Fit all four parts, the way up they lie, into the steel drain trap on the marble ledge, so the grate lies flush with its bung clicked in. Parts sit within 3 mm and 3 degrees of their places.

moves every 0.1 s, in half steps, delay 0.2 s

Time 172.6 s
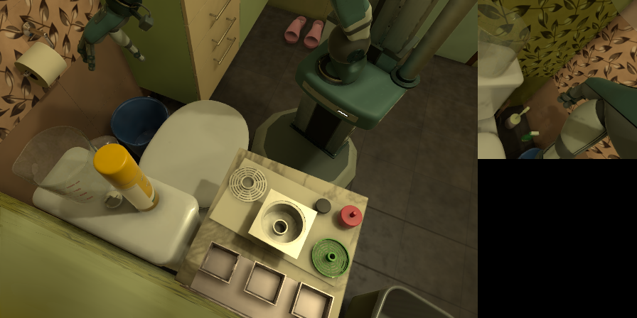C564 R424635379500600500402500479096t515488623i521606624m504606625e537576407

hold
B495500500
B482500500
B467500500
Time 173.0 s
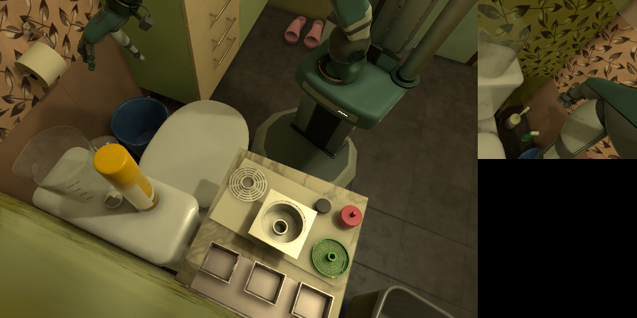C564 R424635379500600500402500479096t515488623i521606624m504606625e537576407

B458500499
B461500499
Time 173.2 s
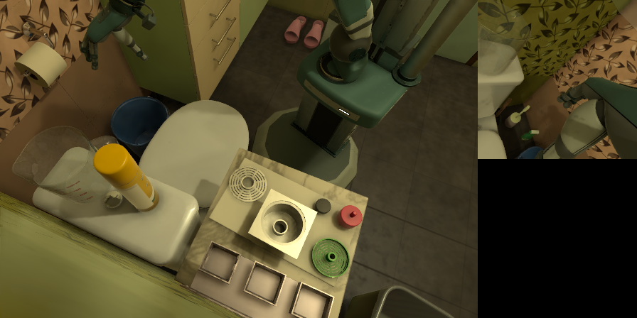C564 R426636381500600500402500479096t515488623i521606624m504606625e539576409

B474500500
hold
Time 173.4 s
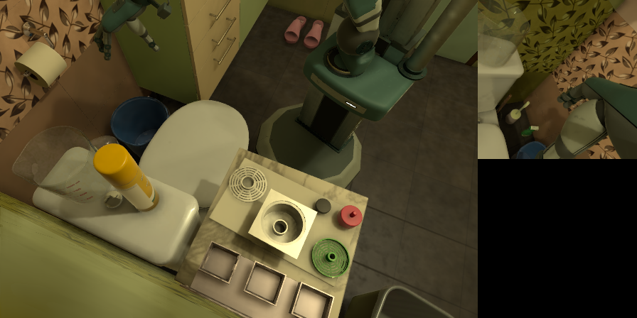C564 R433635389500600500402500479096t515488623i521606624m504606625e545576415

hold
hold
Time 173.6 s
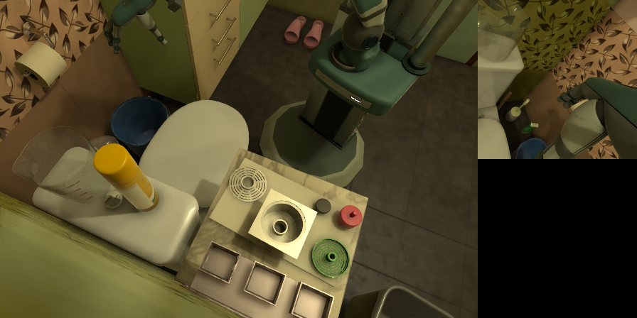C564 R436635392500600500402500479096t515488623i521606624m504606625e549576420

hold
hold
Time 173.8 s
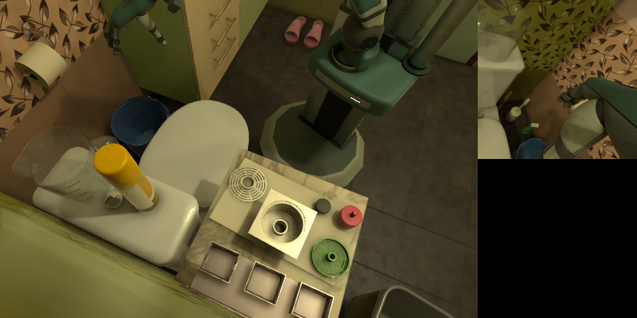C564 R436636391500600500402500479096t515488623i521606624m504606625e550576420

hold
hold
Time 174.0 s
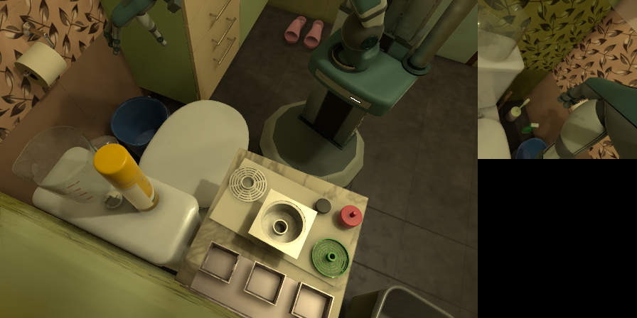C564 R436635392500600500402500479096t515488623i521606624m504606625e549576420

Ri499500500m500495500
Ri497500500m500471496
Ri495500500m501447477
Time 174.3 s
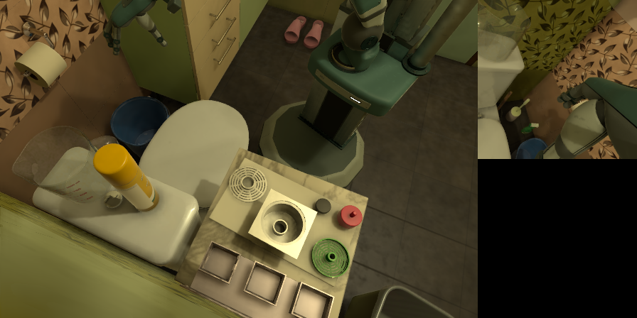C564 R436635391500600500402500479096t515488623i521606624m504606625e550576420

Rm502448460
Ri497500500m502470456
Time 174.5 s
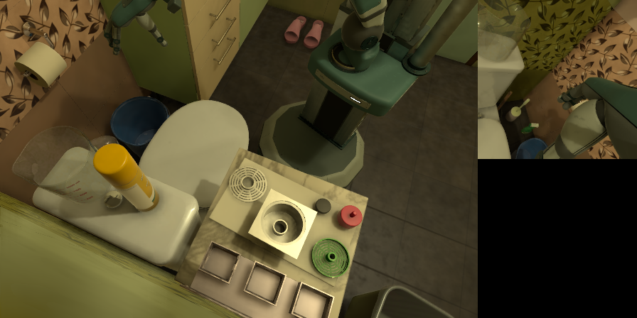C564 R436635391500600500402500479096t515488623i520606624m504596625e550576420

Rm501490472
Rm500499489
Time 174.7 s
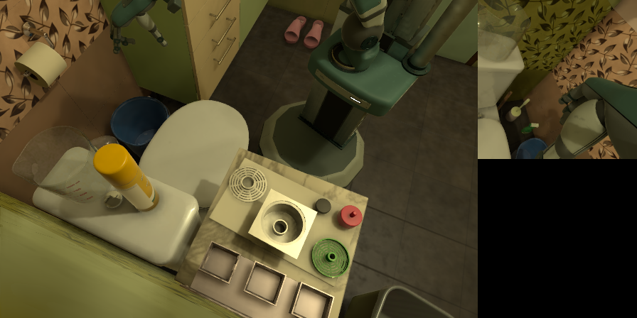C564 R436635391500600500402500479076t515488623i517604624m505553603e550576420

Rm500500497
Rt500504501i500493501
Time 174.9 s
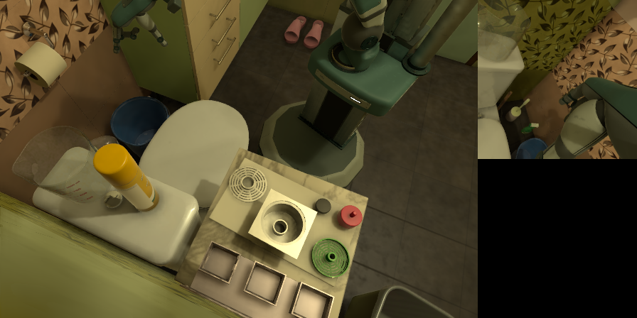C564 R436635391500600500402500479072t515488623i516605624m506544578e550576420

R505500496503496501500t500512501i500484501
R512502492505490502500t500513501i500485501
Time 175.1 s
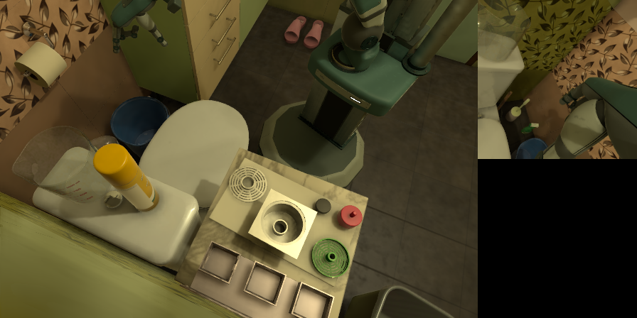C564 R436635391500600500402500479072t515488623i515605624m506544575e550576420

R523506482511480504500t500513500i500487500
R534508474516472506500t500512500i500487500
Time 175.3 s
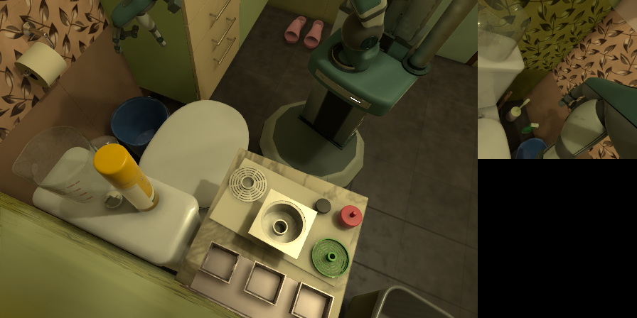C564 R436636391500600500402500478062t515493624i515596625m506544575e550576420

R548510466521462507500t500513500i500488500
R559512458523454511500t500512500i500488500
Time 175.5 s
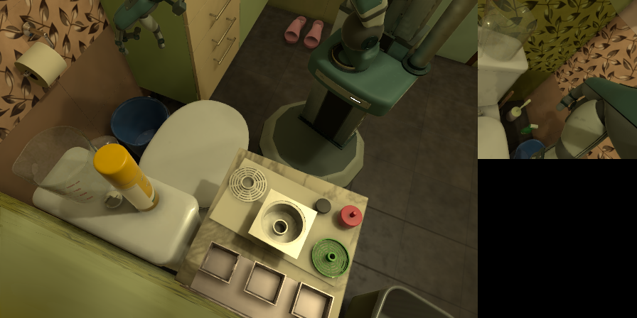C564 R438636390498600504404499472049t515502624i515587625m506544575e551576420

R573516449525450515500t500511500i500488500
R583518442526446516500t500509500i500490500
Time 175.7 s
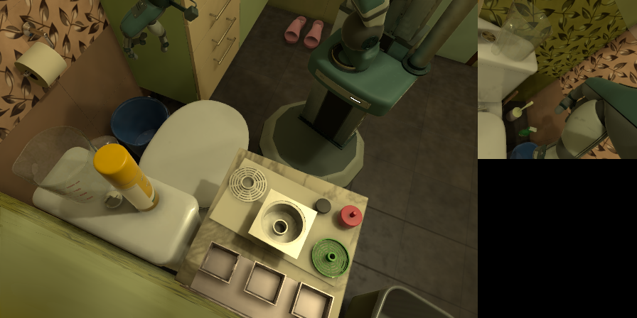C564 R442637387495599510408499460037t515510624i515579625m506544575e555574420

R593520435525444519500t500509500i500495500
R601522428521444521500t500503500i500499500
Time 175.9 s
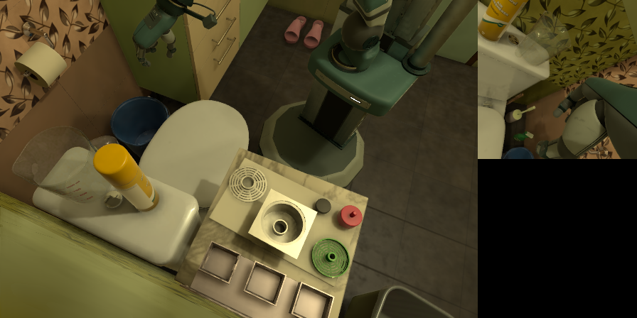C564 R449639383487598518417499444026t515517624i515572625m506544575e561572420

R608524425518448523500t500503499i500494499m500500499
R611524426515450522500t500503500i500498500
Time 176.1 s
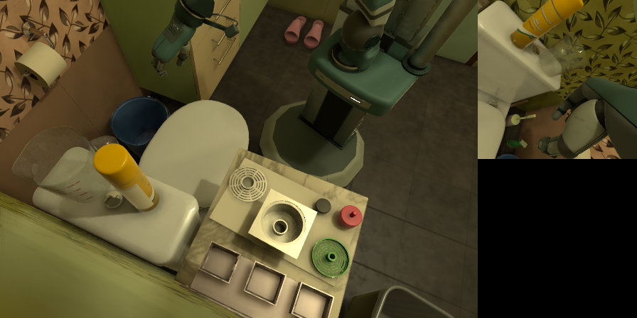C564 R458641377476594523430500429018t515522625i515567625m506544575e568570420

R611524426511452519500t500504500
R610522424509456518500t499500500i500501500
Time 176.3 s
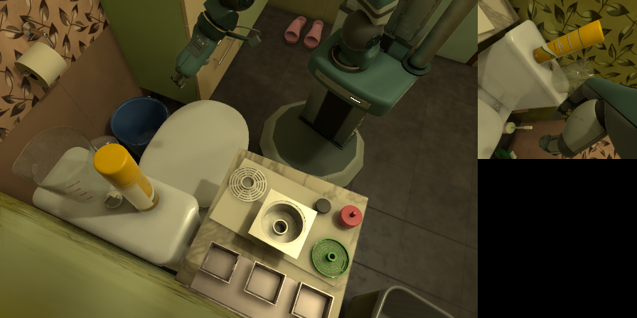C564 R468643370464590523445499417016t515524624i516566625m506544574e575568422

R612522423503458516500t500504499i500496499
R612522423503460514500t500502500i500501500m500500501
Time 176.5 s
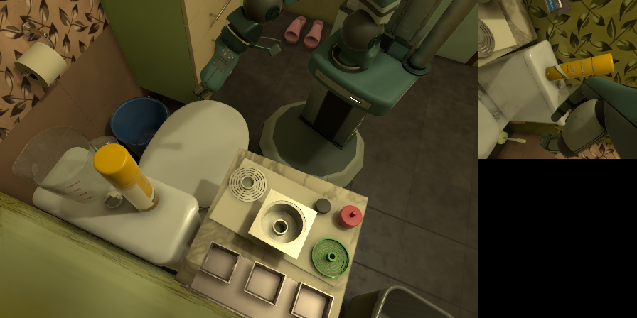C564 R478645363453586520460500408013t515526624i516564625m506544574e581567424

R612522423501460511500
R612522423500462509500
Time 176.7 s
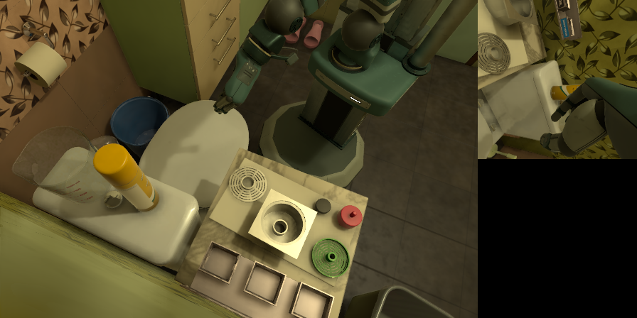C564 R489647356445582514474500403012t515527624i516564625m506544574e586567427

R612520425499464507500
R611520426498464505500i499500500
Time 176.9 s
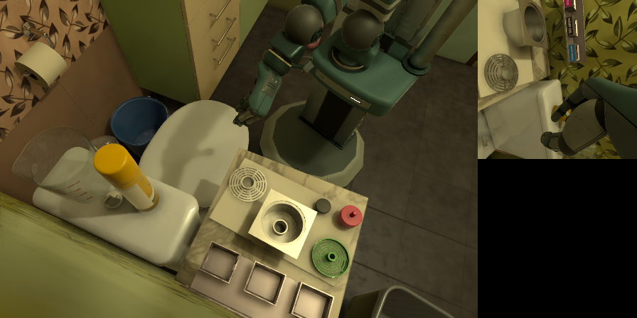C564 R500649348440580507488500401011t515528624i516565625m506544574e588567429

R610518424497466504500
R612518423498466501500
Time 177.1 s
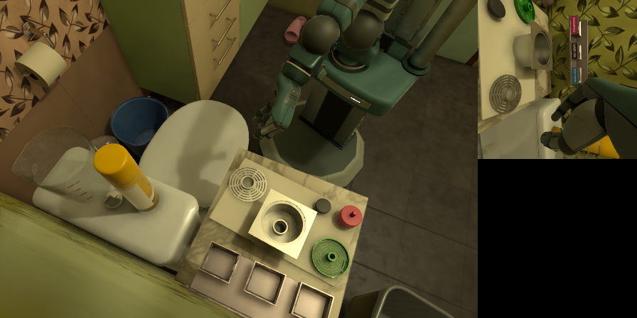C564 R511651341437577499501500400011t515528624i516565625m506544575e590567431

R612516423497468499500
R612516423496470497500
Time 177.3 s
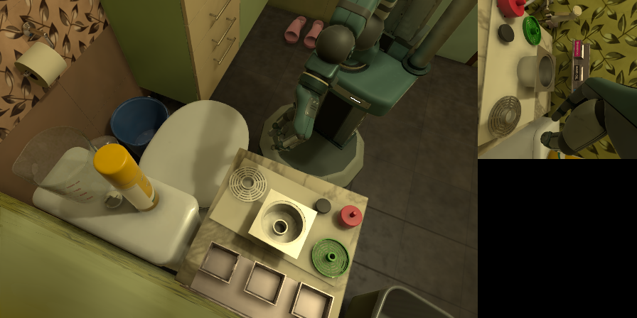C564 R521653334436576491514499401011t515528624i515565625m506544575e589567431

R612516423497472495500
R612514423499472494500
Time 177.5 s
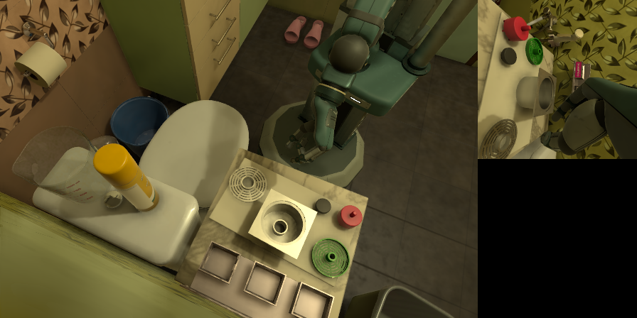C564 R532655326437576483525499403011t515528624i515565625m506544575e588567430

R607512428499476494500
R601510433501478493500
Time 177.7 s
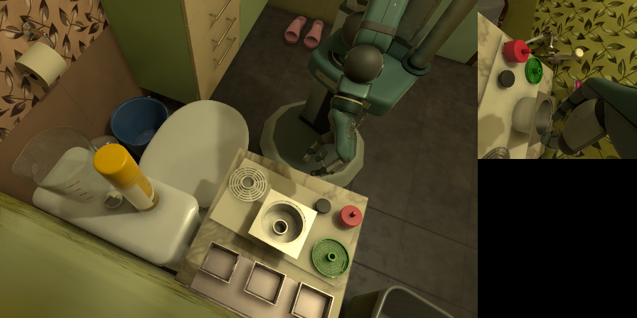C564 R543656319440576476535498406011t515528624i515565625m506544575e587567427

R587506442500484491500
R572504451500488491500
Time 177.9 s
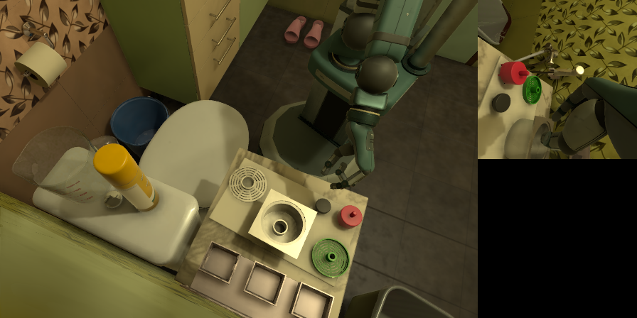C564 R553658312443577471543498410011t515528624i515565625m506544575e586567423

R553504463499492494500
R537502475500494496500
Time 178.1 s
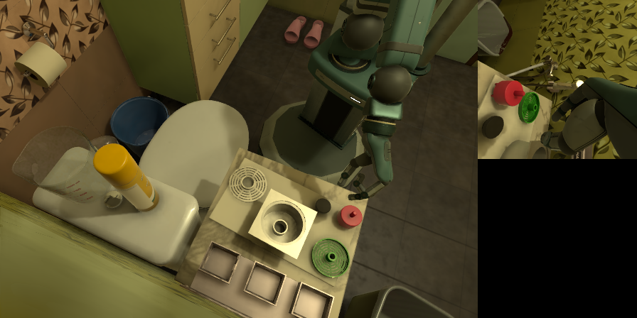C564 R562658306447578468548497413011t515528624i515565625m506544575e586568419

R521500488
R509500496
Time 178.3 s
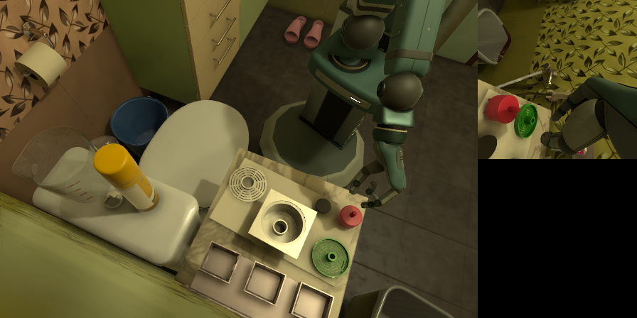C564 R567659302449579467551496414011t515528624i515565625m506544575e586568416

hold
hold
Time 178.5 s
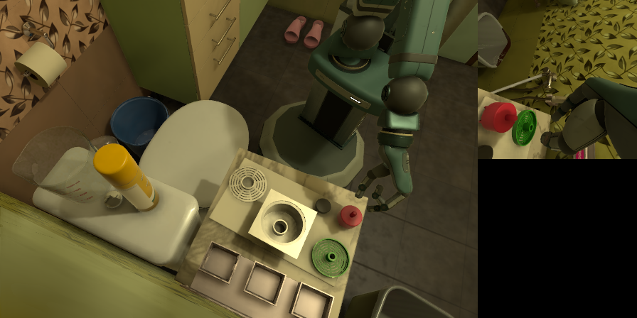C564 R569659300450580466552496415011t515528624i515565625m506544575e586568415

R501508497
R503518496
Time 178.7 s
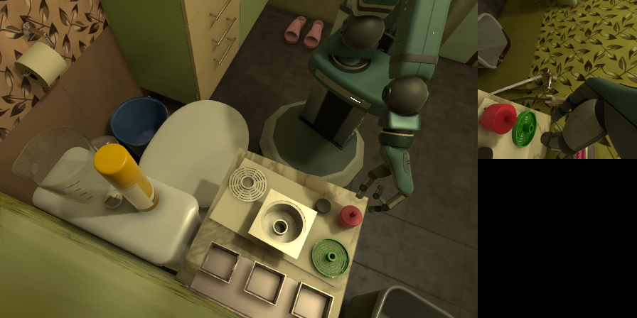C564 R570659300450580466552496415011t515528624i515565625m506544575e586568415

R502534495
R503546496
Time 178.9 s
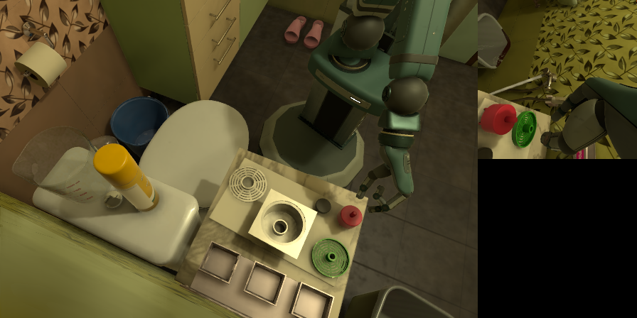C564 R570659300451580466552496415011t515528624i515565625m506544575e586568414

R501556497
R501556497
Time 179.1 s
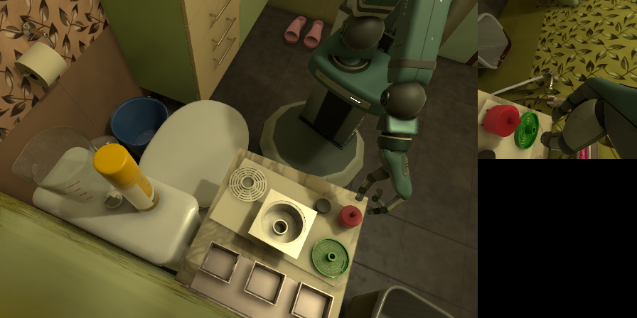C564 R570663299451580466552496415011t515528624i515565625m506544575e586569412

R500552500
R500544500
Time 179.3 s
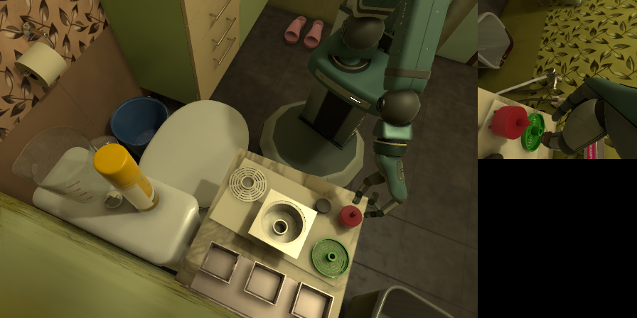C564 R570668299451580466552496415011t515528624i515565625m506544575e585570408

R500532500
R500520500
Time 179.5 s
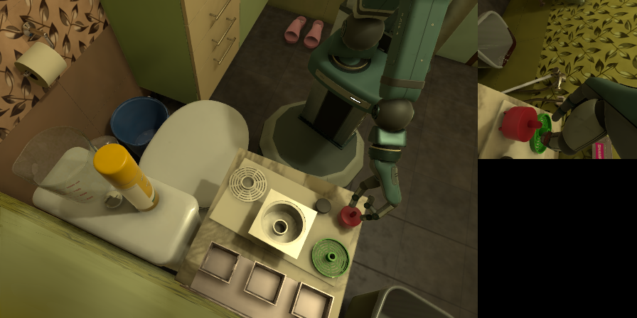C564 R570674299451580466552496415011t515528624i515565625m506544575e585571404

R500512500
hold
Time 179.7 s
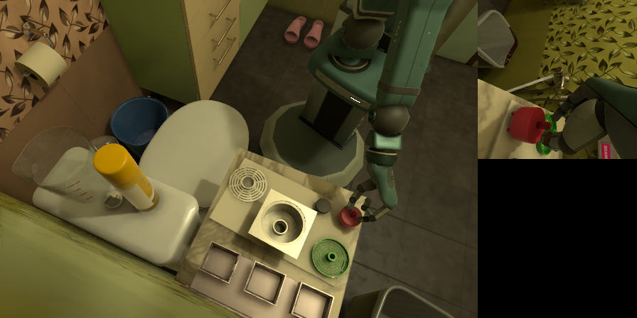C564 R570677299451580466552496415011t515528624i515565625m506544575e585571402

hold
hold
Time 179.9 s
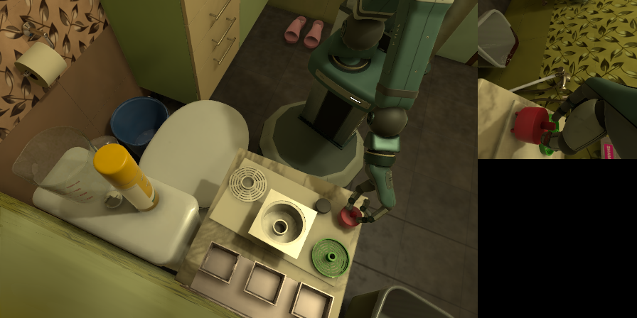C564 R570679299451580466552496415011t515528624i515565625m506544575e584572400

Rt500505500i501495500
hold
Ri501495500
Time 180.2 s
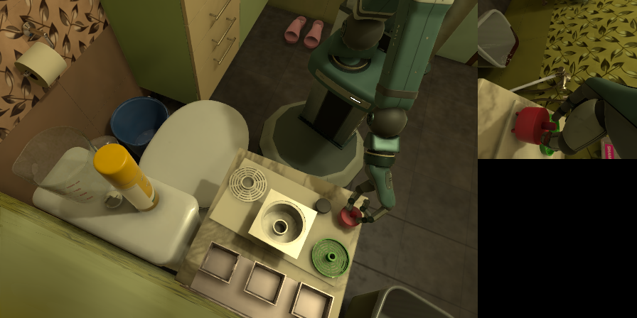C564 R570679299451580466552496415011t515528624i515565625m506544575e584572400

Rt500504500i500495500
Rt500504500i500496500
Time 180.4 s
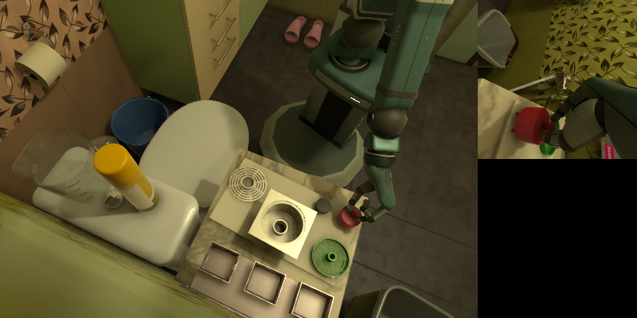C564 R570679299451580466552496415005t515532624i516561625m506544575e584572400

Rt499504500i500495500
Rt500502499i500497499m500500499
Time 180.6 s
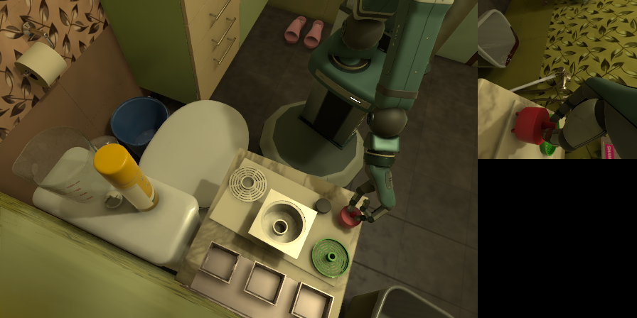C564 R570679299451580466552496415002t515534624i516559626m506544575e584572400

Rt501506498i501493498m500500498
Rt502510496i502490496m500500497
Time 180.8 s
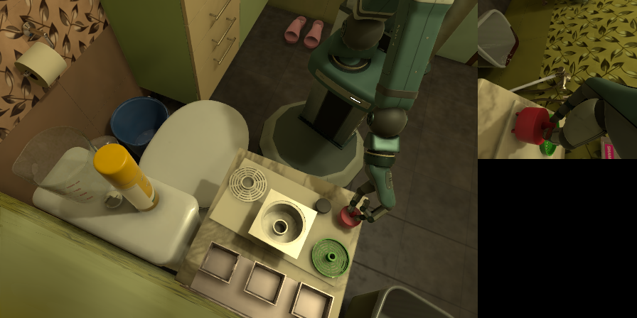C564 R570679299451580466552496415001t515534625i516558626m506544575e584572400

Rt501510497m500500497
R500494500t501511497i502490496m500500497
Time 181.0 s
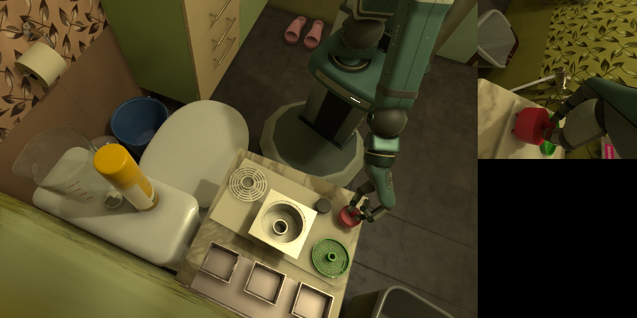C564 R570679299451580466552496415001t515535624i516557626m506544573e584572400

R497484499m500500497
R492468497i501490497m500500497
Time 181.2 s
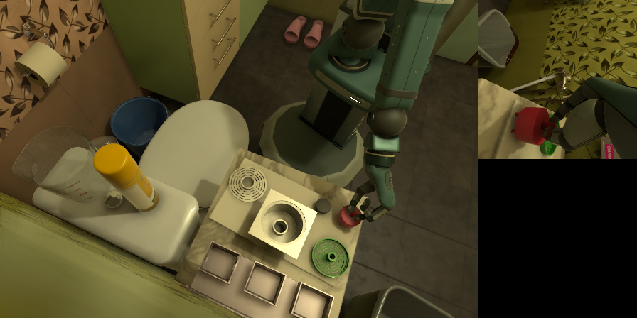C564 R570679299451580466552496415000t516535624i516557625m506544571e584572400

R484452494498502501500m500500497
R471440490500506500500
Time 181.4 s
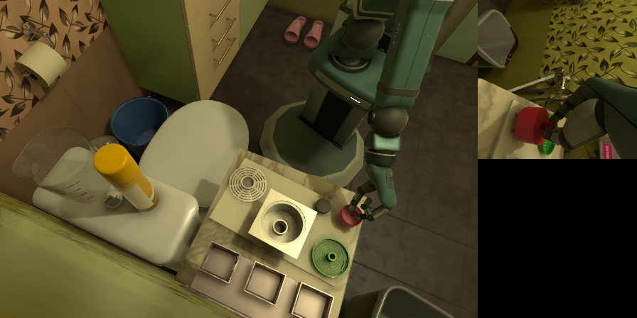C564 R570677299451580466552496415000t516535624i516557625m506544569e584572401

R456428488500510500500m500500497
R441424484500512500500
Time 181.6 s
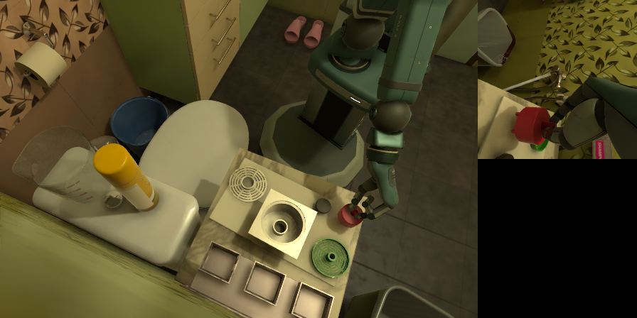C564 R568672298450580466551495414000t515535624i516557626m506544568e585571404

R429428483500514500500
R417442485500516500500m500500497
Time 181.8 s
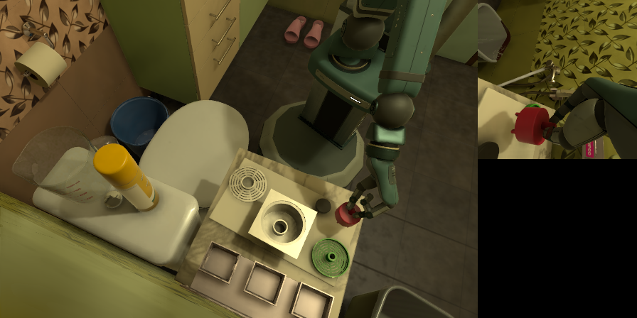C564 R563664297449580468548495412000t515535624i516557626m506544566e584570407

R406458486500518500500
R401476488500518500500
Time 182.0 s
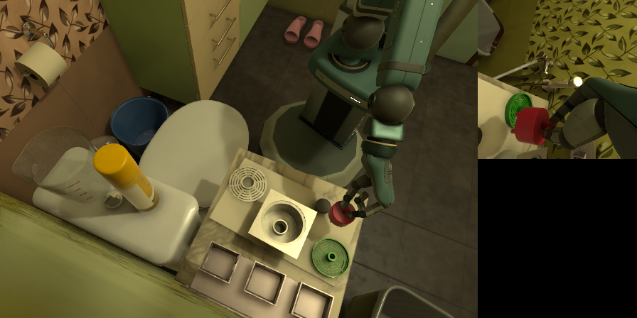C564 R556657295448580471543496410000t515535624i516557626m506544565e584569409

R397494490500520500500
R403512494500518500500
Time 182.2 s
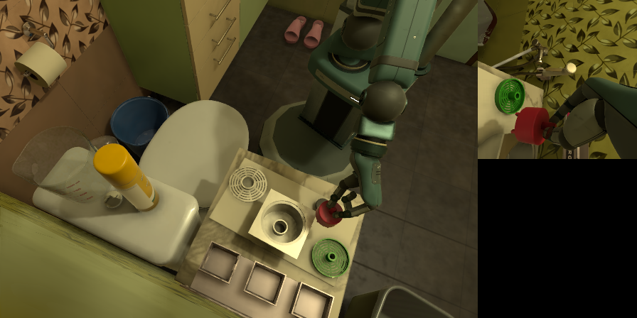C564 R547653294446580474537496407000t515535624i516557626m507544563e582570409

R415524495499514503500
R438528497499510503500
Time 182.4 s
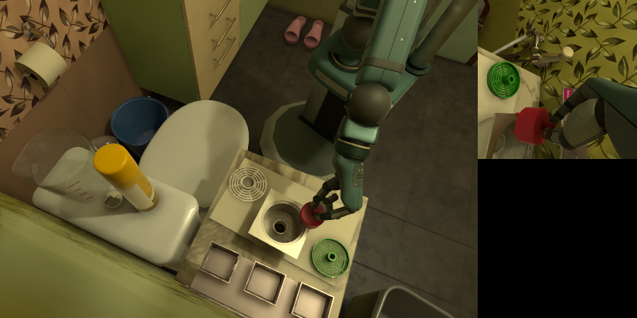C564 R537653293445580478531496405000t515535624i516557626m507544563e580570406

R463528498
R482520500
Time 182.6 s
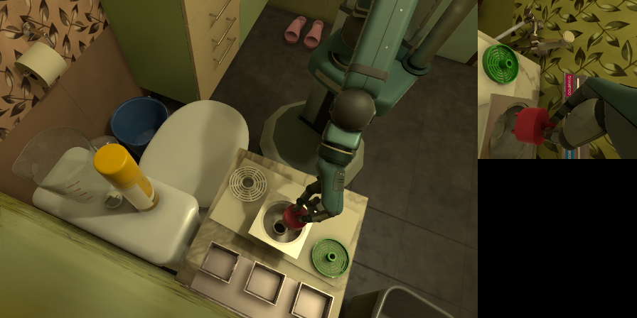C564 R529656292443580481527496404000t515535624i516557626m507544563e577572403

R492510502500502500500
hold
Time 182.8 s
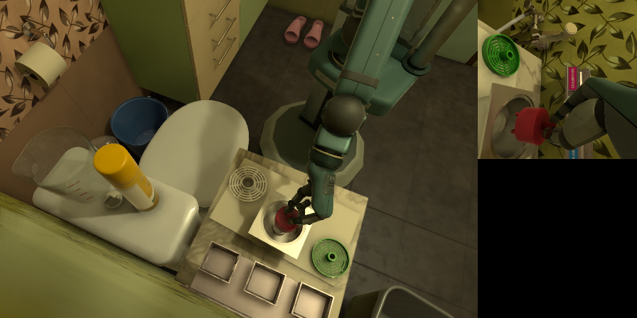C564 R526659292443580481525496403000t515535624i516557626m507544563e576573400

R501500502500500500500
hold
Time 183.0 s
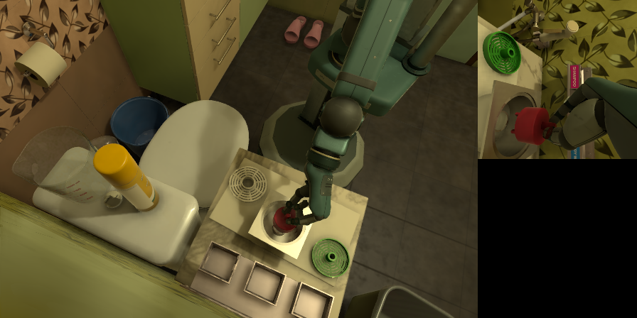C564 R525659292443580482525496403000t515535624i516557626m507544563e575573399

R500504500
R498514501499502498500
R498528501
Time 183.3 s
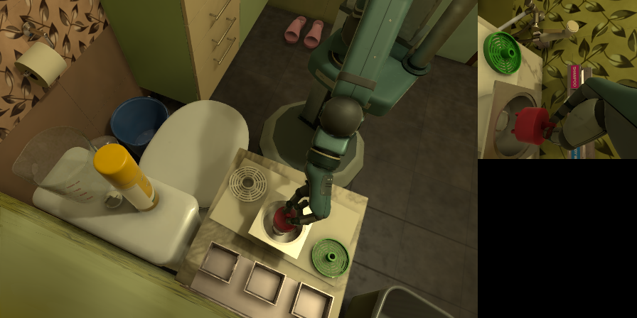C564 R525659292443580482525496403000t515535624i516557626m507544563e575573399

R498544501497502499500
R499552498
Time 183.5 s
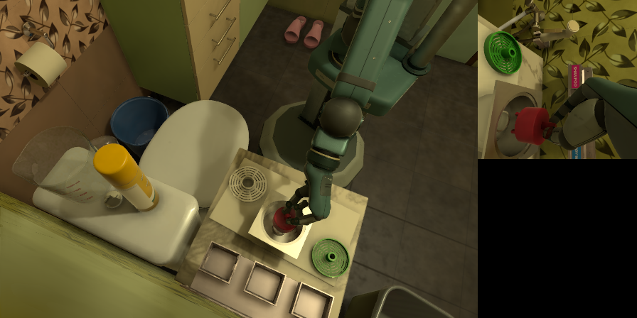C564 R525661292443580482525495403000t515535624i516557626m507544563e575573399

R500556500
R500548500
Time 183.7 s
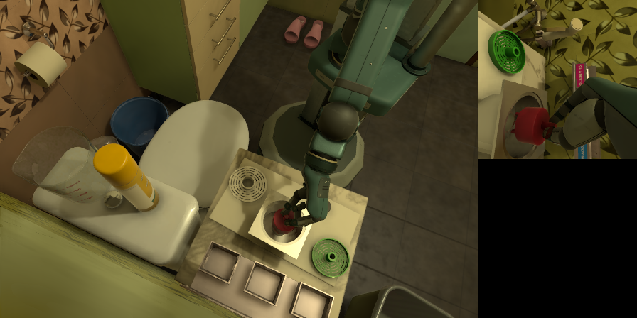C564 R525665292443580482524495403000t515535624i516557626m507544563e574574397

R500538500
R500528500
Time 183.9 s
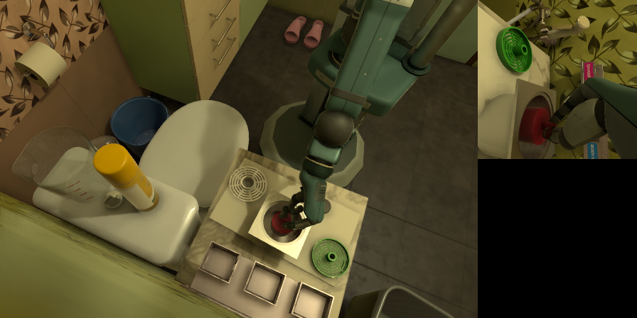C564 R525670292443580481524494403000t515535624i516557626m507544563e573576394

R501522502
R500514500
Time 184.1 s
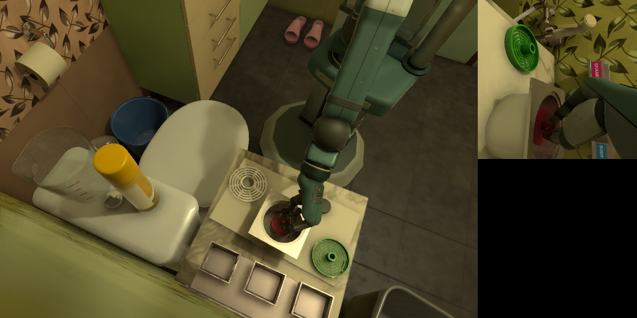C564 R525675292443580481524494403000t515535624i516557626m507544563e572577392

R500508500
hold
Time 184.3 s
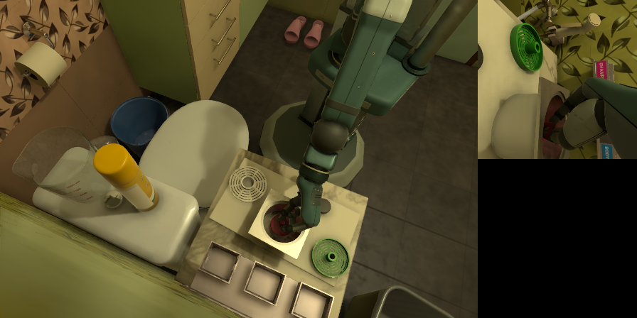C564 R525677292443580481524494403000t515535624i516557626m507544563e571577391

hold
Rt501505498i501495498
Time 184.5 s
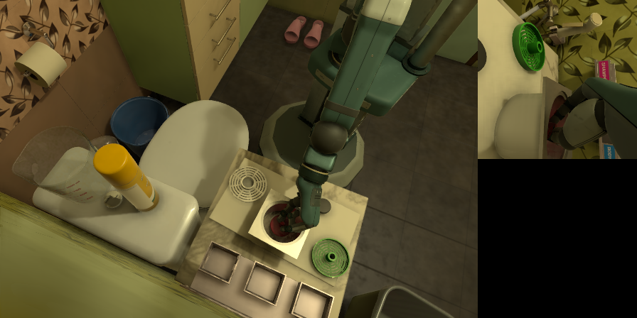C564 R525678292443580481524494403000t515535624i516557626m507544563e571578390

Rt501500500i500499500
Rt500498500i500502500
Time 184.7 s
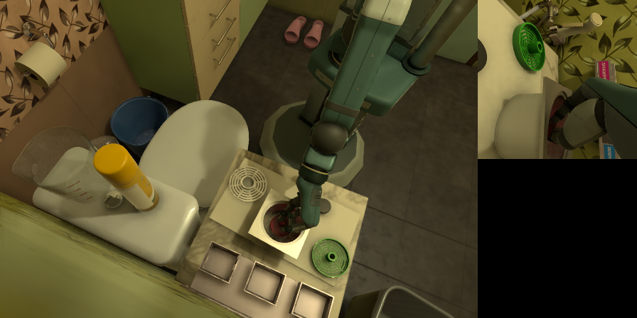C564 R525678292443580481524494403000t515535624i516557626m507544563e571578390

Rt500496500i499504500
Rt500496500i499504500
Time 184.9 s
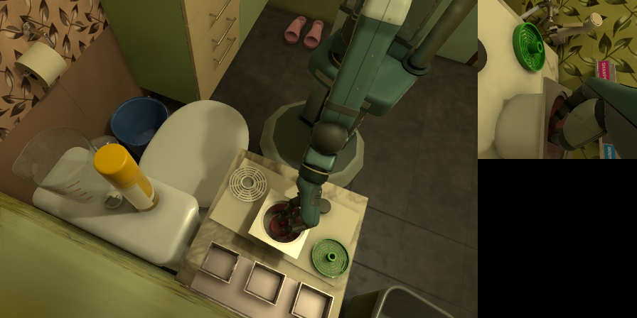C564 R525678292443580481524494403002t515534624i516558626m507544563e571578390

Ri499504500m500500501
Rt500499500m500498504
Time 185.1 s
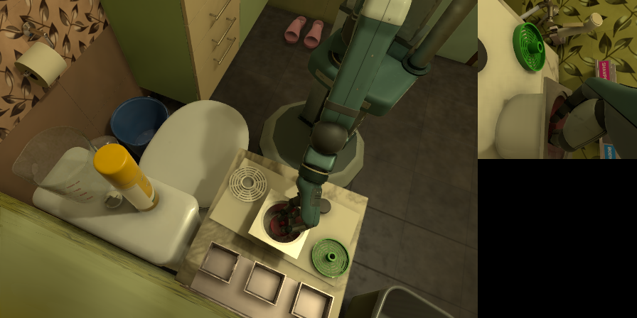C564 R525678292443580481524494403005t515532624i516560626m507544563e571578390

Rm500499507
R502494499m500500505
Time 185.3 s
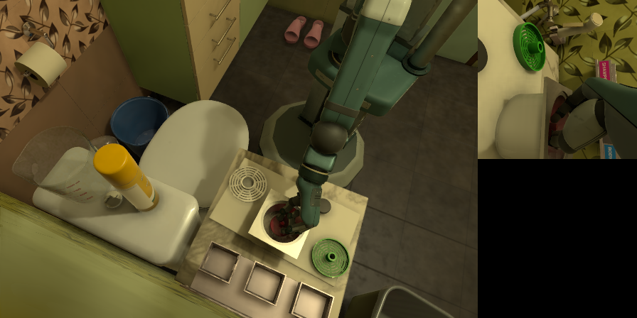C564 R525678292443580481524494403008t515530624i515562626m507544563e571578390

R504484498m500500503
R513472496500498500500m500500502
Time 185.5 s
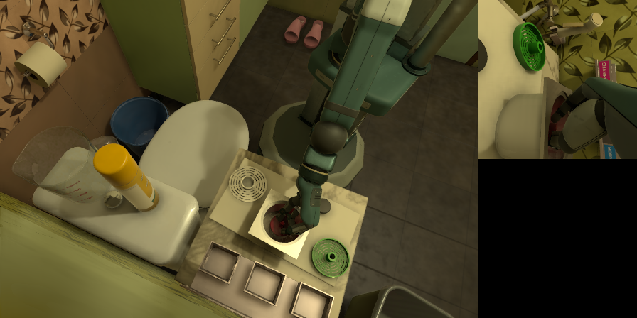C564 R525678292443580481524494403008t515530624i515563626m507543568e571578390

R527462491500494500500m500500502
R545458482501490502500m500500502
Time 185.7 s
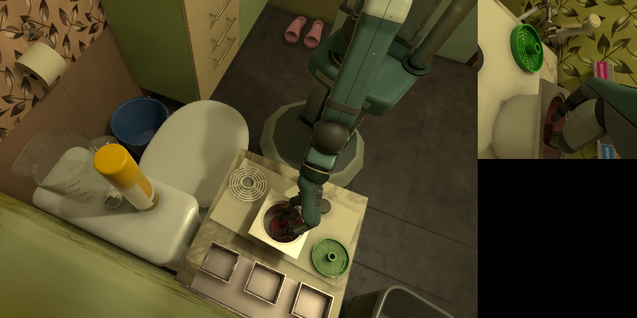C564 R526676292443580481524494403008t515530624i515563626m507543569e571577391

R562458472503486501500m500500502
R571468463503482501500m500500502
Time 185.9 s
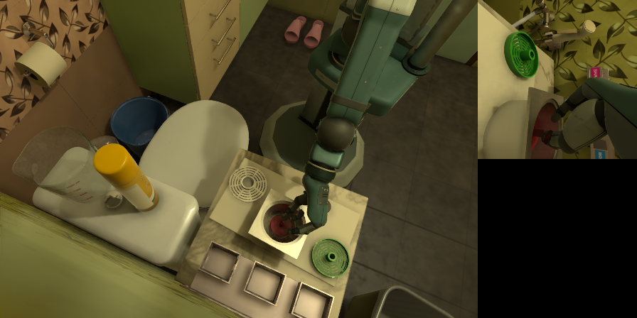C564 R529672290444580480526494404008t515530624i515563626m507543571e573576393

R574486455502480504500m499500502
R573512453502482504500
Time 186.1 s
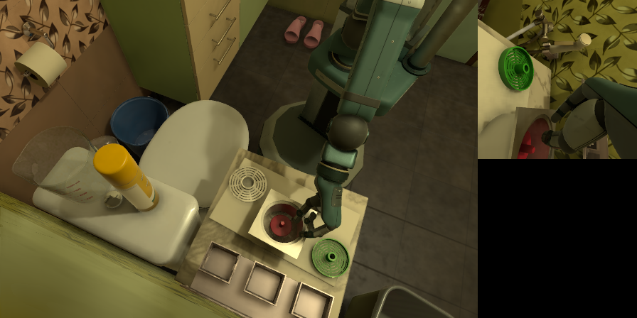C564 R535668287444580477532495405008t515530624i515563626m507543572e575575394

R568536453501482502500m500501502
R561550461501486502500m500501501
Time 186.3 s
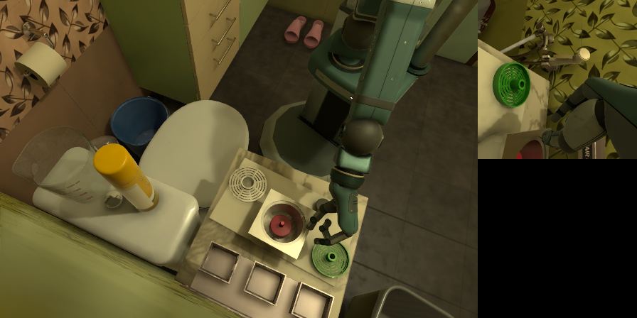C564 R543667283445579474538496408008t515530624i515563626m506543573e577575393

R549552472501488502500
R536546482
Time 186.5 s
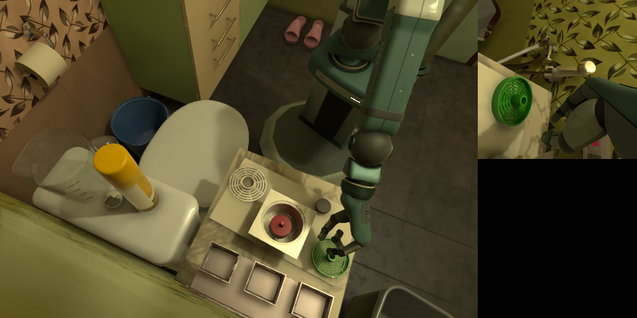C564 R549671278446579472543497410008t515530624i515563626m506543574e578577389

R522536491500496500500
R512522497
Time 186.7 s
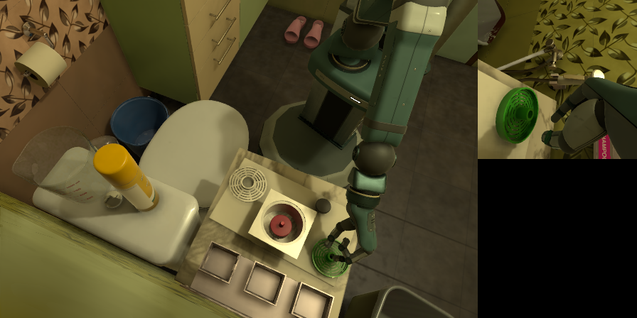C564 R554677275446579470547498412008t515530624i515563626m506544574e579579385

hold
hold
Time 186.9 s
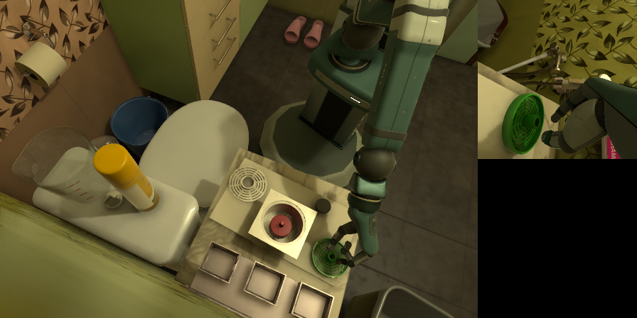C564 R555680275447579469548498412008t515530624i515563626m506544574e579581382

hold
R502504499500500500500t500493500i500507500
R502510499
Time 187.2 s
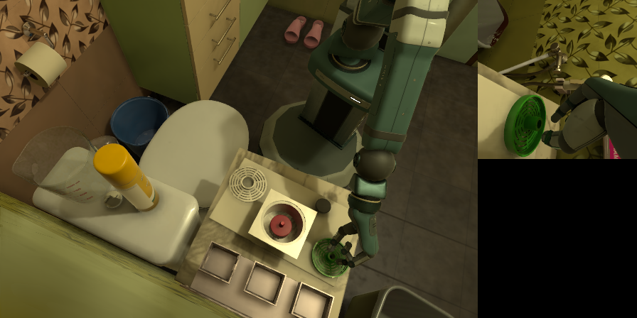C564 R556680275447579469548498412008t515530624i515563626m506544574e579581382

R500520500
R500526500
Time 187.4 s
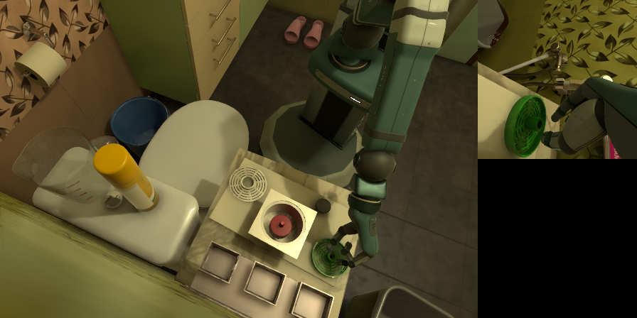C564 R556681274447579469548498412013t515527624i515566626m506544574e579581382

R500528500
R500524500
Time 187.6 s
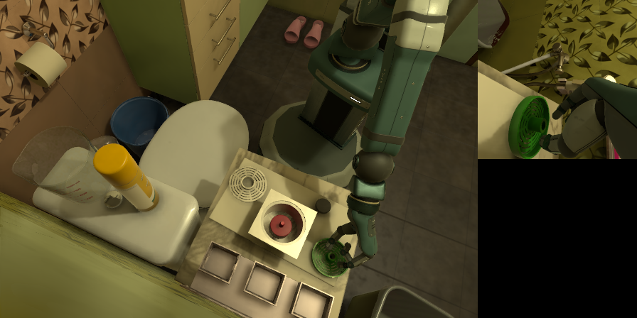C564 R556683275447579469548498412018t515524624i515570626m506544574e579582381

hold
R500504500
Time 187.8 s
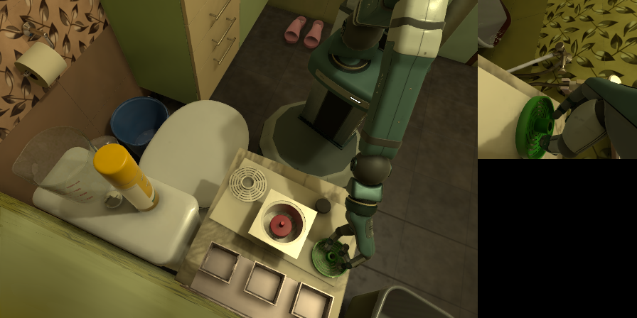C564 R556686274447579469548498412018t515523624i515570626m506544574e579583379

hold
R500500500
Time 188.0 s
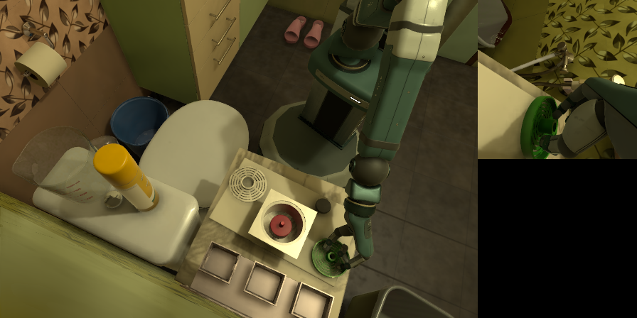C564 R556687274447579469548498412018t515523624i515570626m506544574e578584378

Rt500505500i500494500
hold
Rt500505500i500493499
Rt500504500i500493499
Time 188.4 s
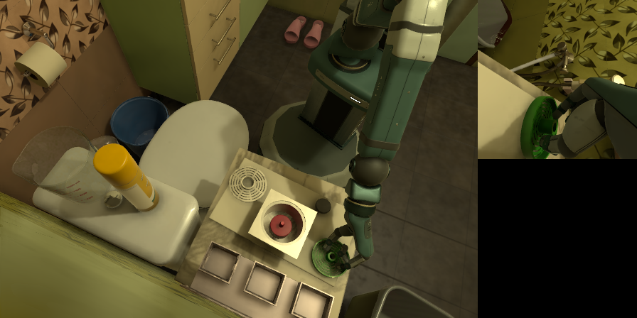C564 R556687274447579469548498412017t515524624i515569626m506544574e578584378

Rt500504500i500494500
Rt501500500i500499500
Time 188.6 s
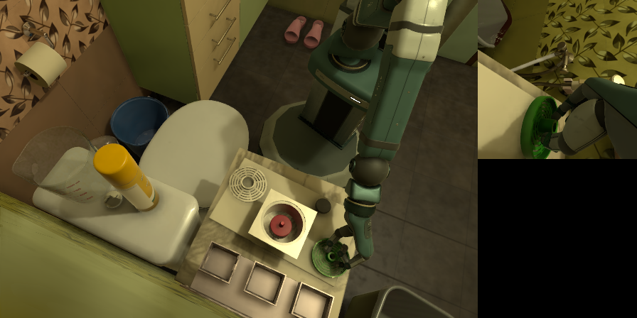C564 R556687274447579469548498412011t515528624i515564626m506544574e578584378

Rt501504499i501497499m500500499
Rt501509497i501493497m500500497
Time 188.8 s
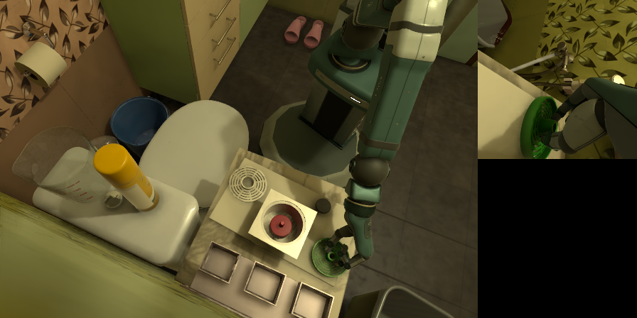C564 R556687274447579469548498412009t515529625i515562626m506544574e578584378

R500498500t501510497i502491497
R500490500i501491497m500500497
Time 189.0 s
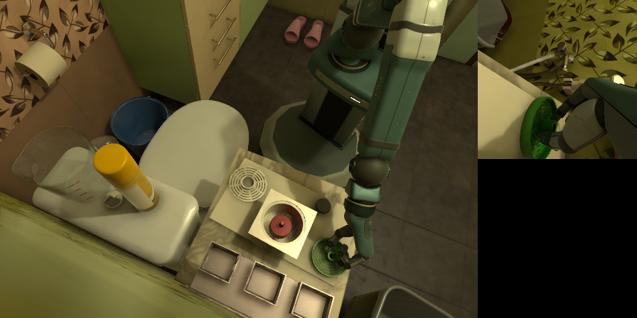C564 R556687274447579469548498412009t515529625i515562626m506544574e578584378

R497478499t500510498i501490497m500500497
R496462497m500500497
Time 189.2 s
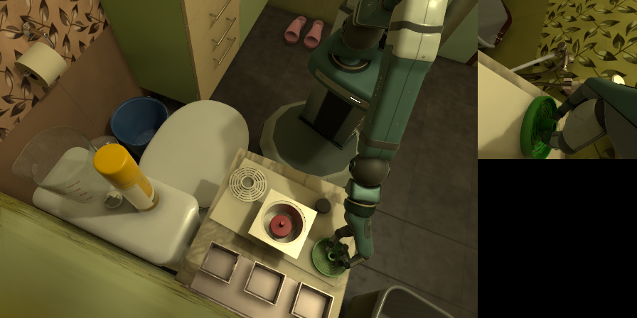C564 R556687274447579469548498412007t515530624i516561625m506544572e578584378

R496446495m500500497
R493428499500502500500
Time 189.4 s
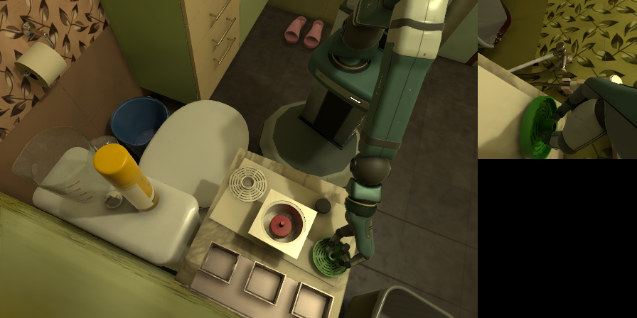C564 R556685274447579469548498412007t515530624i515561625m506544570e579583379

R487418504m500500497
R474422515500506500500
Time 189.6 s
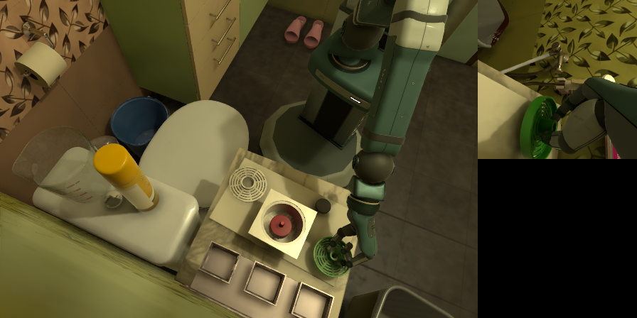C564 R555680274447579469548498412007t515530624i515561625m506544568e579582382

R460438526500508500500m500500497
R442460540500512500500
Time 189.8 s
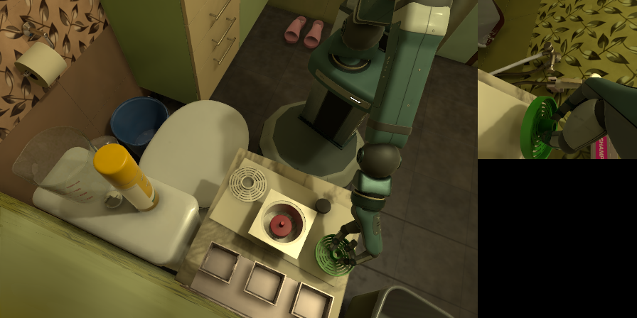C564 R554672274446579470547498412007t515530624i515561625m506544567e579579386

R427480547500516500500t501510497m500501497
R418496551500518500500
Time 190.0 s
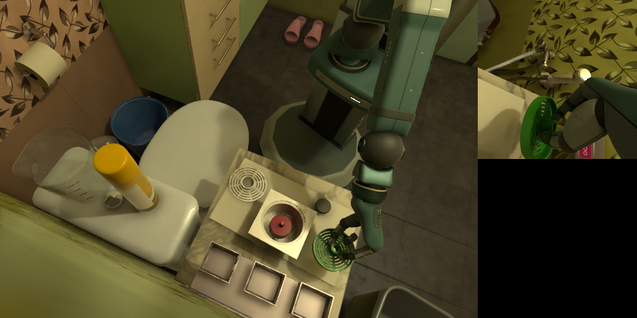C564 R551665277446579471545498411007t515530624i515561625m506544565e579576390

R417508549500518500500
R425516541500516500500
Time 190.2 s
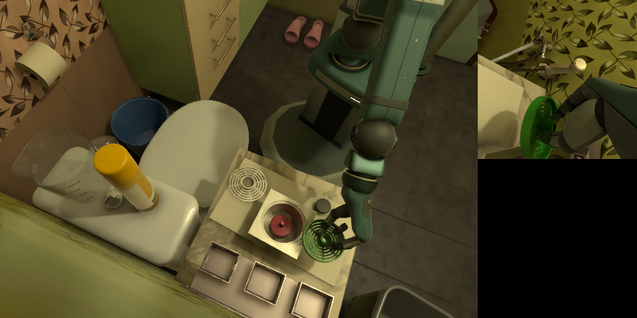C564 R544663281444579474540498408008t515530624i515561625m506545564e578575394

R436520533501512502500
R454520525501508502500
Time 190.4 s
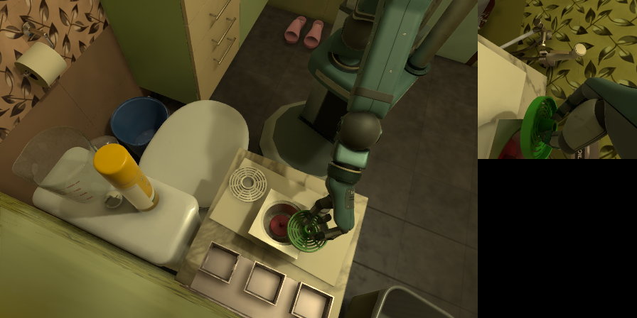C564 R535663286443579477534497406008t515530624i515561625m506545563e576574396

R472516516500506500500
R487510506
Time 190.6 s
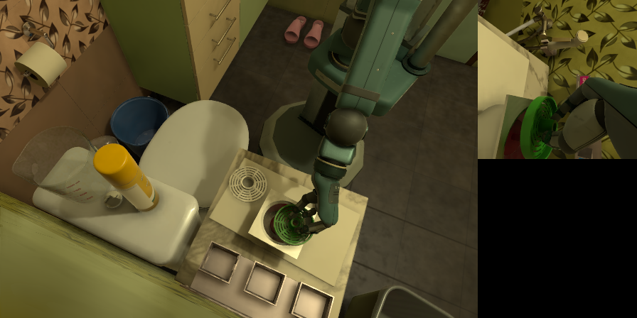C564 R529665290442579480530498405008t515530624i515561625m506545562e575574396

R495504503
hold
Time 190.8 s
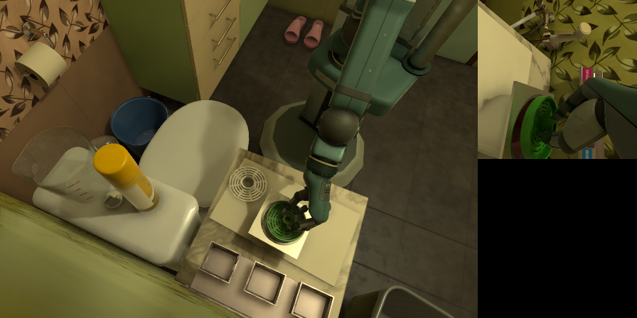C564 R526667292441579481528498404008t515530624i515561625m506545562e574575396

hold
R497502499
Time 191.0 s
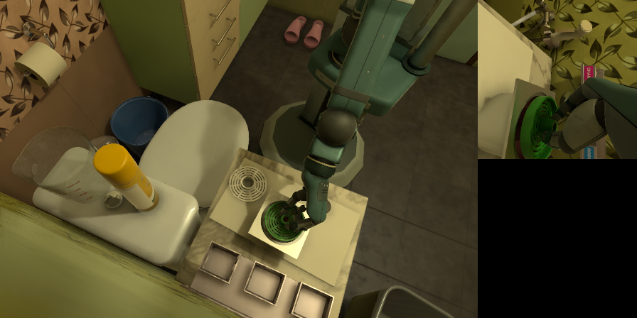C564 R525668292441579481527498404008t515530624i515561625m506545562e574575396

R497502499500502500500
R500504500
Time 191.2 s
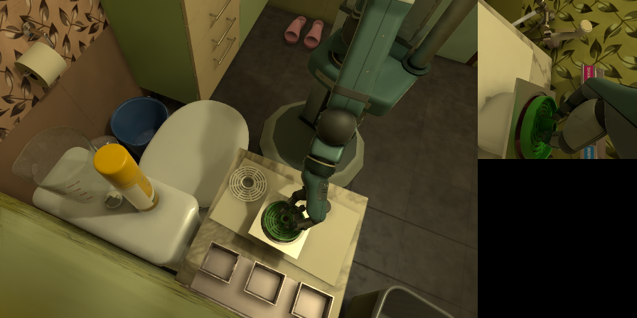C564 R525668292441579482527498404008t515530624i515561625m506545562e574575396

R500508500
R500516500500500500500
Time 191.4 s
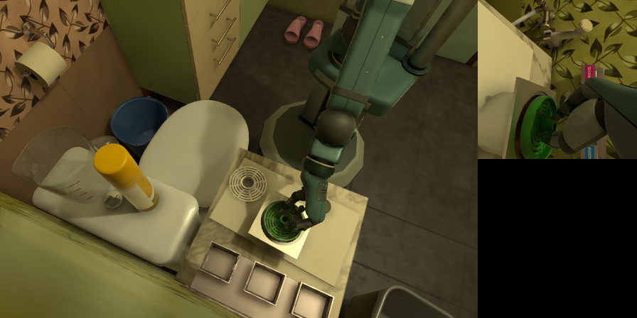C564 R525668292441579482527498404008t515530624i515561625m506545562e573575395

R500522500
R500526500
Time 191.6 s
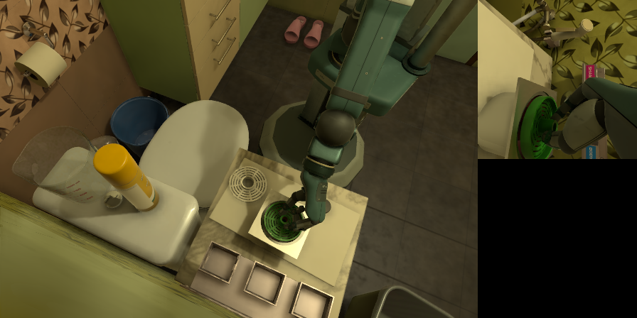C564 R525669292441579482527497404008t515530624i515561625m506545562e573575395

R500526500
R500526500
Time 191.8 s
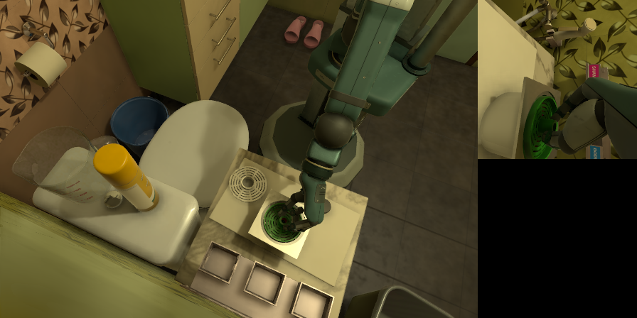C564 R525672292442579482527498404008t515530624i515561625m506545562e573576394

R501524502
R500516500
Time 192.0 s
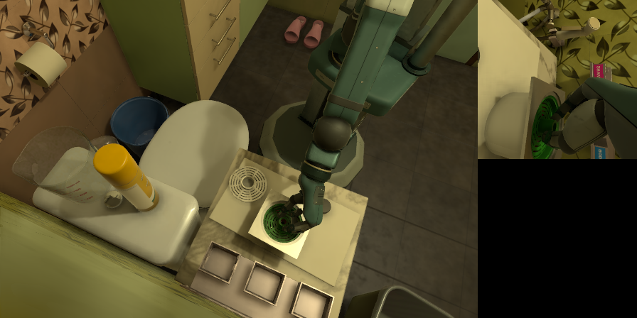C564 R525674292441579482527497404008t515530624i515561625m506545562e572576393

hold
hold
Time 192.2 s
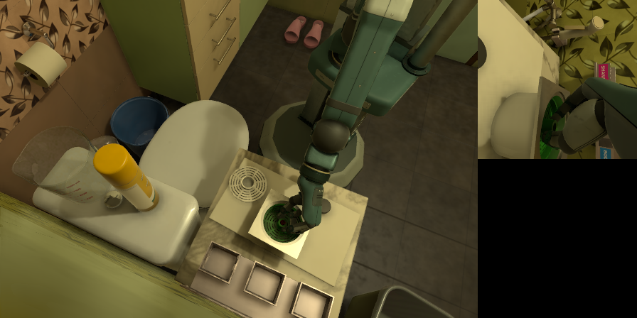C564 R525677292441579482527497404008t515530624i515561625m506545562e572577391

Rt501508498i501493498
Rt500503499i500498499
Rt500499500i500501500
Rt500497500i500503500
Rt500496500i500504500
hold
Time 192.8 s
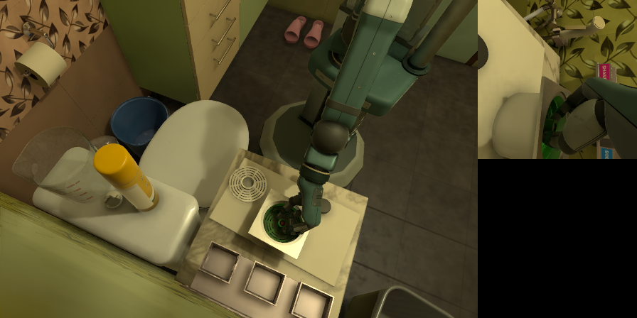C564 R525677292441579482527497404010t515529624i515563625m506545562e571577391

Ri500503500m500500502
Ri500502500m500499506
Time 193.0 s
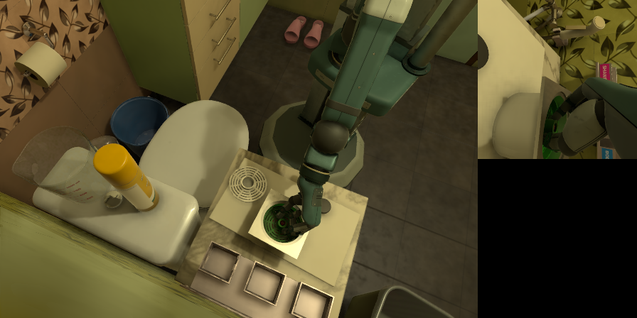C564 R525677292441579482527498404013t514527624i515565625m506545562e571577391

R500498500
R503488501501502497500i500501500m500500505
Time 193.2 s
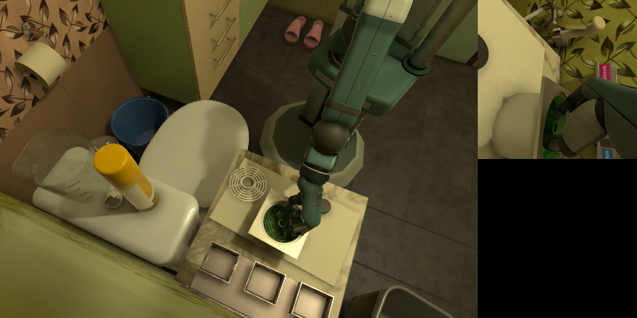C564 R525677292441579482527498404015t514526624i515567625m506545564e571577391

R504476503502504495500m500501504
R512464507504510485500
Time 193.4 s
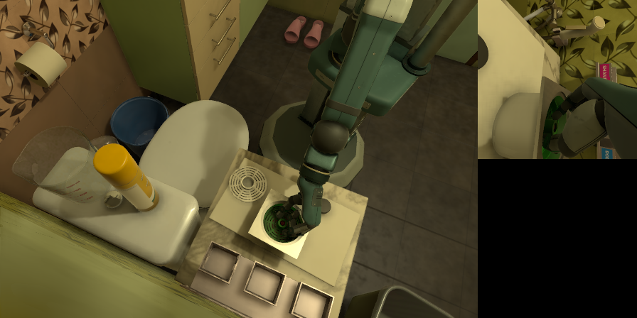C564 R525677292442579482527498404015t514526624i515568625m506544568e571577391

R520462514505518473500t501500500m500500502
R528466520507528463500m500500502
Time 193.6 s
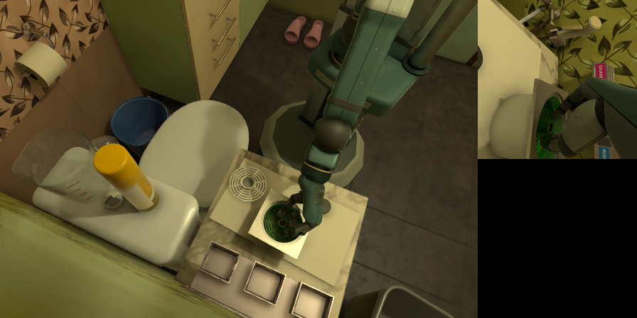C564 R526674292443581483525498403016t514526624i515568625m506545570e572577392

R530472525506536457500
R528478526502542454500m500500502
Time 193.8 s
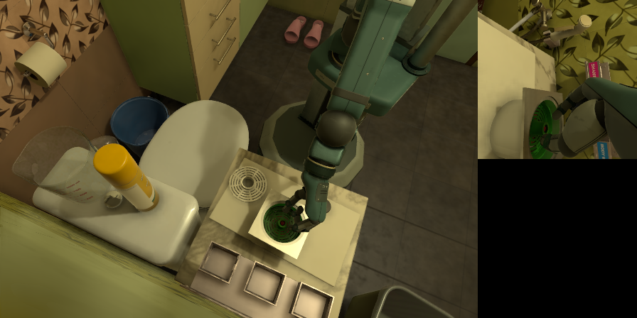C564 R529670294452587489517497402016t515526624i515568625m506545571e573575395

R528482526500546455500
R526488525497546457500m500499501
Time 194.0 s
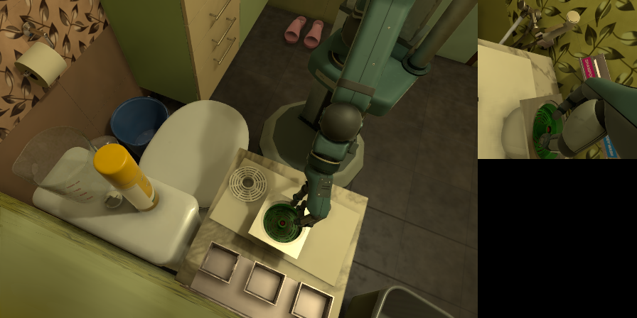C564 R532668297465594496503497400016t515526624i515568625m507545572e575574398

R525492523494548461500m500499501
R523496524490550462500
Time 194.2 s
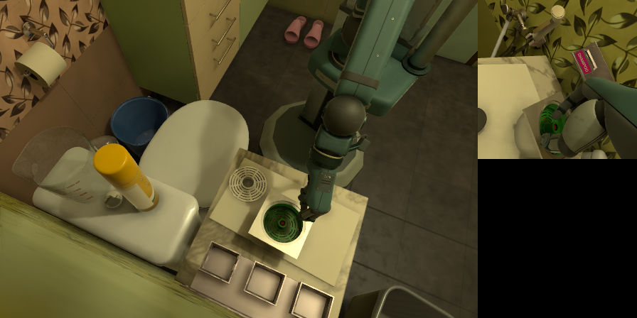C564 R536666300480598501487498401016t515526624i515568625m507544573e576573400

R522498523486550462500
R522502523482550464500
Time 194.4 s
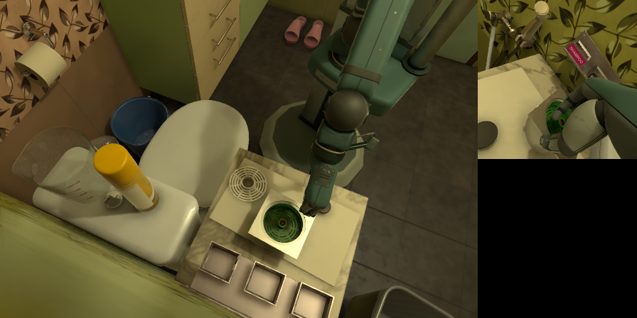C564 R539666302494600500470498405015t515526624i515568625m507544574e576572402

R524506522479548466500
R527512523475546468500
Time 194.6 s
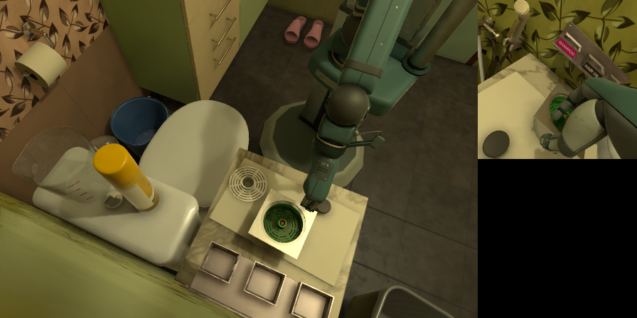C564 R541666305506600495453499412015t515526624i515568625m507544574e578571405

R528520520473546467500
R530534516468544467500
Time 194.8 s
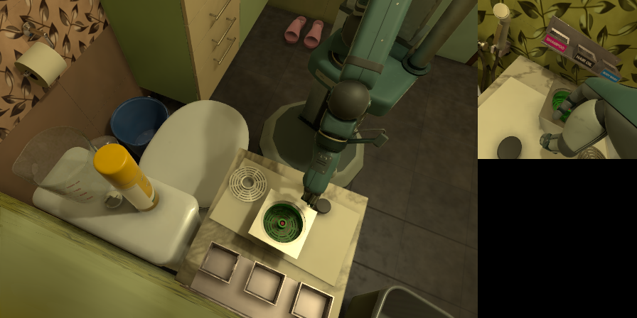C564 R544666306516598485438498421015t515526624i515568625m507544574e579570408

R530544512465538470500
R528554506468528476500
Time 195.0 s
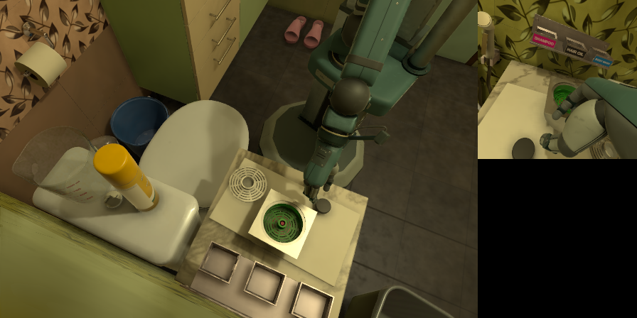C564 R547669308524593472426499432015t515526624i515568625m507544574e580569410

R521556498475520481500
R513550496485510487500
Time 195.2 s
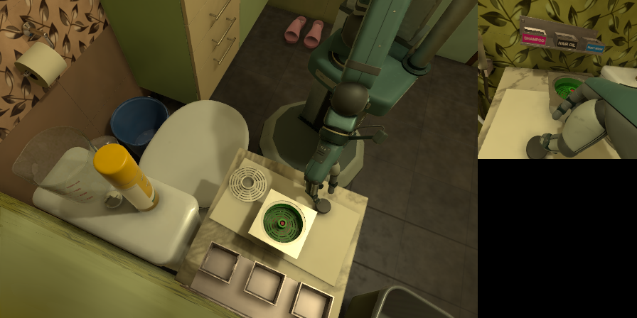C564 R551673309529586458418499442015t515526624i515568625m507544574e580569410

R507536496493504495500
R504518498
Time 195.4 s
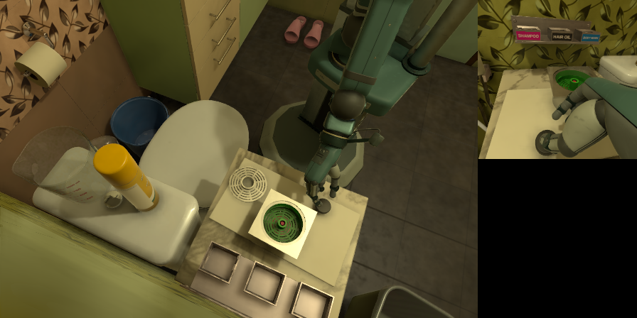C564 R553679308531580449415500448015t515526624i515568625m507544574e579570406

R502506499497500499500
hold
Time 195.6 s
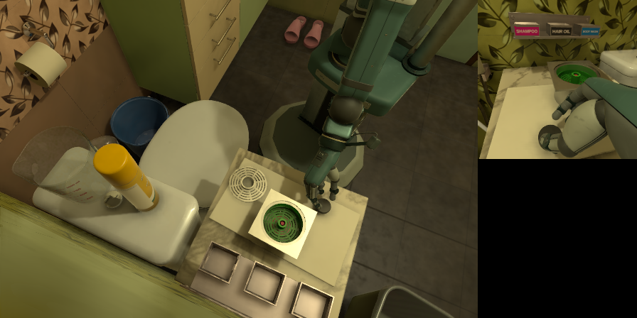C564 R553682308532579448414500448015t515526624i515568625m507544574e578572402

R498500501500500500500
Rt500493500i500507500
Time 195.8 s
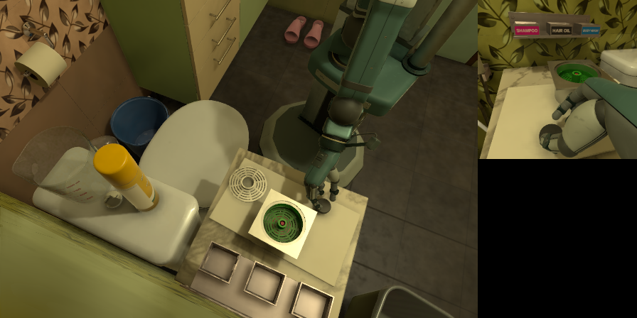C564 R554682307532579447414500448015t515526624i515568625m507544574e578572401

R499504498t500488500i500512500
R500510500
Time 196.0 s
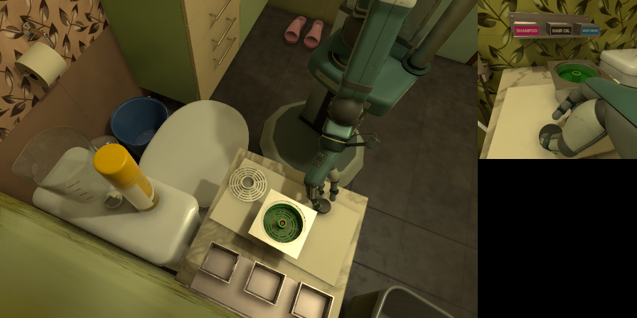C564 R553682307532579447414500448016t515525624i515568625m507544574e578572401

R500518500
R498524501
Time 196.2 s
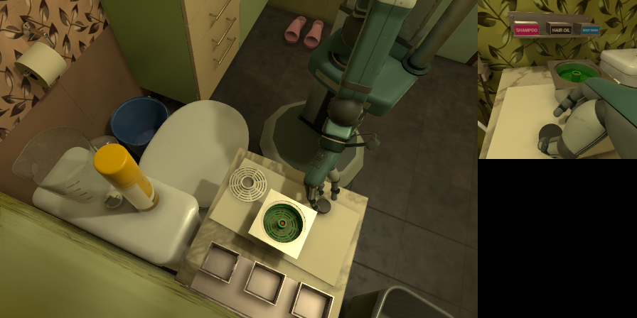C564 R553683307532579447414500448028t515518624i515577625m507544574e578572401

R500526500
R500522500
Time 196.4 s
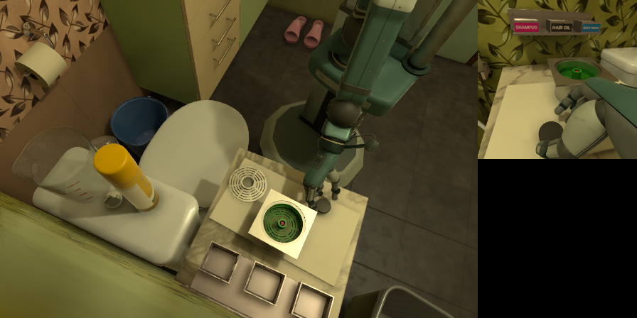C564 R553685307532579447414500448032t515514624i515580625m507544574e577573400

R500512500
hold
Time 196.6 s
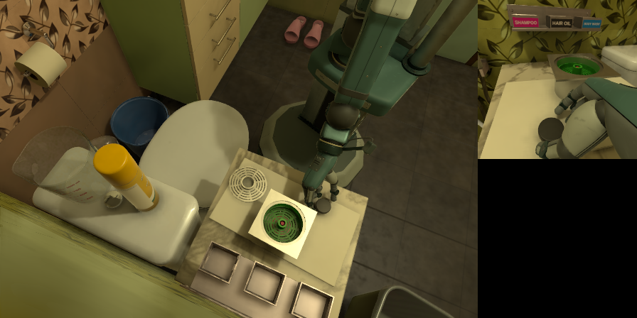C564 R553688307532579447414500448033t515514624i515580625m507544574e576574397

hold
hold
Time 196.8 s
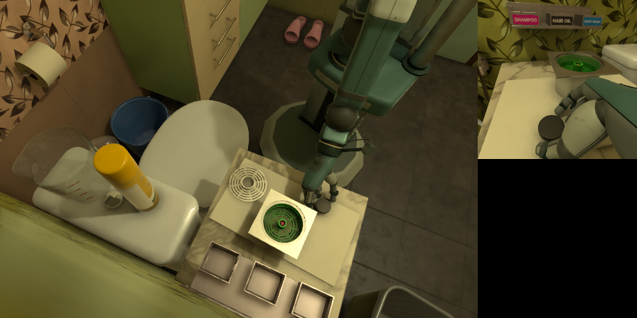C564 R553689307532579447414500448033t515514624i515580625m507544574e576574396

Rt500506500i500495500
hold
Ri500495500
Rt500504500i500495500
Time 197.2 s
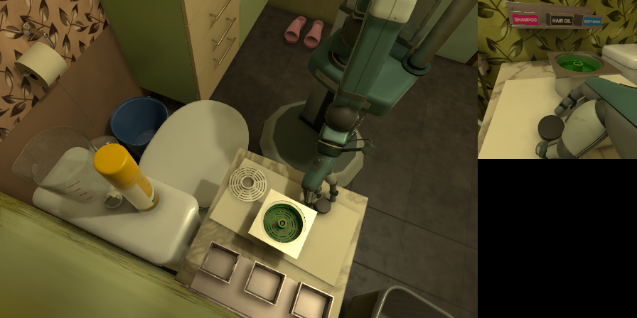C564 R553688307532579447414500448031t515515624i515579625m507544574e576574396

Rt500503500i500496500
Rt500503500i500495500
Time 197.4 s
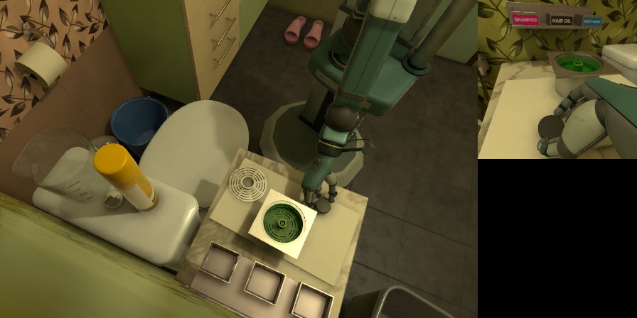C564 R553688307532579447414500448026t515519624i515575625m507544574e576574396

Ri500497500
Rt500509498i501492498m500500497
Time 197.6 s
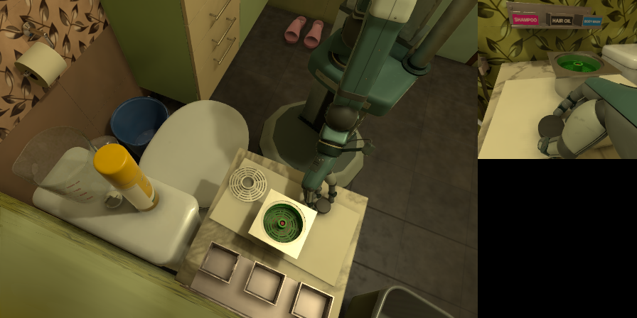C564 R553688307532579447414500448023t515520624i515573625m507544574e576574396

Rt501515497i502486497
Rm500500497
R496498502t501516497i501484497m500500497
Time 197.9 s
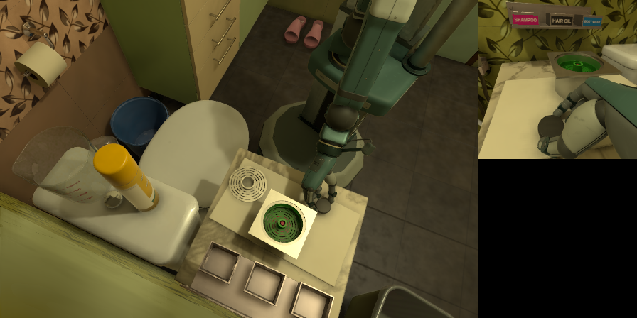C564 R553688307532579447414500448022t515520624i515572625m507544573e576574396

R491492504500502500500m500500497
R480486510500506500500m500500497
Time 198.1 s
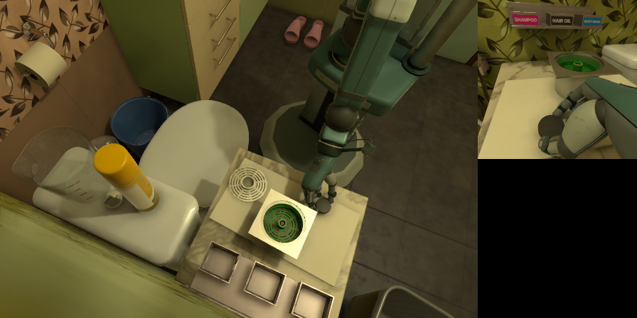C564 R553688307532579447414500448021t515521624i516571625m507544571e576574396

R465484515500508500500i502485496m500500497
R449482523500514500500
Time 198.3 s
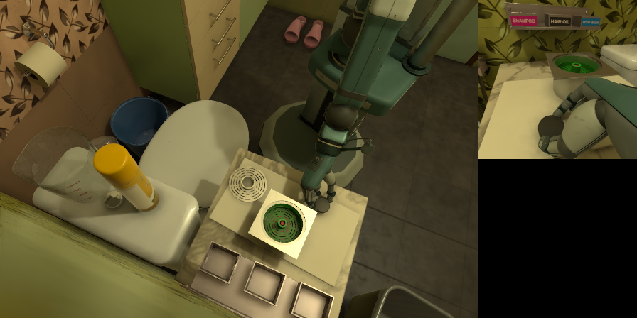C564 R552687308531579447414500449021t515521624i515571626m507544569e576574397

R433482531500518500500m500500497
R422484536500520500500
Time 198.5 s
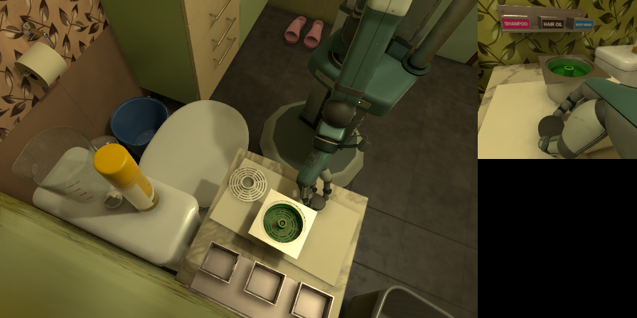C564 R548686309529579446412500452021t515521624i515571625m507544567e575573399

R414486538500522500500
R410486539500522500500m500501498
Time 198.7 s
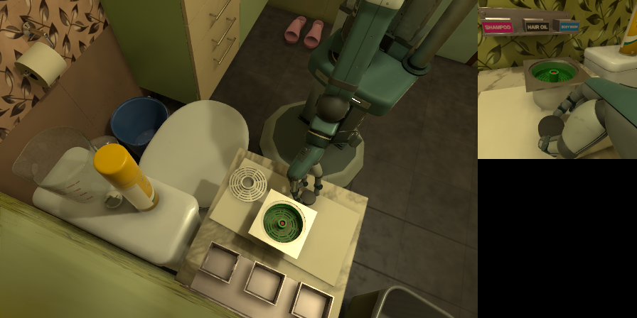C564 R541684313526579444409500458021t515521624i515571625m507544565e575573401

R408486540501522502500
R410486535501520502500
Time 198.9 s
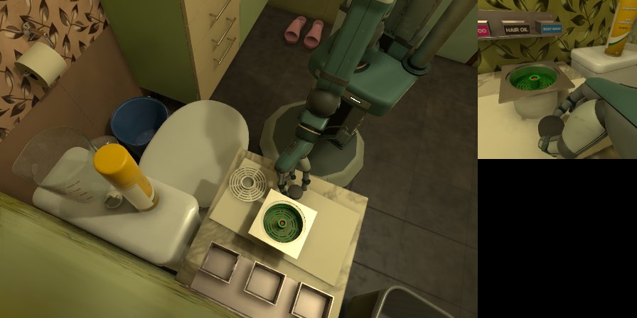C564 R532683316522579442406501465021t515521624i515571625m507544564e573572403

R413490531500520500500
R418496524500518500500
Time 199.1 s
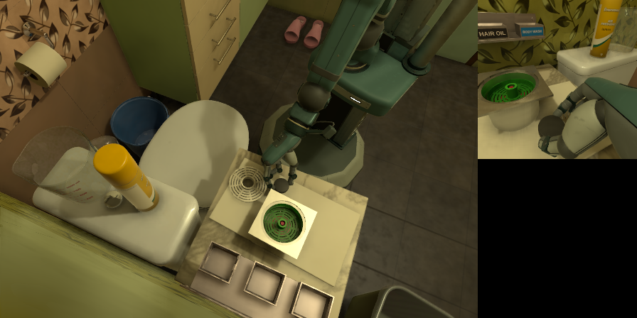C564 R523681320517579441404500472021t515521624i515571625m507545563e572572405

R427508515501514502500
R444518509501510502500
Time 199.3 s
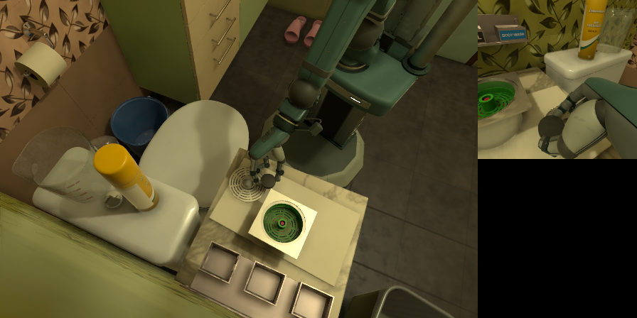C564 R515680322513579440402500479021t515521624i515571625m507545563e570572406

R463520507
R480516505500504500500
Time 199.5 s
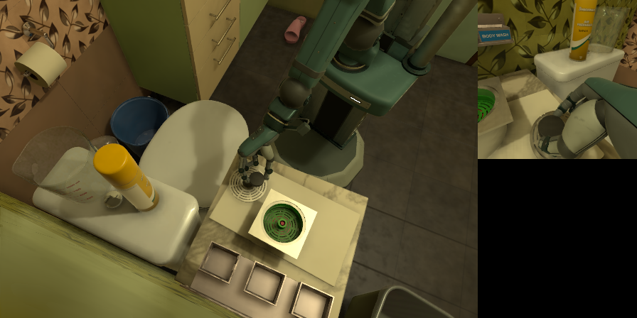C564 R508681323511579439401500483021t515521624i515571625m507545563e567573405

hold
hold
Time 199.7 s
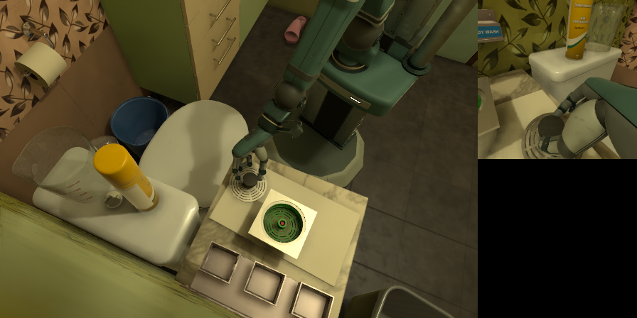C564 R505683324509579439401500485021t515521624i515571625m507545563e565574403

hold
hold
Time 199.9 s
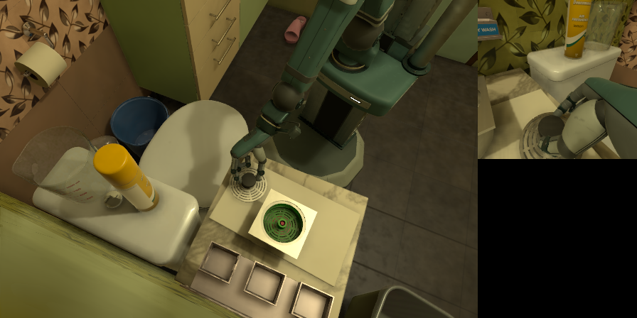C564 R504684324509579439401500485021t515521624i515571625m507545563e564575402

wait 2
R498502501499500503500
R498506501
R500510500
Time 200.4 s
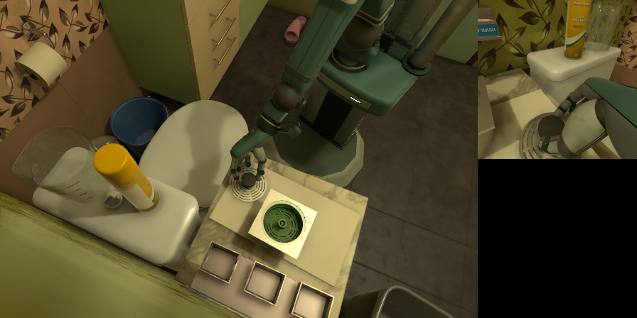C564 R504684324509579439401500485021t515521624i515571625m507545563e564575402

R500514500
R500520500
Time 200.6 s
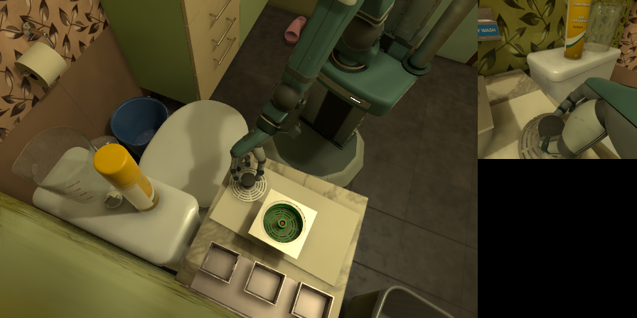C564 R504684324508579439401499485021t515521624i515571625m507545563e563575402

R501516502
hold
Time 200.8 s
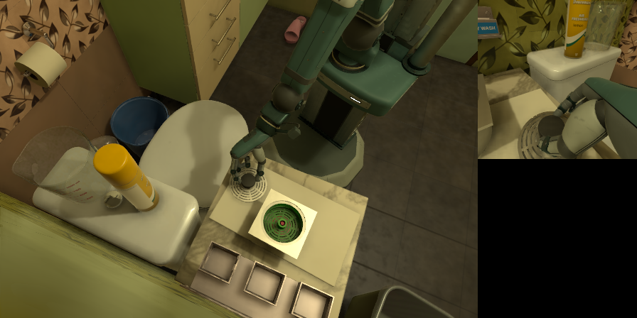C564 R504686324508579439401499485021t515521624i515571625m507545563e562575401

hold
hold
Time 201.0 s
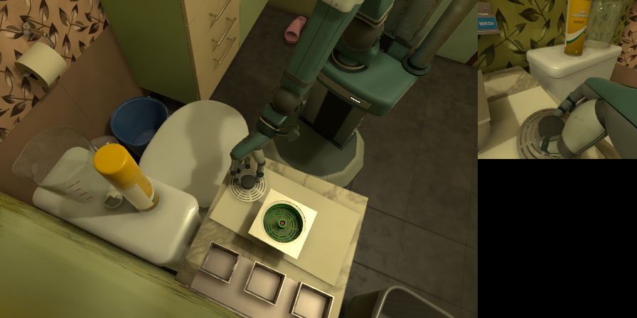C564 R504687324508579439401499485021t516521624i515571625m507545563e562576400

R500502500t499512498i501489498
Rt500504499i501496499
Rt500499500i500501500
Rt500497500i500503500
Rt500495500i500505500
Rt499492500i500508500m500499505
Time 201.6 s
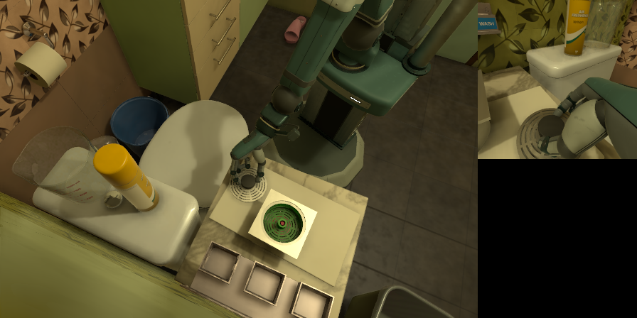C564 R504687324508579439401499485023t516520624i515572625m507545563e562576400

Rt499495500m500498507
Ri500503500m500499507
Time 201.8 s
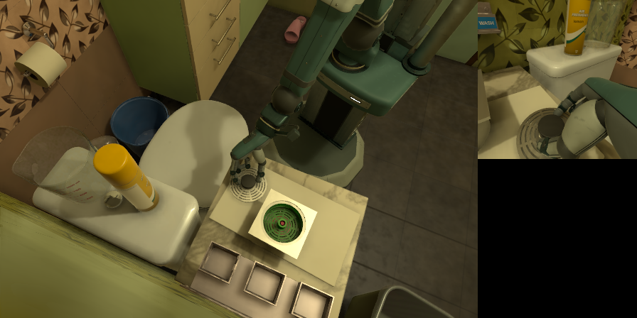C564 R504688324508579439401499485027t516518624i515575625m507545563e561576400

R500498500m500500506
R500490500499500498500
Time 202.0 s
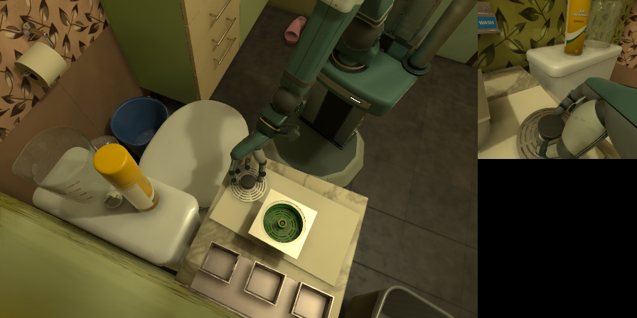C564 R504688324508579439401499485033t515513624i515580625m507543567e561576400

R502482499m500501503
R507476501
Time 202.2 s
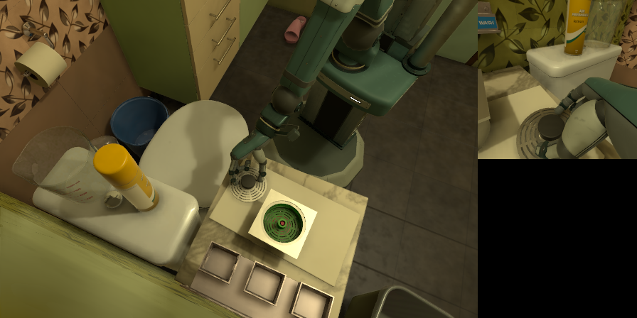C564 R504688324508579439401499485034t515513624i515580625m507543571e561576400

R514478502
R527484505500496500500
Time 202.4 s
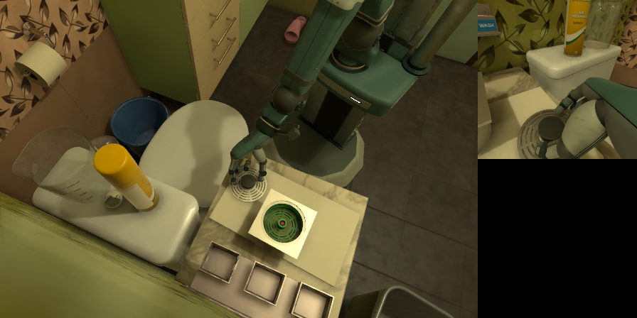C564 R504686324509578439401500486034t515513624i515580625m507543573e562575401

R537492507502494499500
R534502506
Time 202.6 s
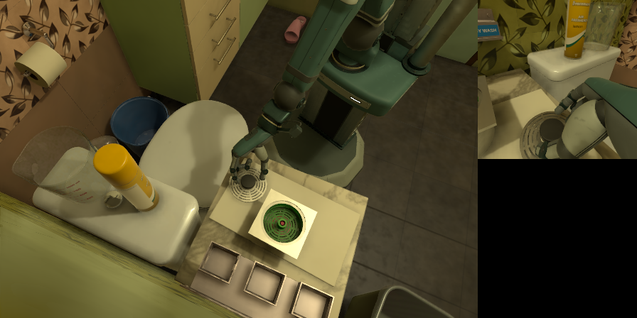C564 R506683324509578438401500485034t515513624i515580625m507544574e564574403

R525512506500496500500
R515524504
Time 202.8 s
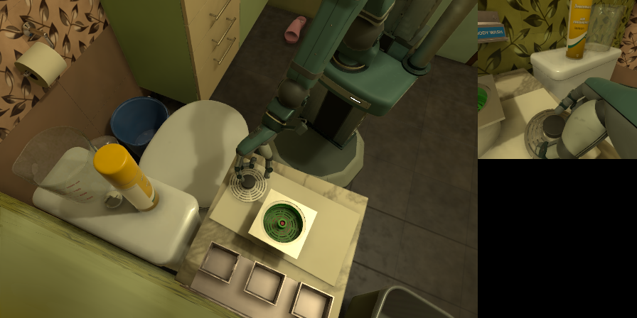C564 R509683325510579439401500483034t515513624i515580625m507544574e567573404

R509530505
R506532504
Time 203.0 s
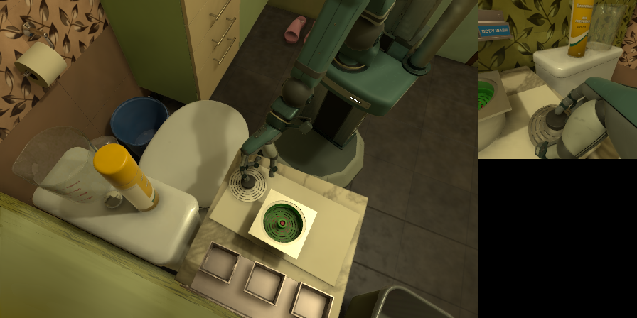C564 R512683326511579439402500482034t515513624i515580625m507544574e567573405

R506536504
hold
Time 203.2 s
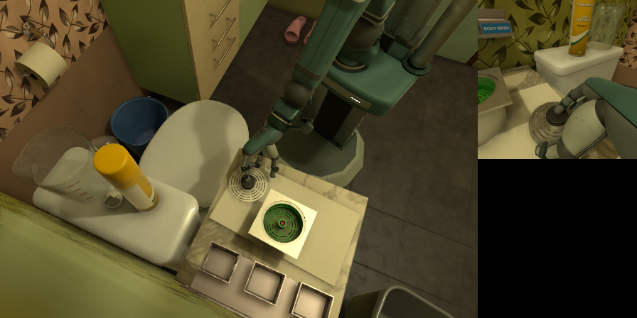C564 R512685326510578438402498482035t515513624i517581625m507544574e566573404

R506530499i495500500
R505518496i493499501
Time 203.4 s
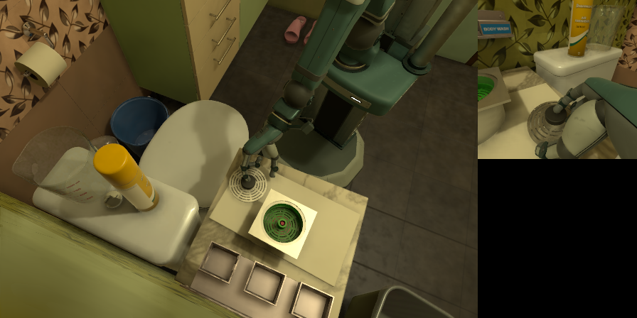C564 R512686327509577437402496482034t515513624i519581625m507544574e565574403

R503504492
R503494492i493500500
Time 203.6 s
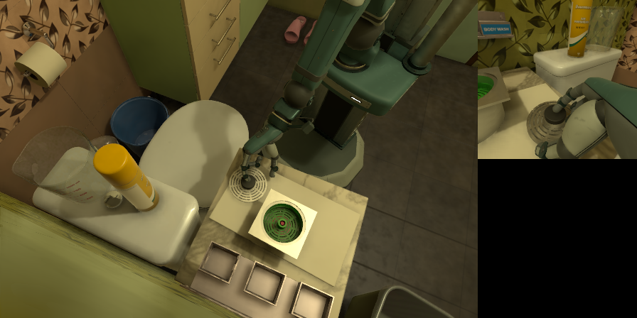C564 R512686327508577437402495482034t515513624i520581625m507544574e565574403

R501486493i495500500
R495484494504502494500i496500500
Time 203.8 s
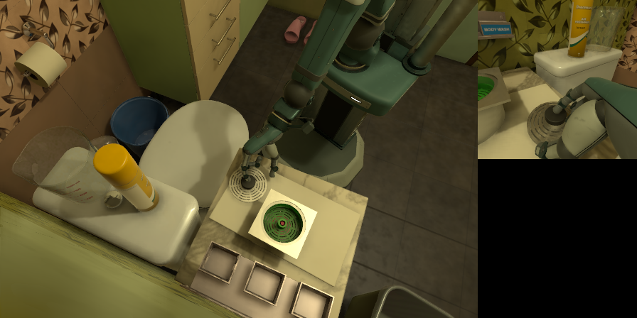C564 R512685326509578438402496481034t515513624i518580626m507544574e566574403

R483486493i499500500
R472496494501504497500i502500499
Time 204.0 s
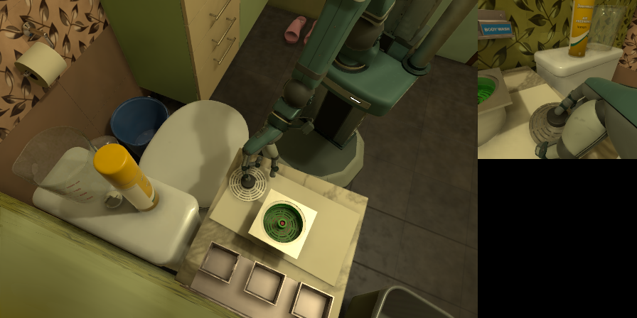C564 R512684326510578439402498481034t515513624i513580626m507544574e567573405

R463504493500506500500
R468514493i502500500
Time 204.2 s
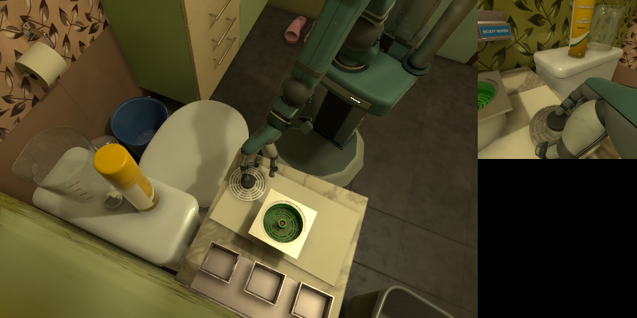C564 R511682325511579439402500482034t515513624i513580626m507544574e567573405

R476520496
R488522499500502500500
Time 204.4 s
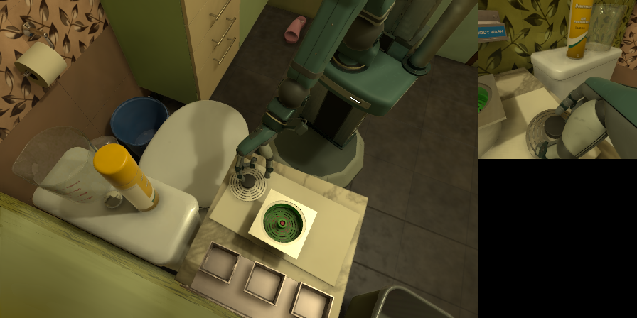C564 R507683324510579439401500484034t515513624i514580625m507544574e566574404

R496518502
R498512501
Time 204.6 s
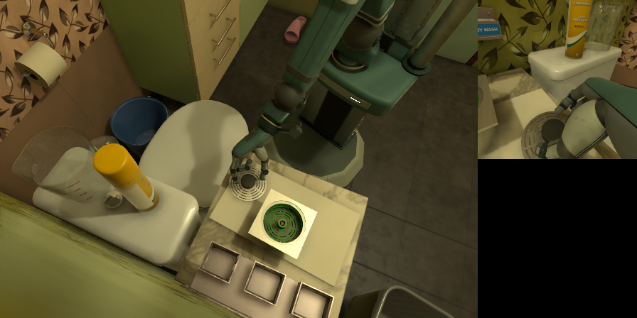C564 R505685324509579439401500485034t515513624i515580625m507544574e563575402

R498506501
R500502500
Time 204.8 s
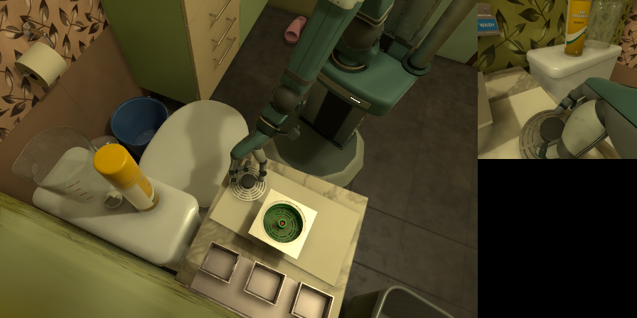C564 R504687324509579439401500485034t515513624i515580626m507544574e562576401

hold
hold
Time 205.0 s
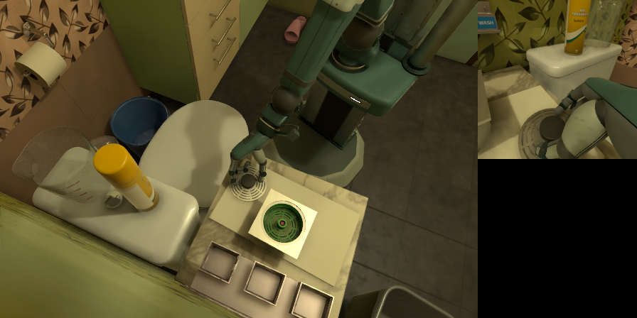C564 R504687324509579439401500485034t515513624i515580626m507544574e562576400

hold
Rt500505500i500495500
hold
Rt500505500i500495500
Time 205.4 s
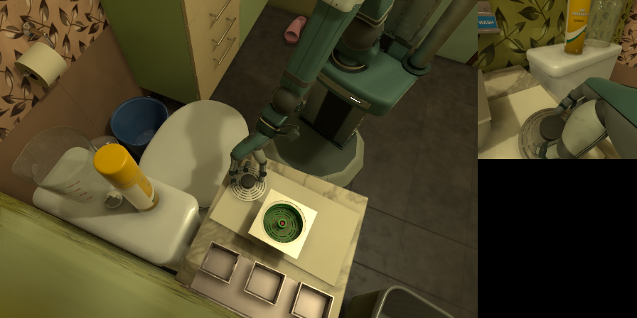C564 R504688324509579439401500485034t515513624i515580626m507544574e562576400

Rt500504500i500495500
Rt500504500i500495500
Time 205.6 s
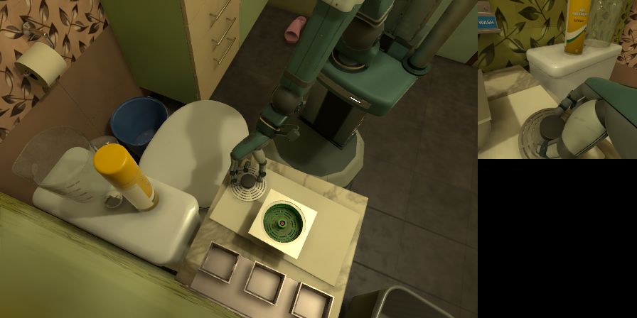C564 R504688324509579439401500485029t515516624i515577626m507544574e562576400

Rt500504500i500494500
Rt500499500i500499500
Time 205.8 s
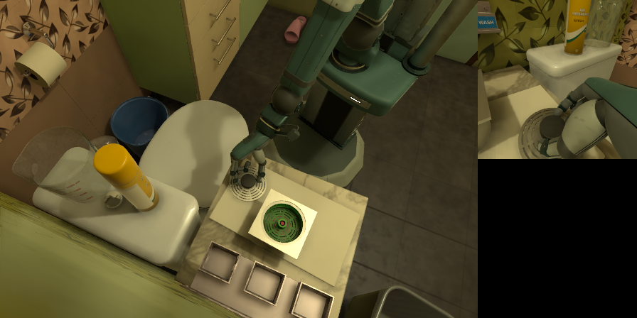C564 R504688324509579439401500485026t515518624i515574626m507544574e562576400

Rt500506499i500493498m500500499
Rt501514497i502486496m500500497
Rt501519496i502482495
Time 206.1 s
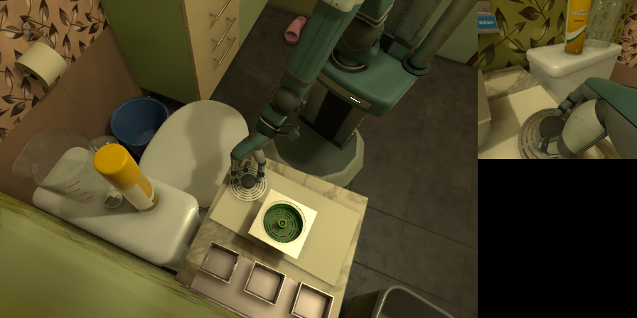C564 R504688324509579439401500485024t515519625i515572626m507544574e562576400

R498494501m500500497
R496484500t501519496i502483496m500500497
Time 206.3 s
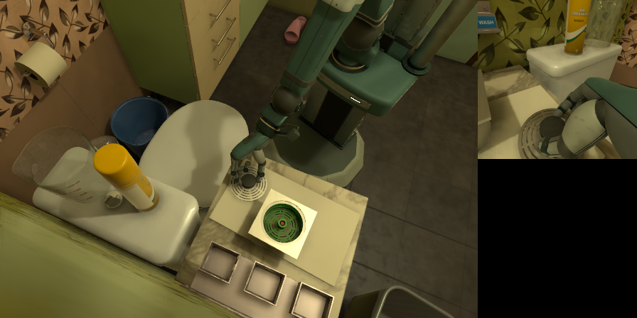C564 R504688324509579439401500485022t515520624i515570625m507544573e562576400

R492468497m500500497
R487450495500502500500m500500497
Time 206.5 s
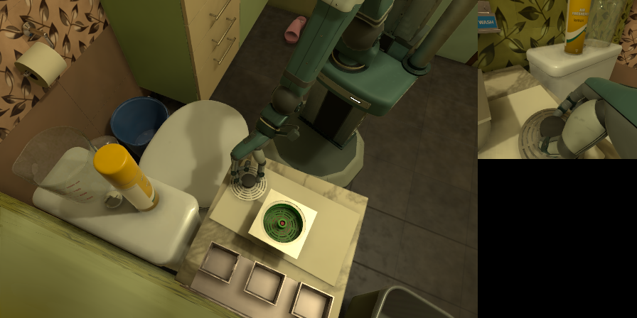C564 R504687324509579439401500485021t515521624i515570625m507544571e562576400

R482432491
R482416482500500500500i502482495m500500497
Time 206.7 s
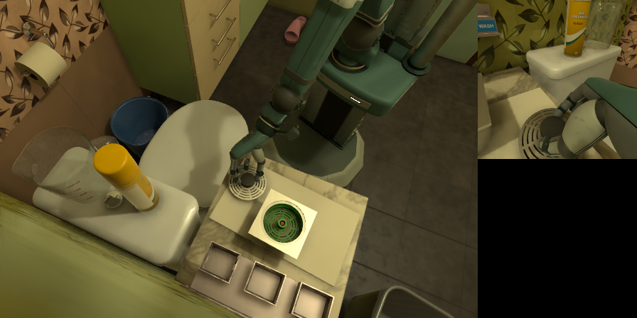C564 R504685324509579439401500486021t514521624i515570625m507544569e563575402

R496414469500496500500
R516424455500490500500t503518496m500500497
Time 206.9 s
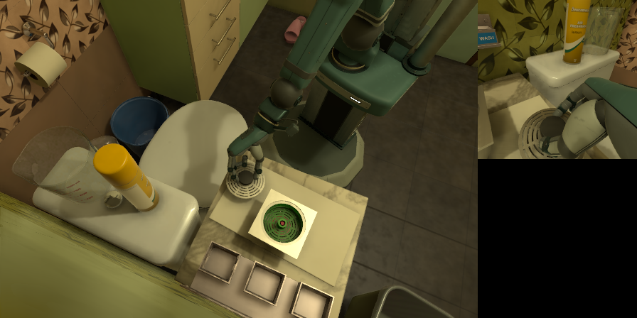C564 R502678323509579439401500486021t514521624i515570625m507544567e565573405

R535442440500486500500
R553462432500482500500
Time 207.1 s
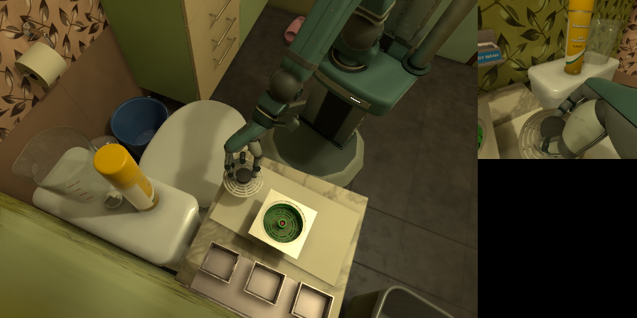C564 R501670320509579439401500485021t514521624i515570625m507544566e569572408

R564482426500480500500t502518496m500501499
R570500425498480501500
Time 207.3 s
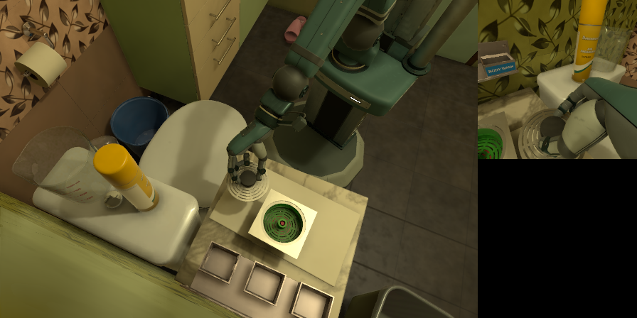C564 R504663314512579440402500481021t515521624i514570625m507544564e571571408

R567512427498482501500
R559518438499484498500
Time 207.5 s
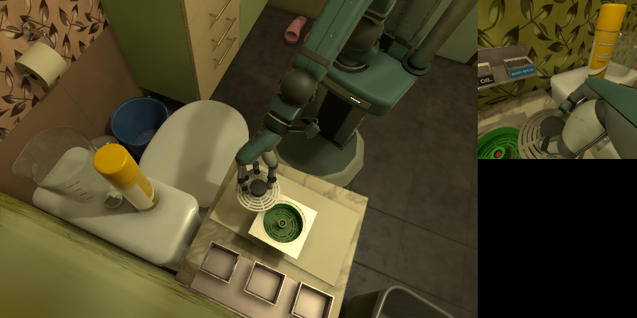C564 R510661307516579441403500474021t515521624i514570625m507544564e572571407

R544520454499488498500
R528520471
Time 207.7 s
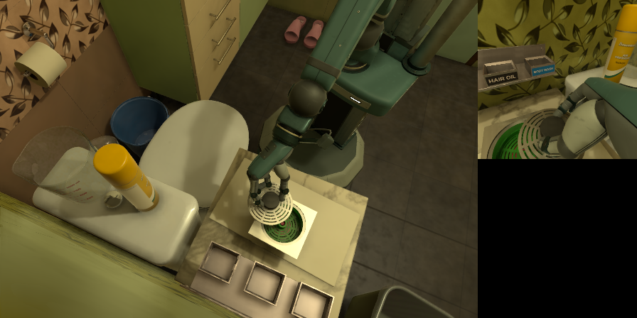C564 R517662300520579442405500468022t515521624i514570625m507545563e572572403

R514516484498496501500
hold
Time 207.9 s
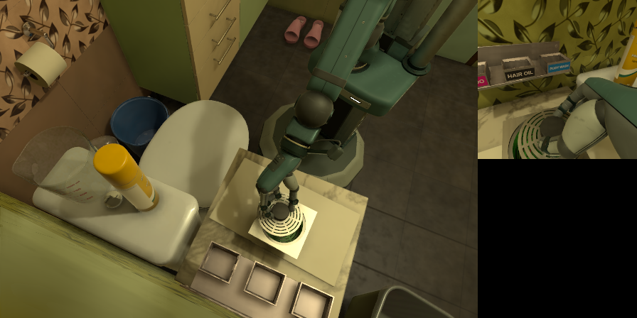C564 R522664295522579443407500464022t515521624i514570625m507545563e571573400

hold
hold
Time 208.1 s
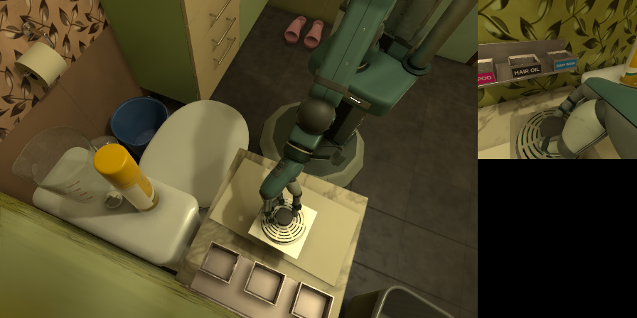C564 R524666293523579443407500462022t515521624i514570625m507545563e571574398

hold
R500500496503498501500
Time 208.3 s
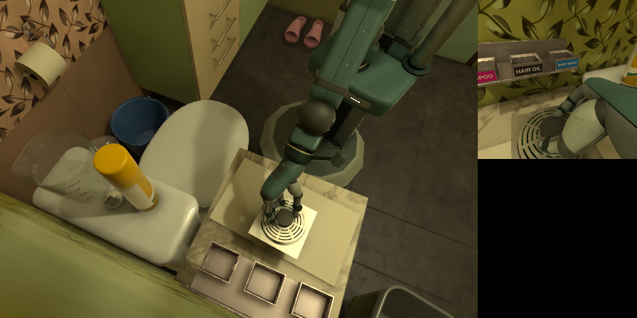C564 R524667293523579443408500462022t515521624i514570625m507545563e571574398

R501502493504496503500
R501504493
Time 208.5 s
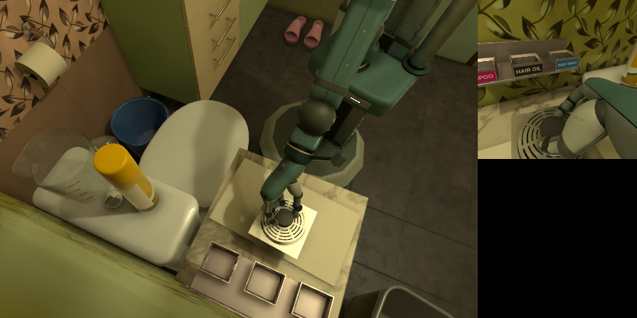C564 R524667293523579443408500462022t515521624i514570625m507545563e571574398

R499506498t500518496
R500510500
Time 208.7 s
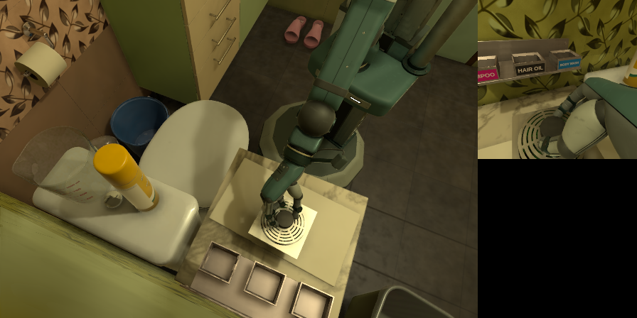C564 R524667292523580445408499460022t515521624i514570625m507545563e571575397

R501514502
R501512502
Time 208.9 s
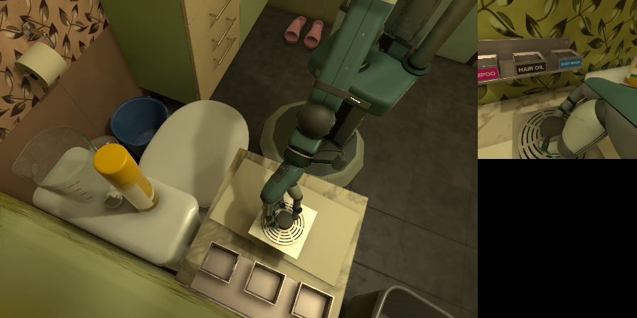C564 R524668292523580445408499460022t514521624i514570625m507545563e570575397

hold
hold
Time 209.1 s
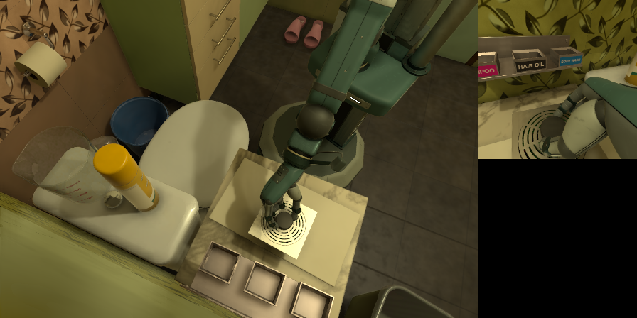C564 R524669292523580445408499460022t514521624i514570625m507545563e570575396

hold
Rt501514497i502486497
Rt501505499i501495499
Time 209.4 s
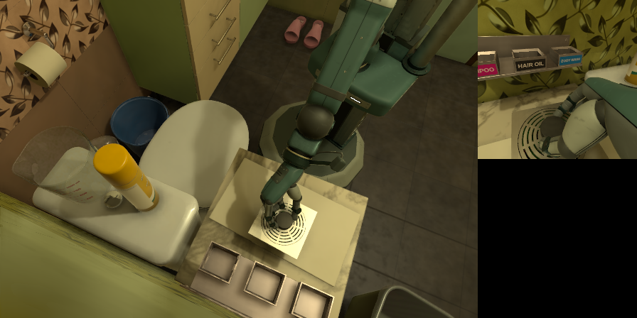C564 R524670292523580445408499460022t514521624i514571625m507545563e570575396

Rt500499500i500501500
Rt500497500i500503500
Rt500495500i500505500
Rt500483500i500518500m500499505
Rt500483500i500519500m500500506
Rt501488500i501513500m500500506
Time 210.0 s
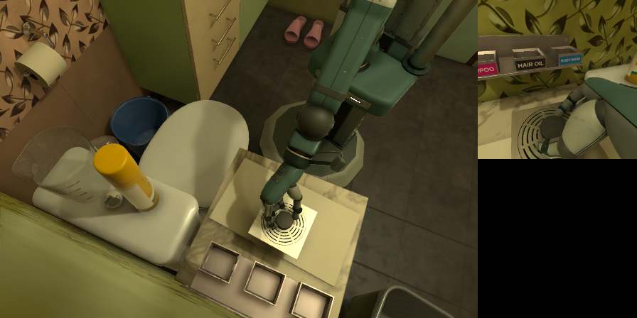C564 R524670292523580445408499460027t514518624i514574625m507545563e570575396

Rm499500506
Rm499499505
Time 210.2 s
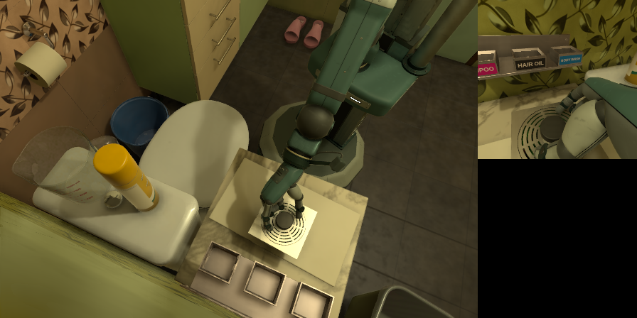C564 R524670292523580445408499460045t514506625i514588626m507544567e570575396

R499498498
R500490500t500501500
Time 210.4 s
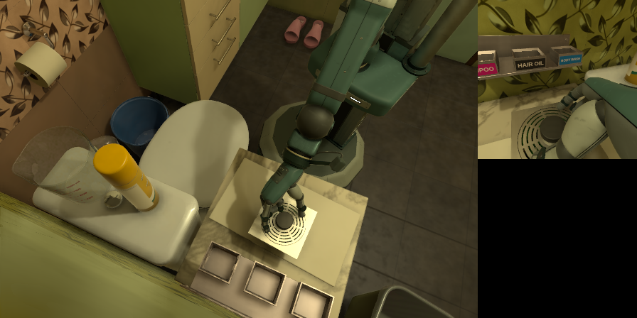C564 R524670292523580445408499460052t515501624i515592626m507544571e570575396

R501478502
R504460507
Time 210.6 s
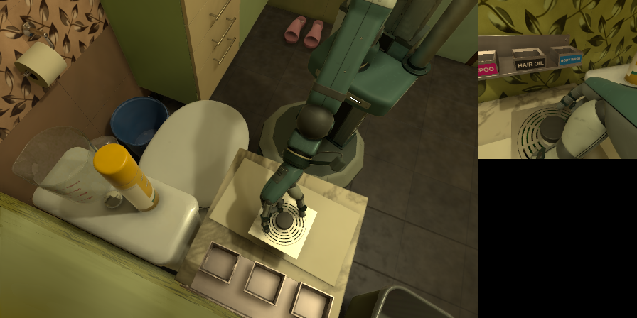C564 R524670292523580445408499460052t515501624i515592626m506544573e570575396

R508448516
R516438537
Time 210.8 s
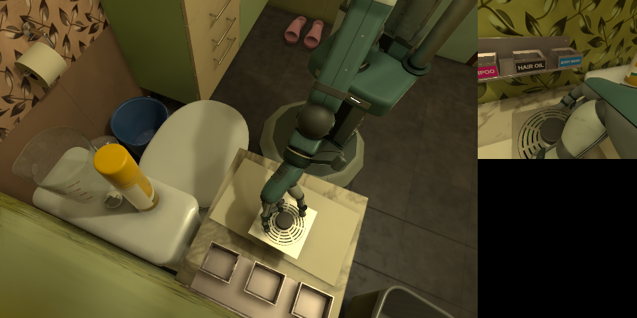C564 R524668292523580445408499460051t515502624i515592626m506544574e570575397

R525436557
R535442572
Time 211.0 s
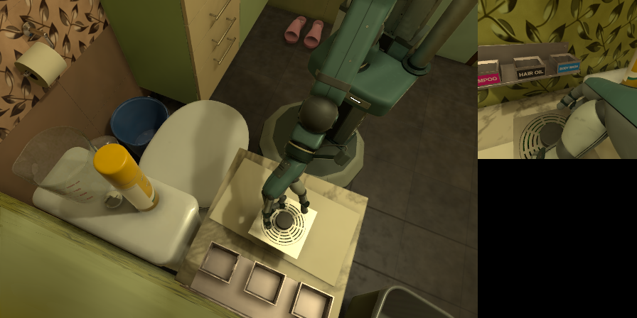C564 R525663293523580444408499460051t515502624i515592626m506544574e572573400

R539452579502500499500
R540462583502502499500
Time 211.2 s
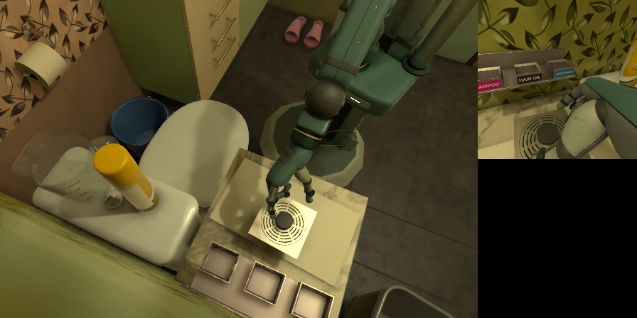C564 R527656299523580444408499461051t515502624i515592626m506544574e576570408

R540470583
R535476572
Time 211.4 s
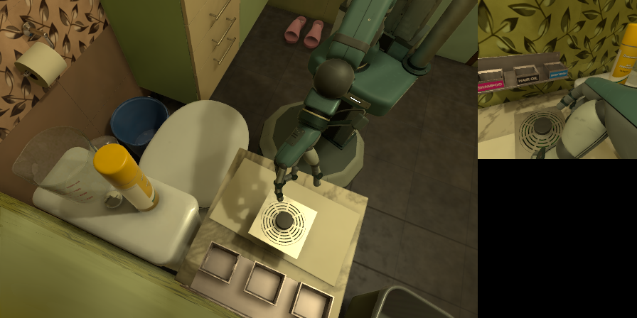C564 R531651307523580444408499461051t515502624i515592626m506544574e581568417

R529484559
R521488543
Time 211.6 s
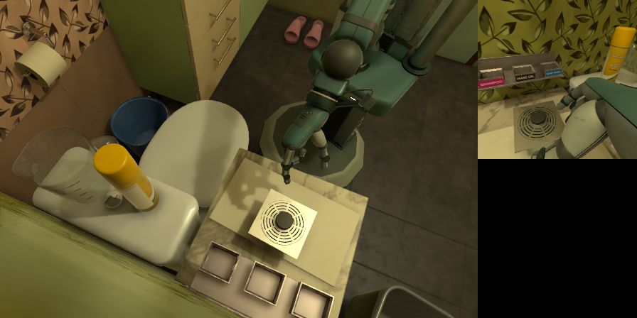C564 R535648315522580444408499462051t515502624i515592626m506544574e586567427

R516494528
R509496513
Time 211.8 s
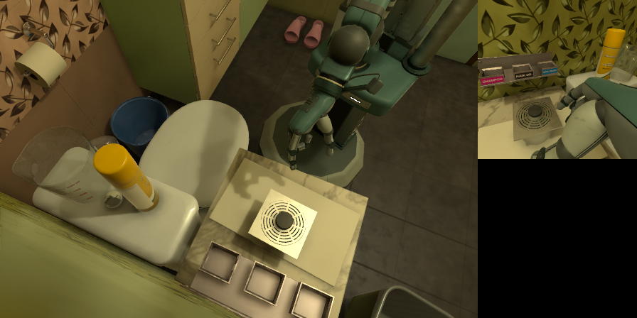C564 R538646322522580444408499462051t515502624i515592626m506544574e590567434

R502500504
hold
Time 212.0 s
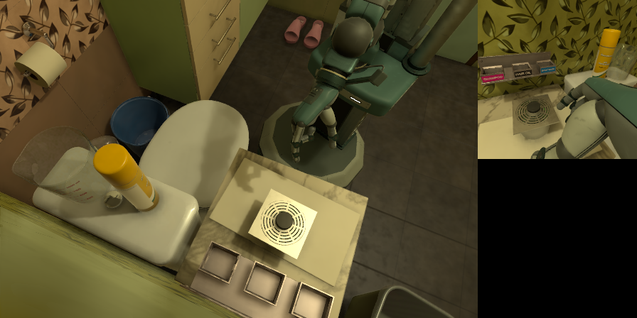C564 R539645325522580444408499462051t515502624i515592626m506544574e593568438

hold
hold
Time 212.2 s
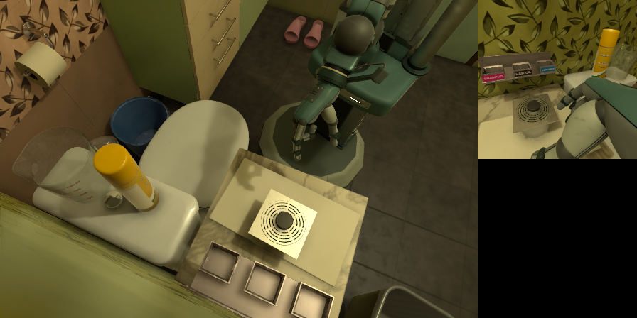C564 R540645326522580445408499462051t515502624i515592626m506544574e593568438

hold
hold
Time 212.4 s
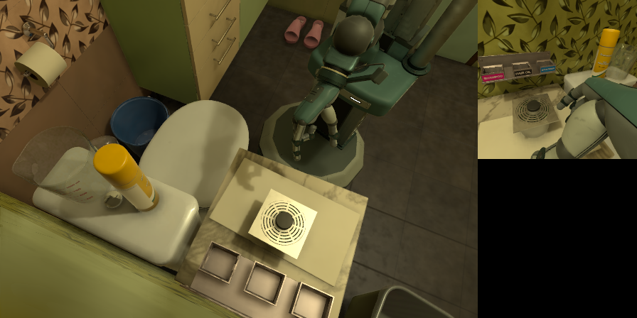C564 R540645326522580445408499462051t515502624i515592626m506544574e593568438

hold
hold
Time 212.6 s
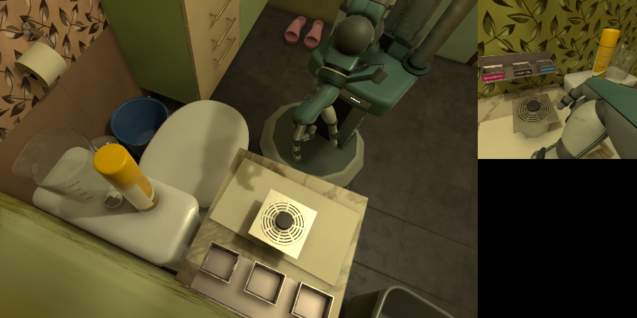C564 R540645326522580445408499462051t515502624i515592626m506544574e593568438

hold
hold
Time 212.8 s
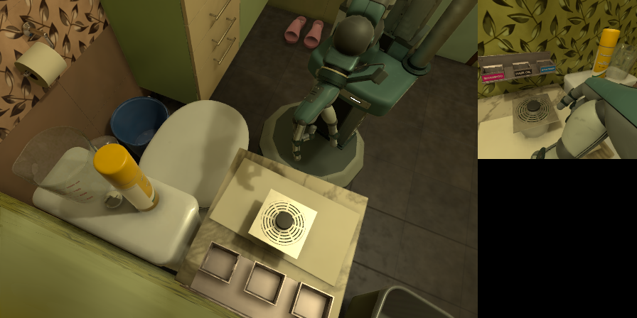C564 R540645326522580445408499462051t515502624i515592626m506544574e593568438

hold
hold
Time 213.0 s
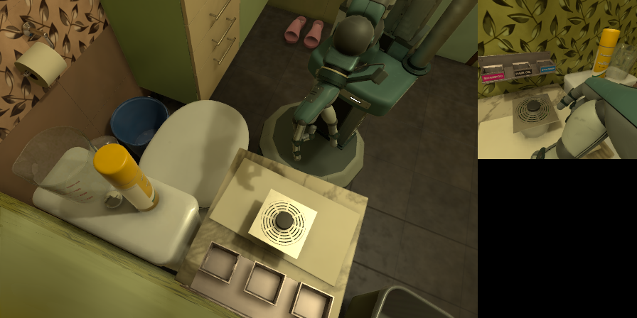C564 R540645326522580445408499462051t515502624i515592626m506544574e593568438

done
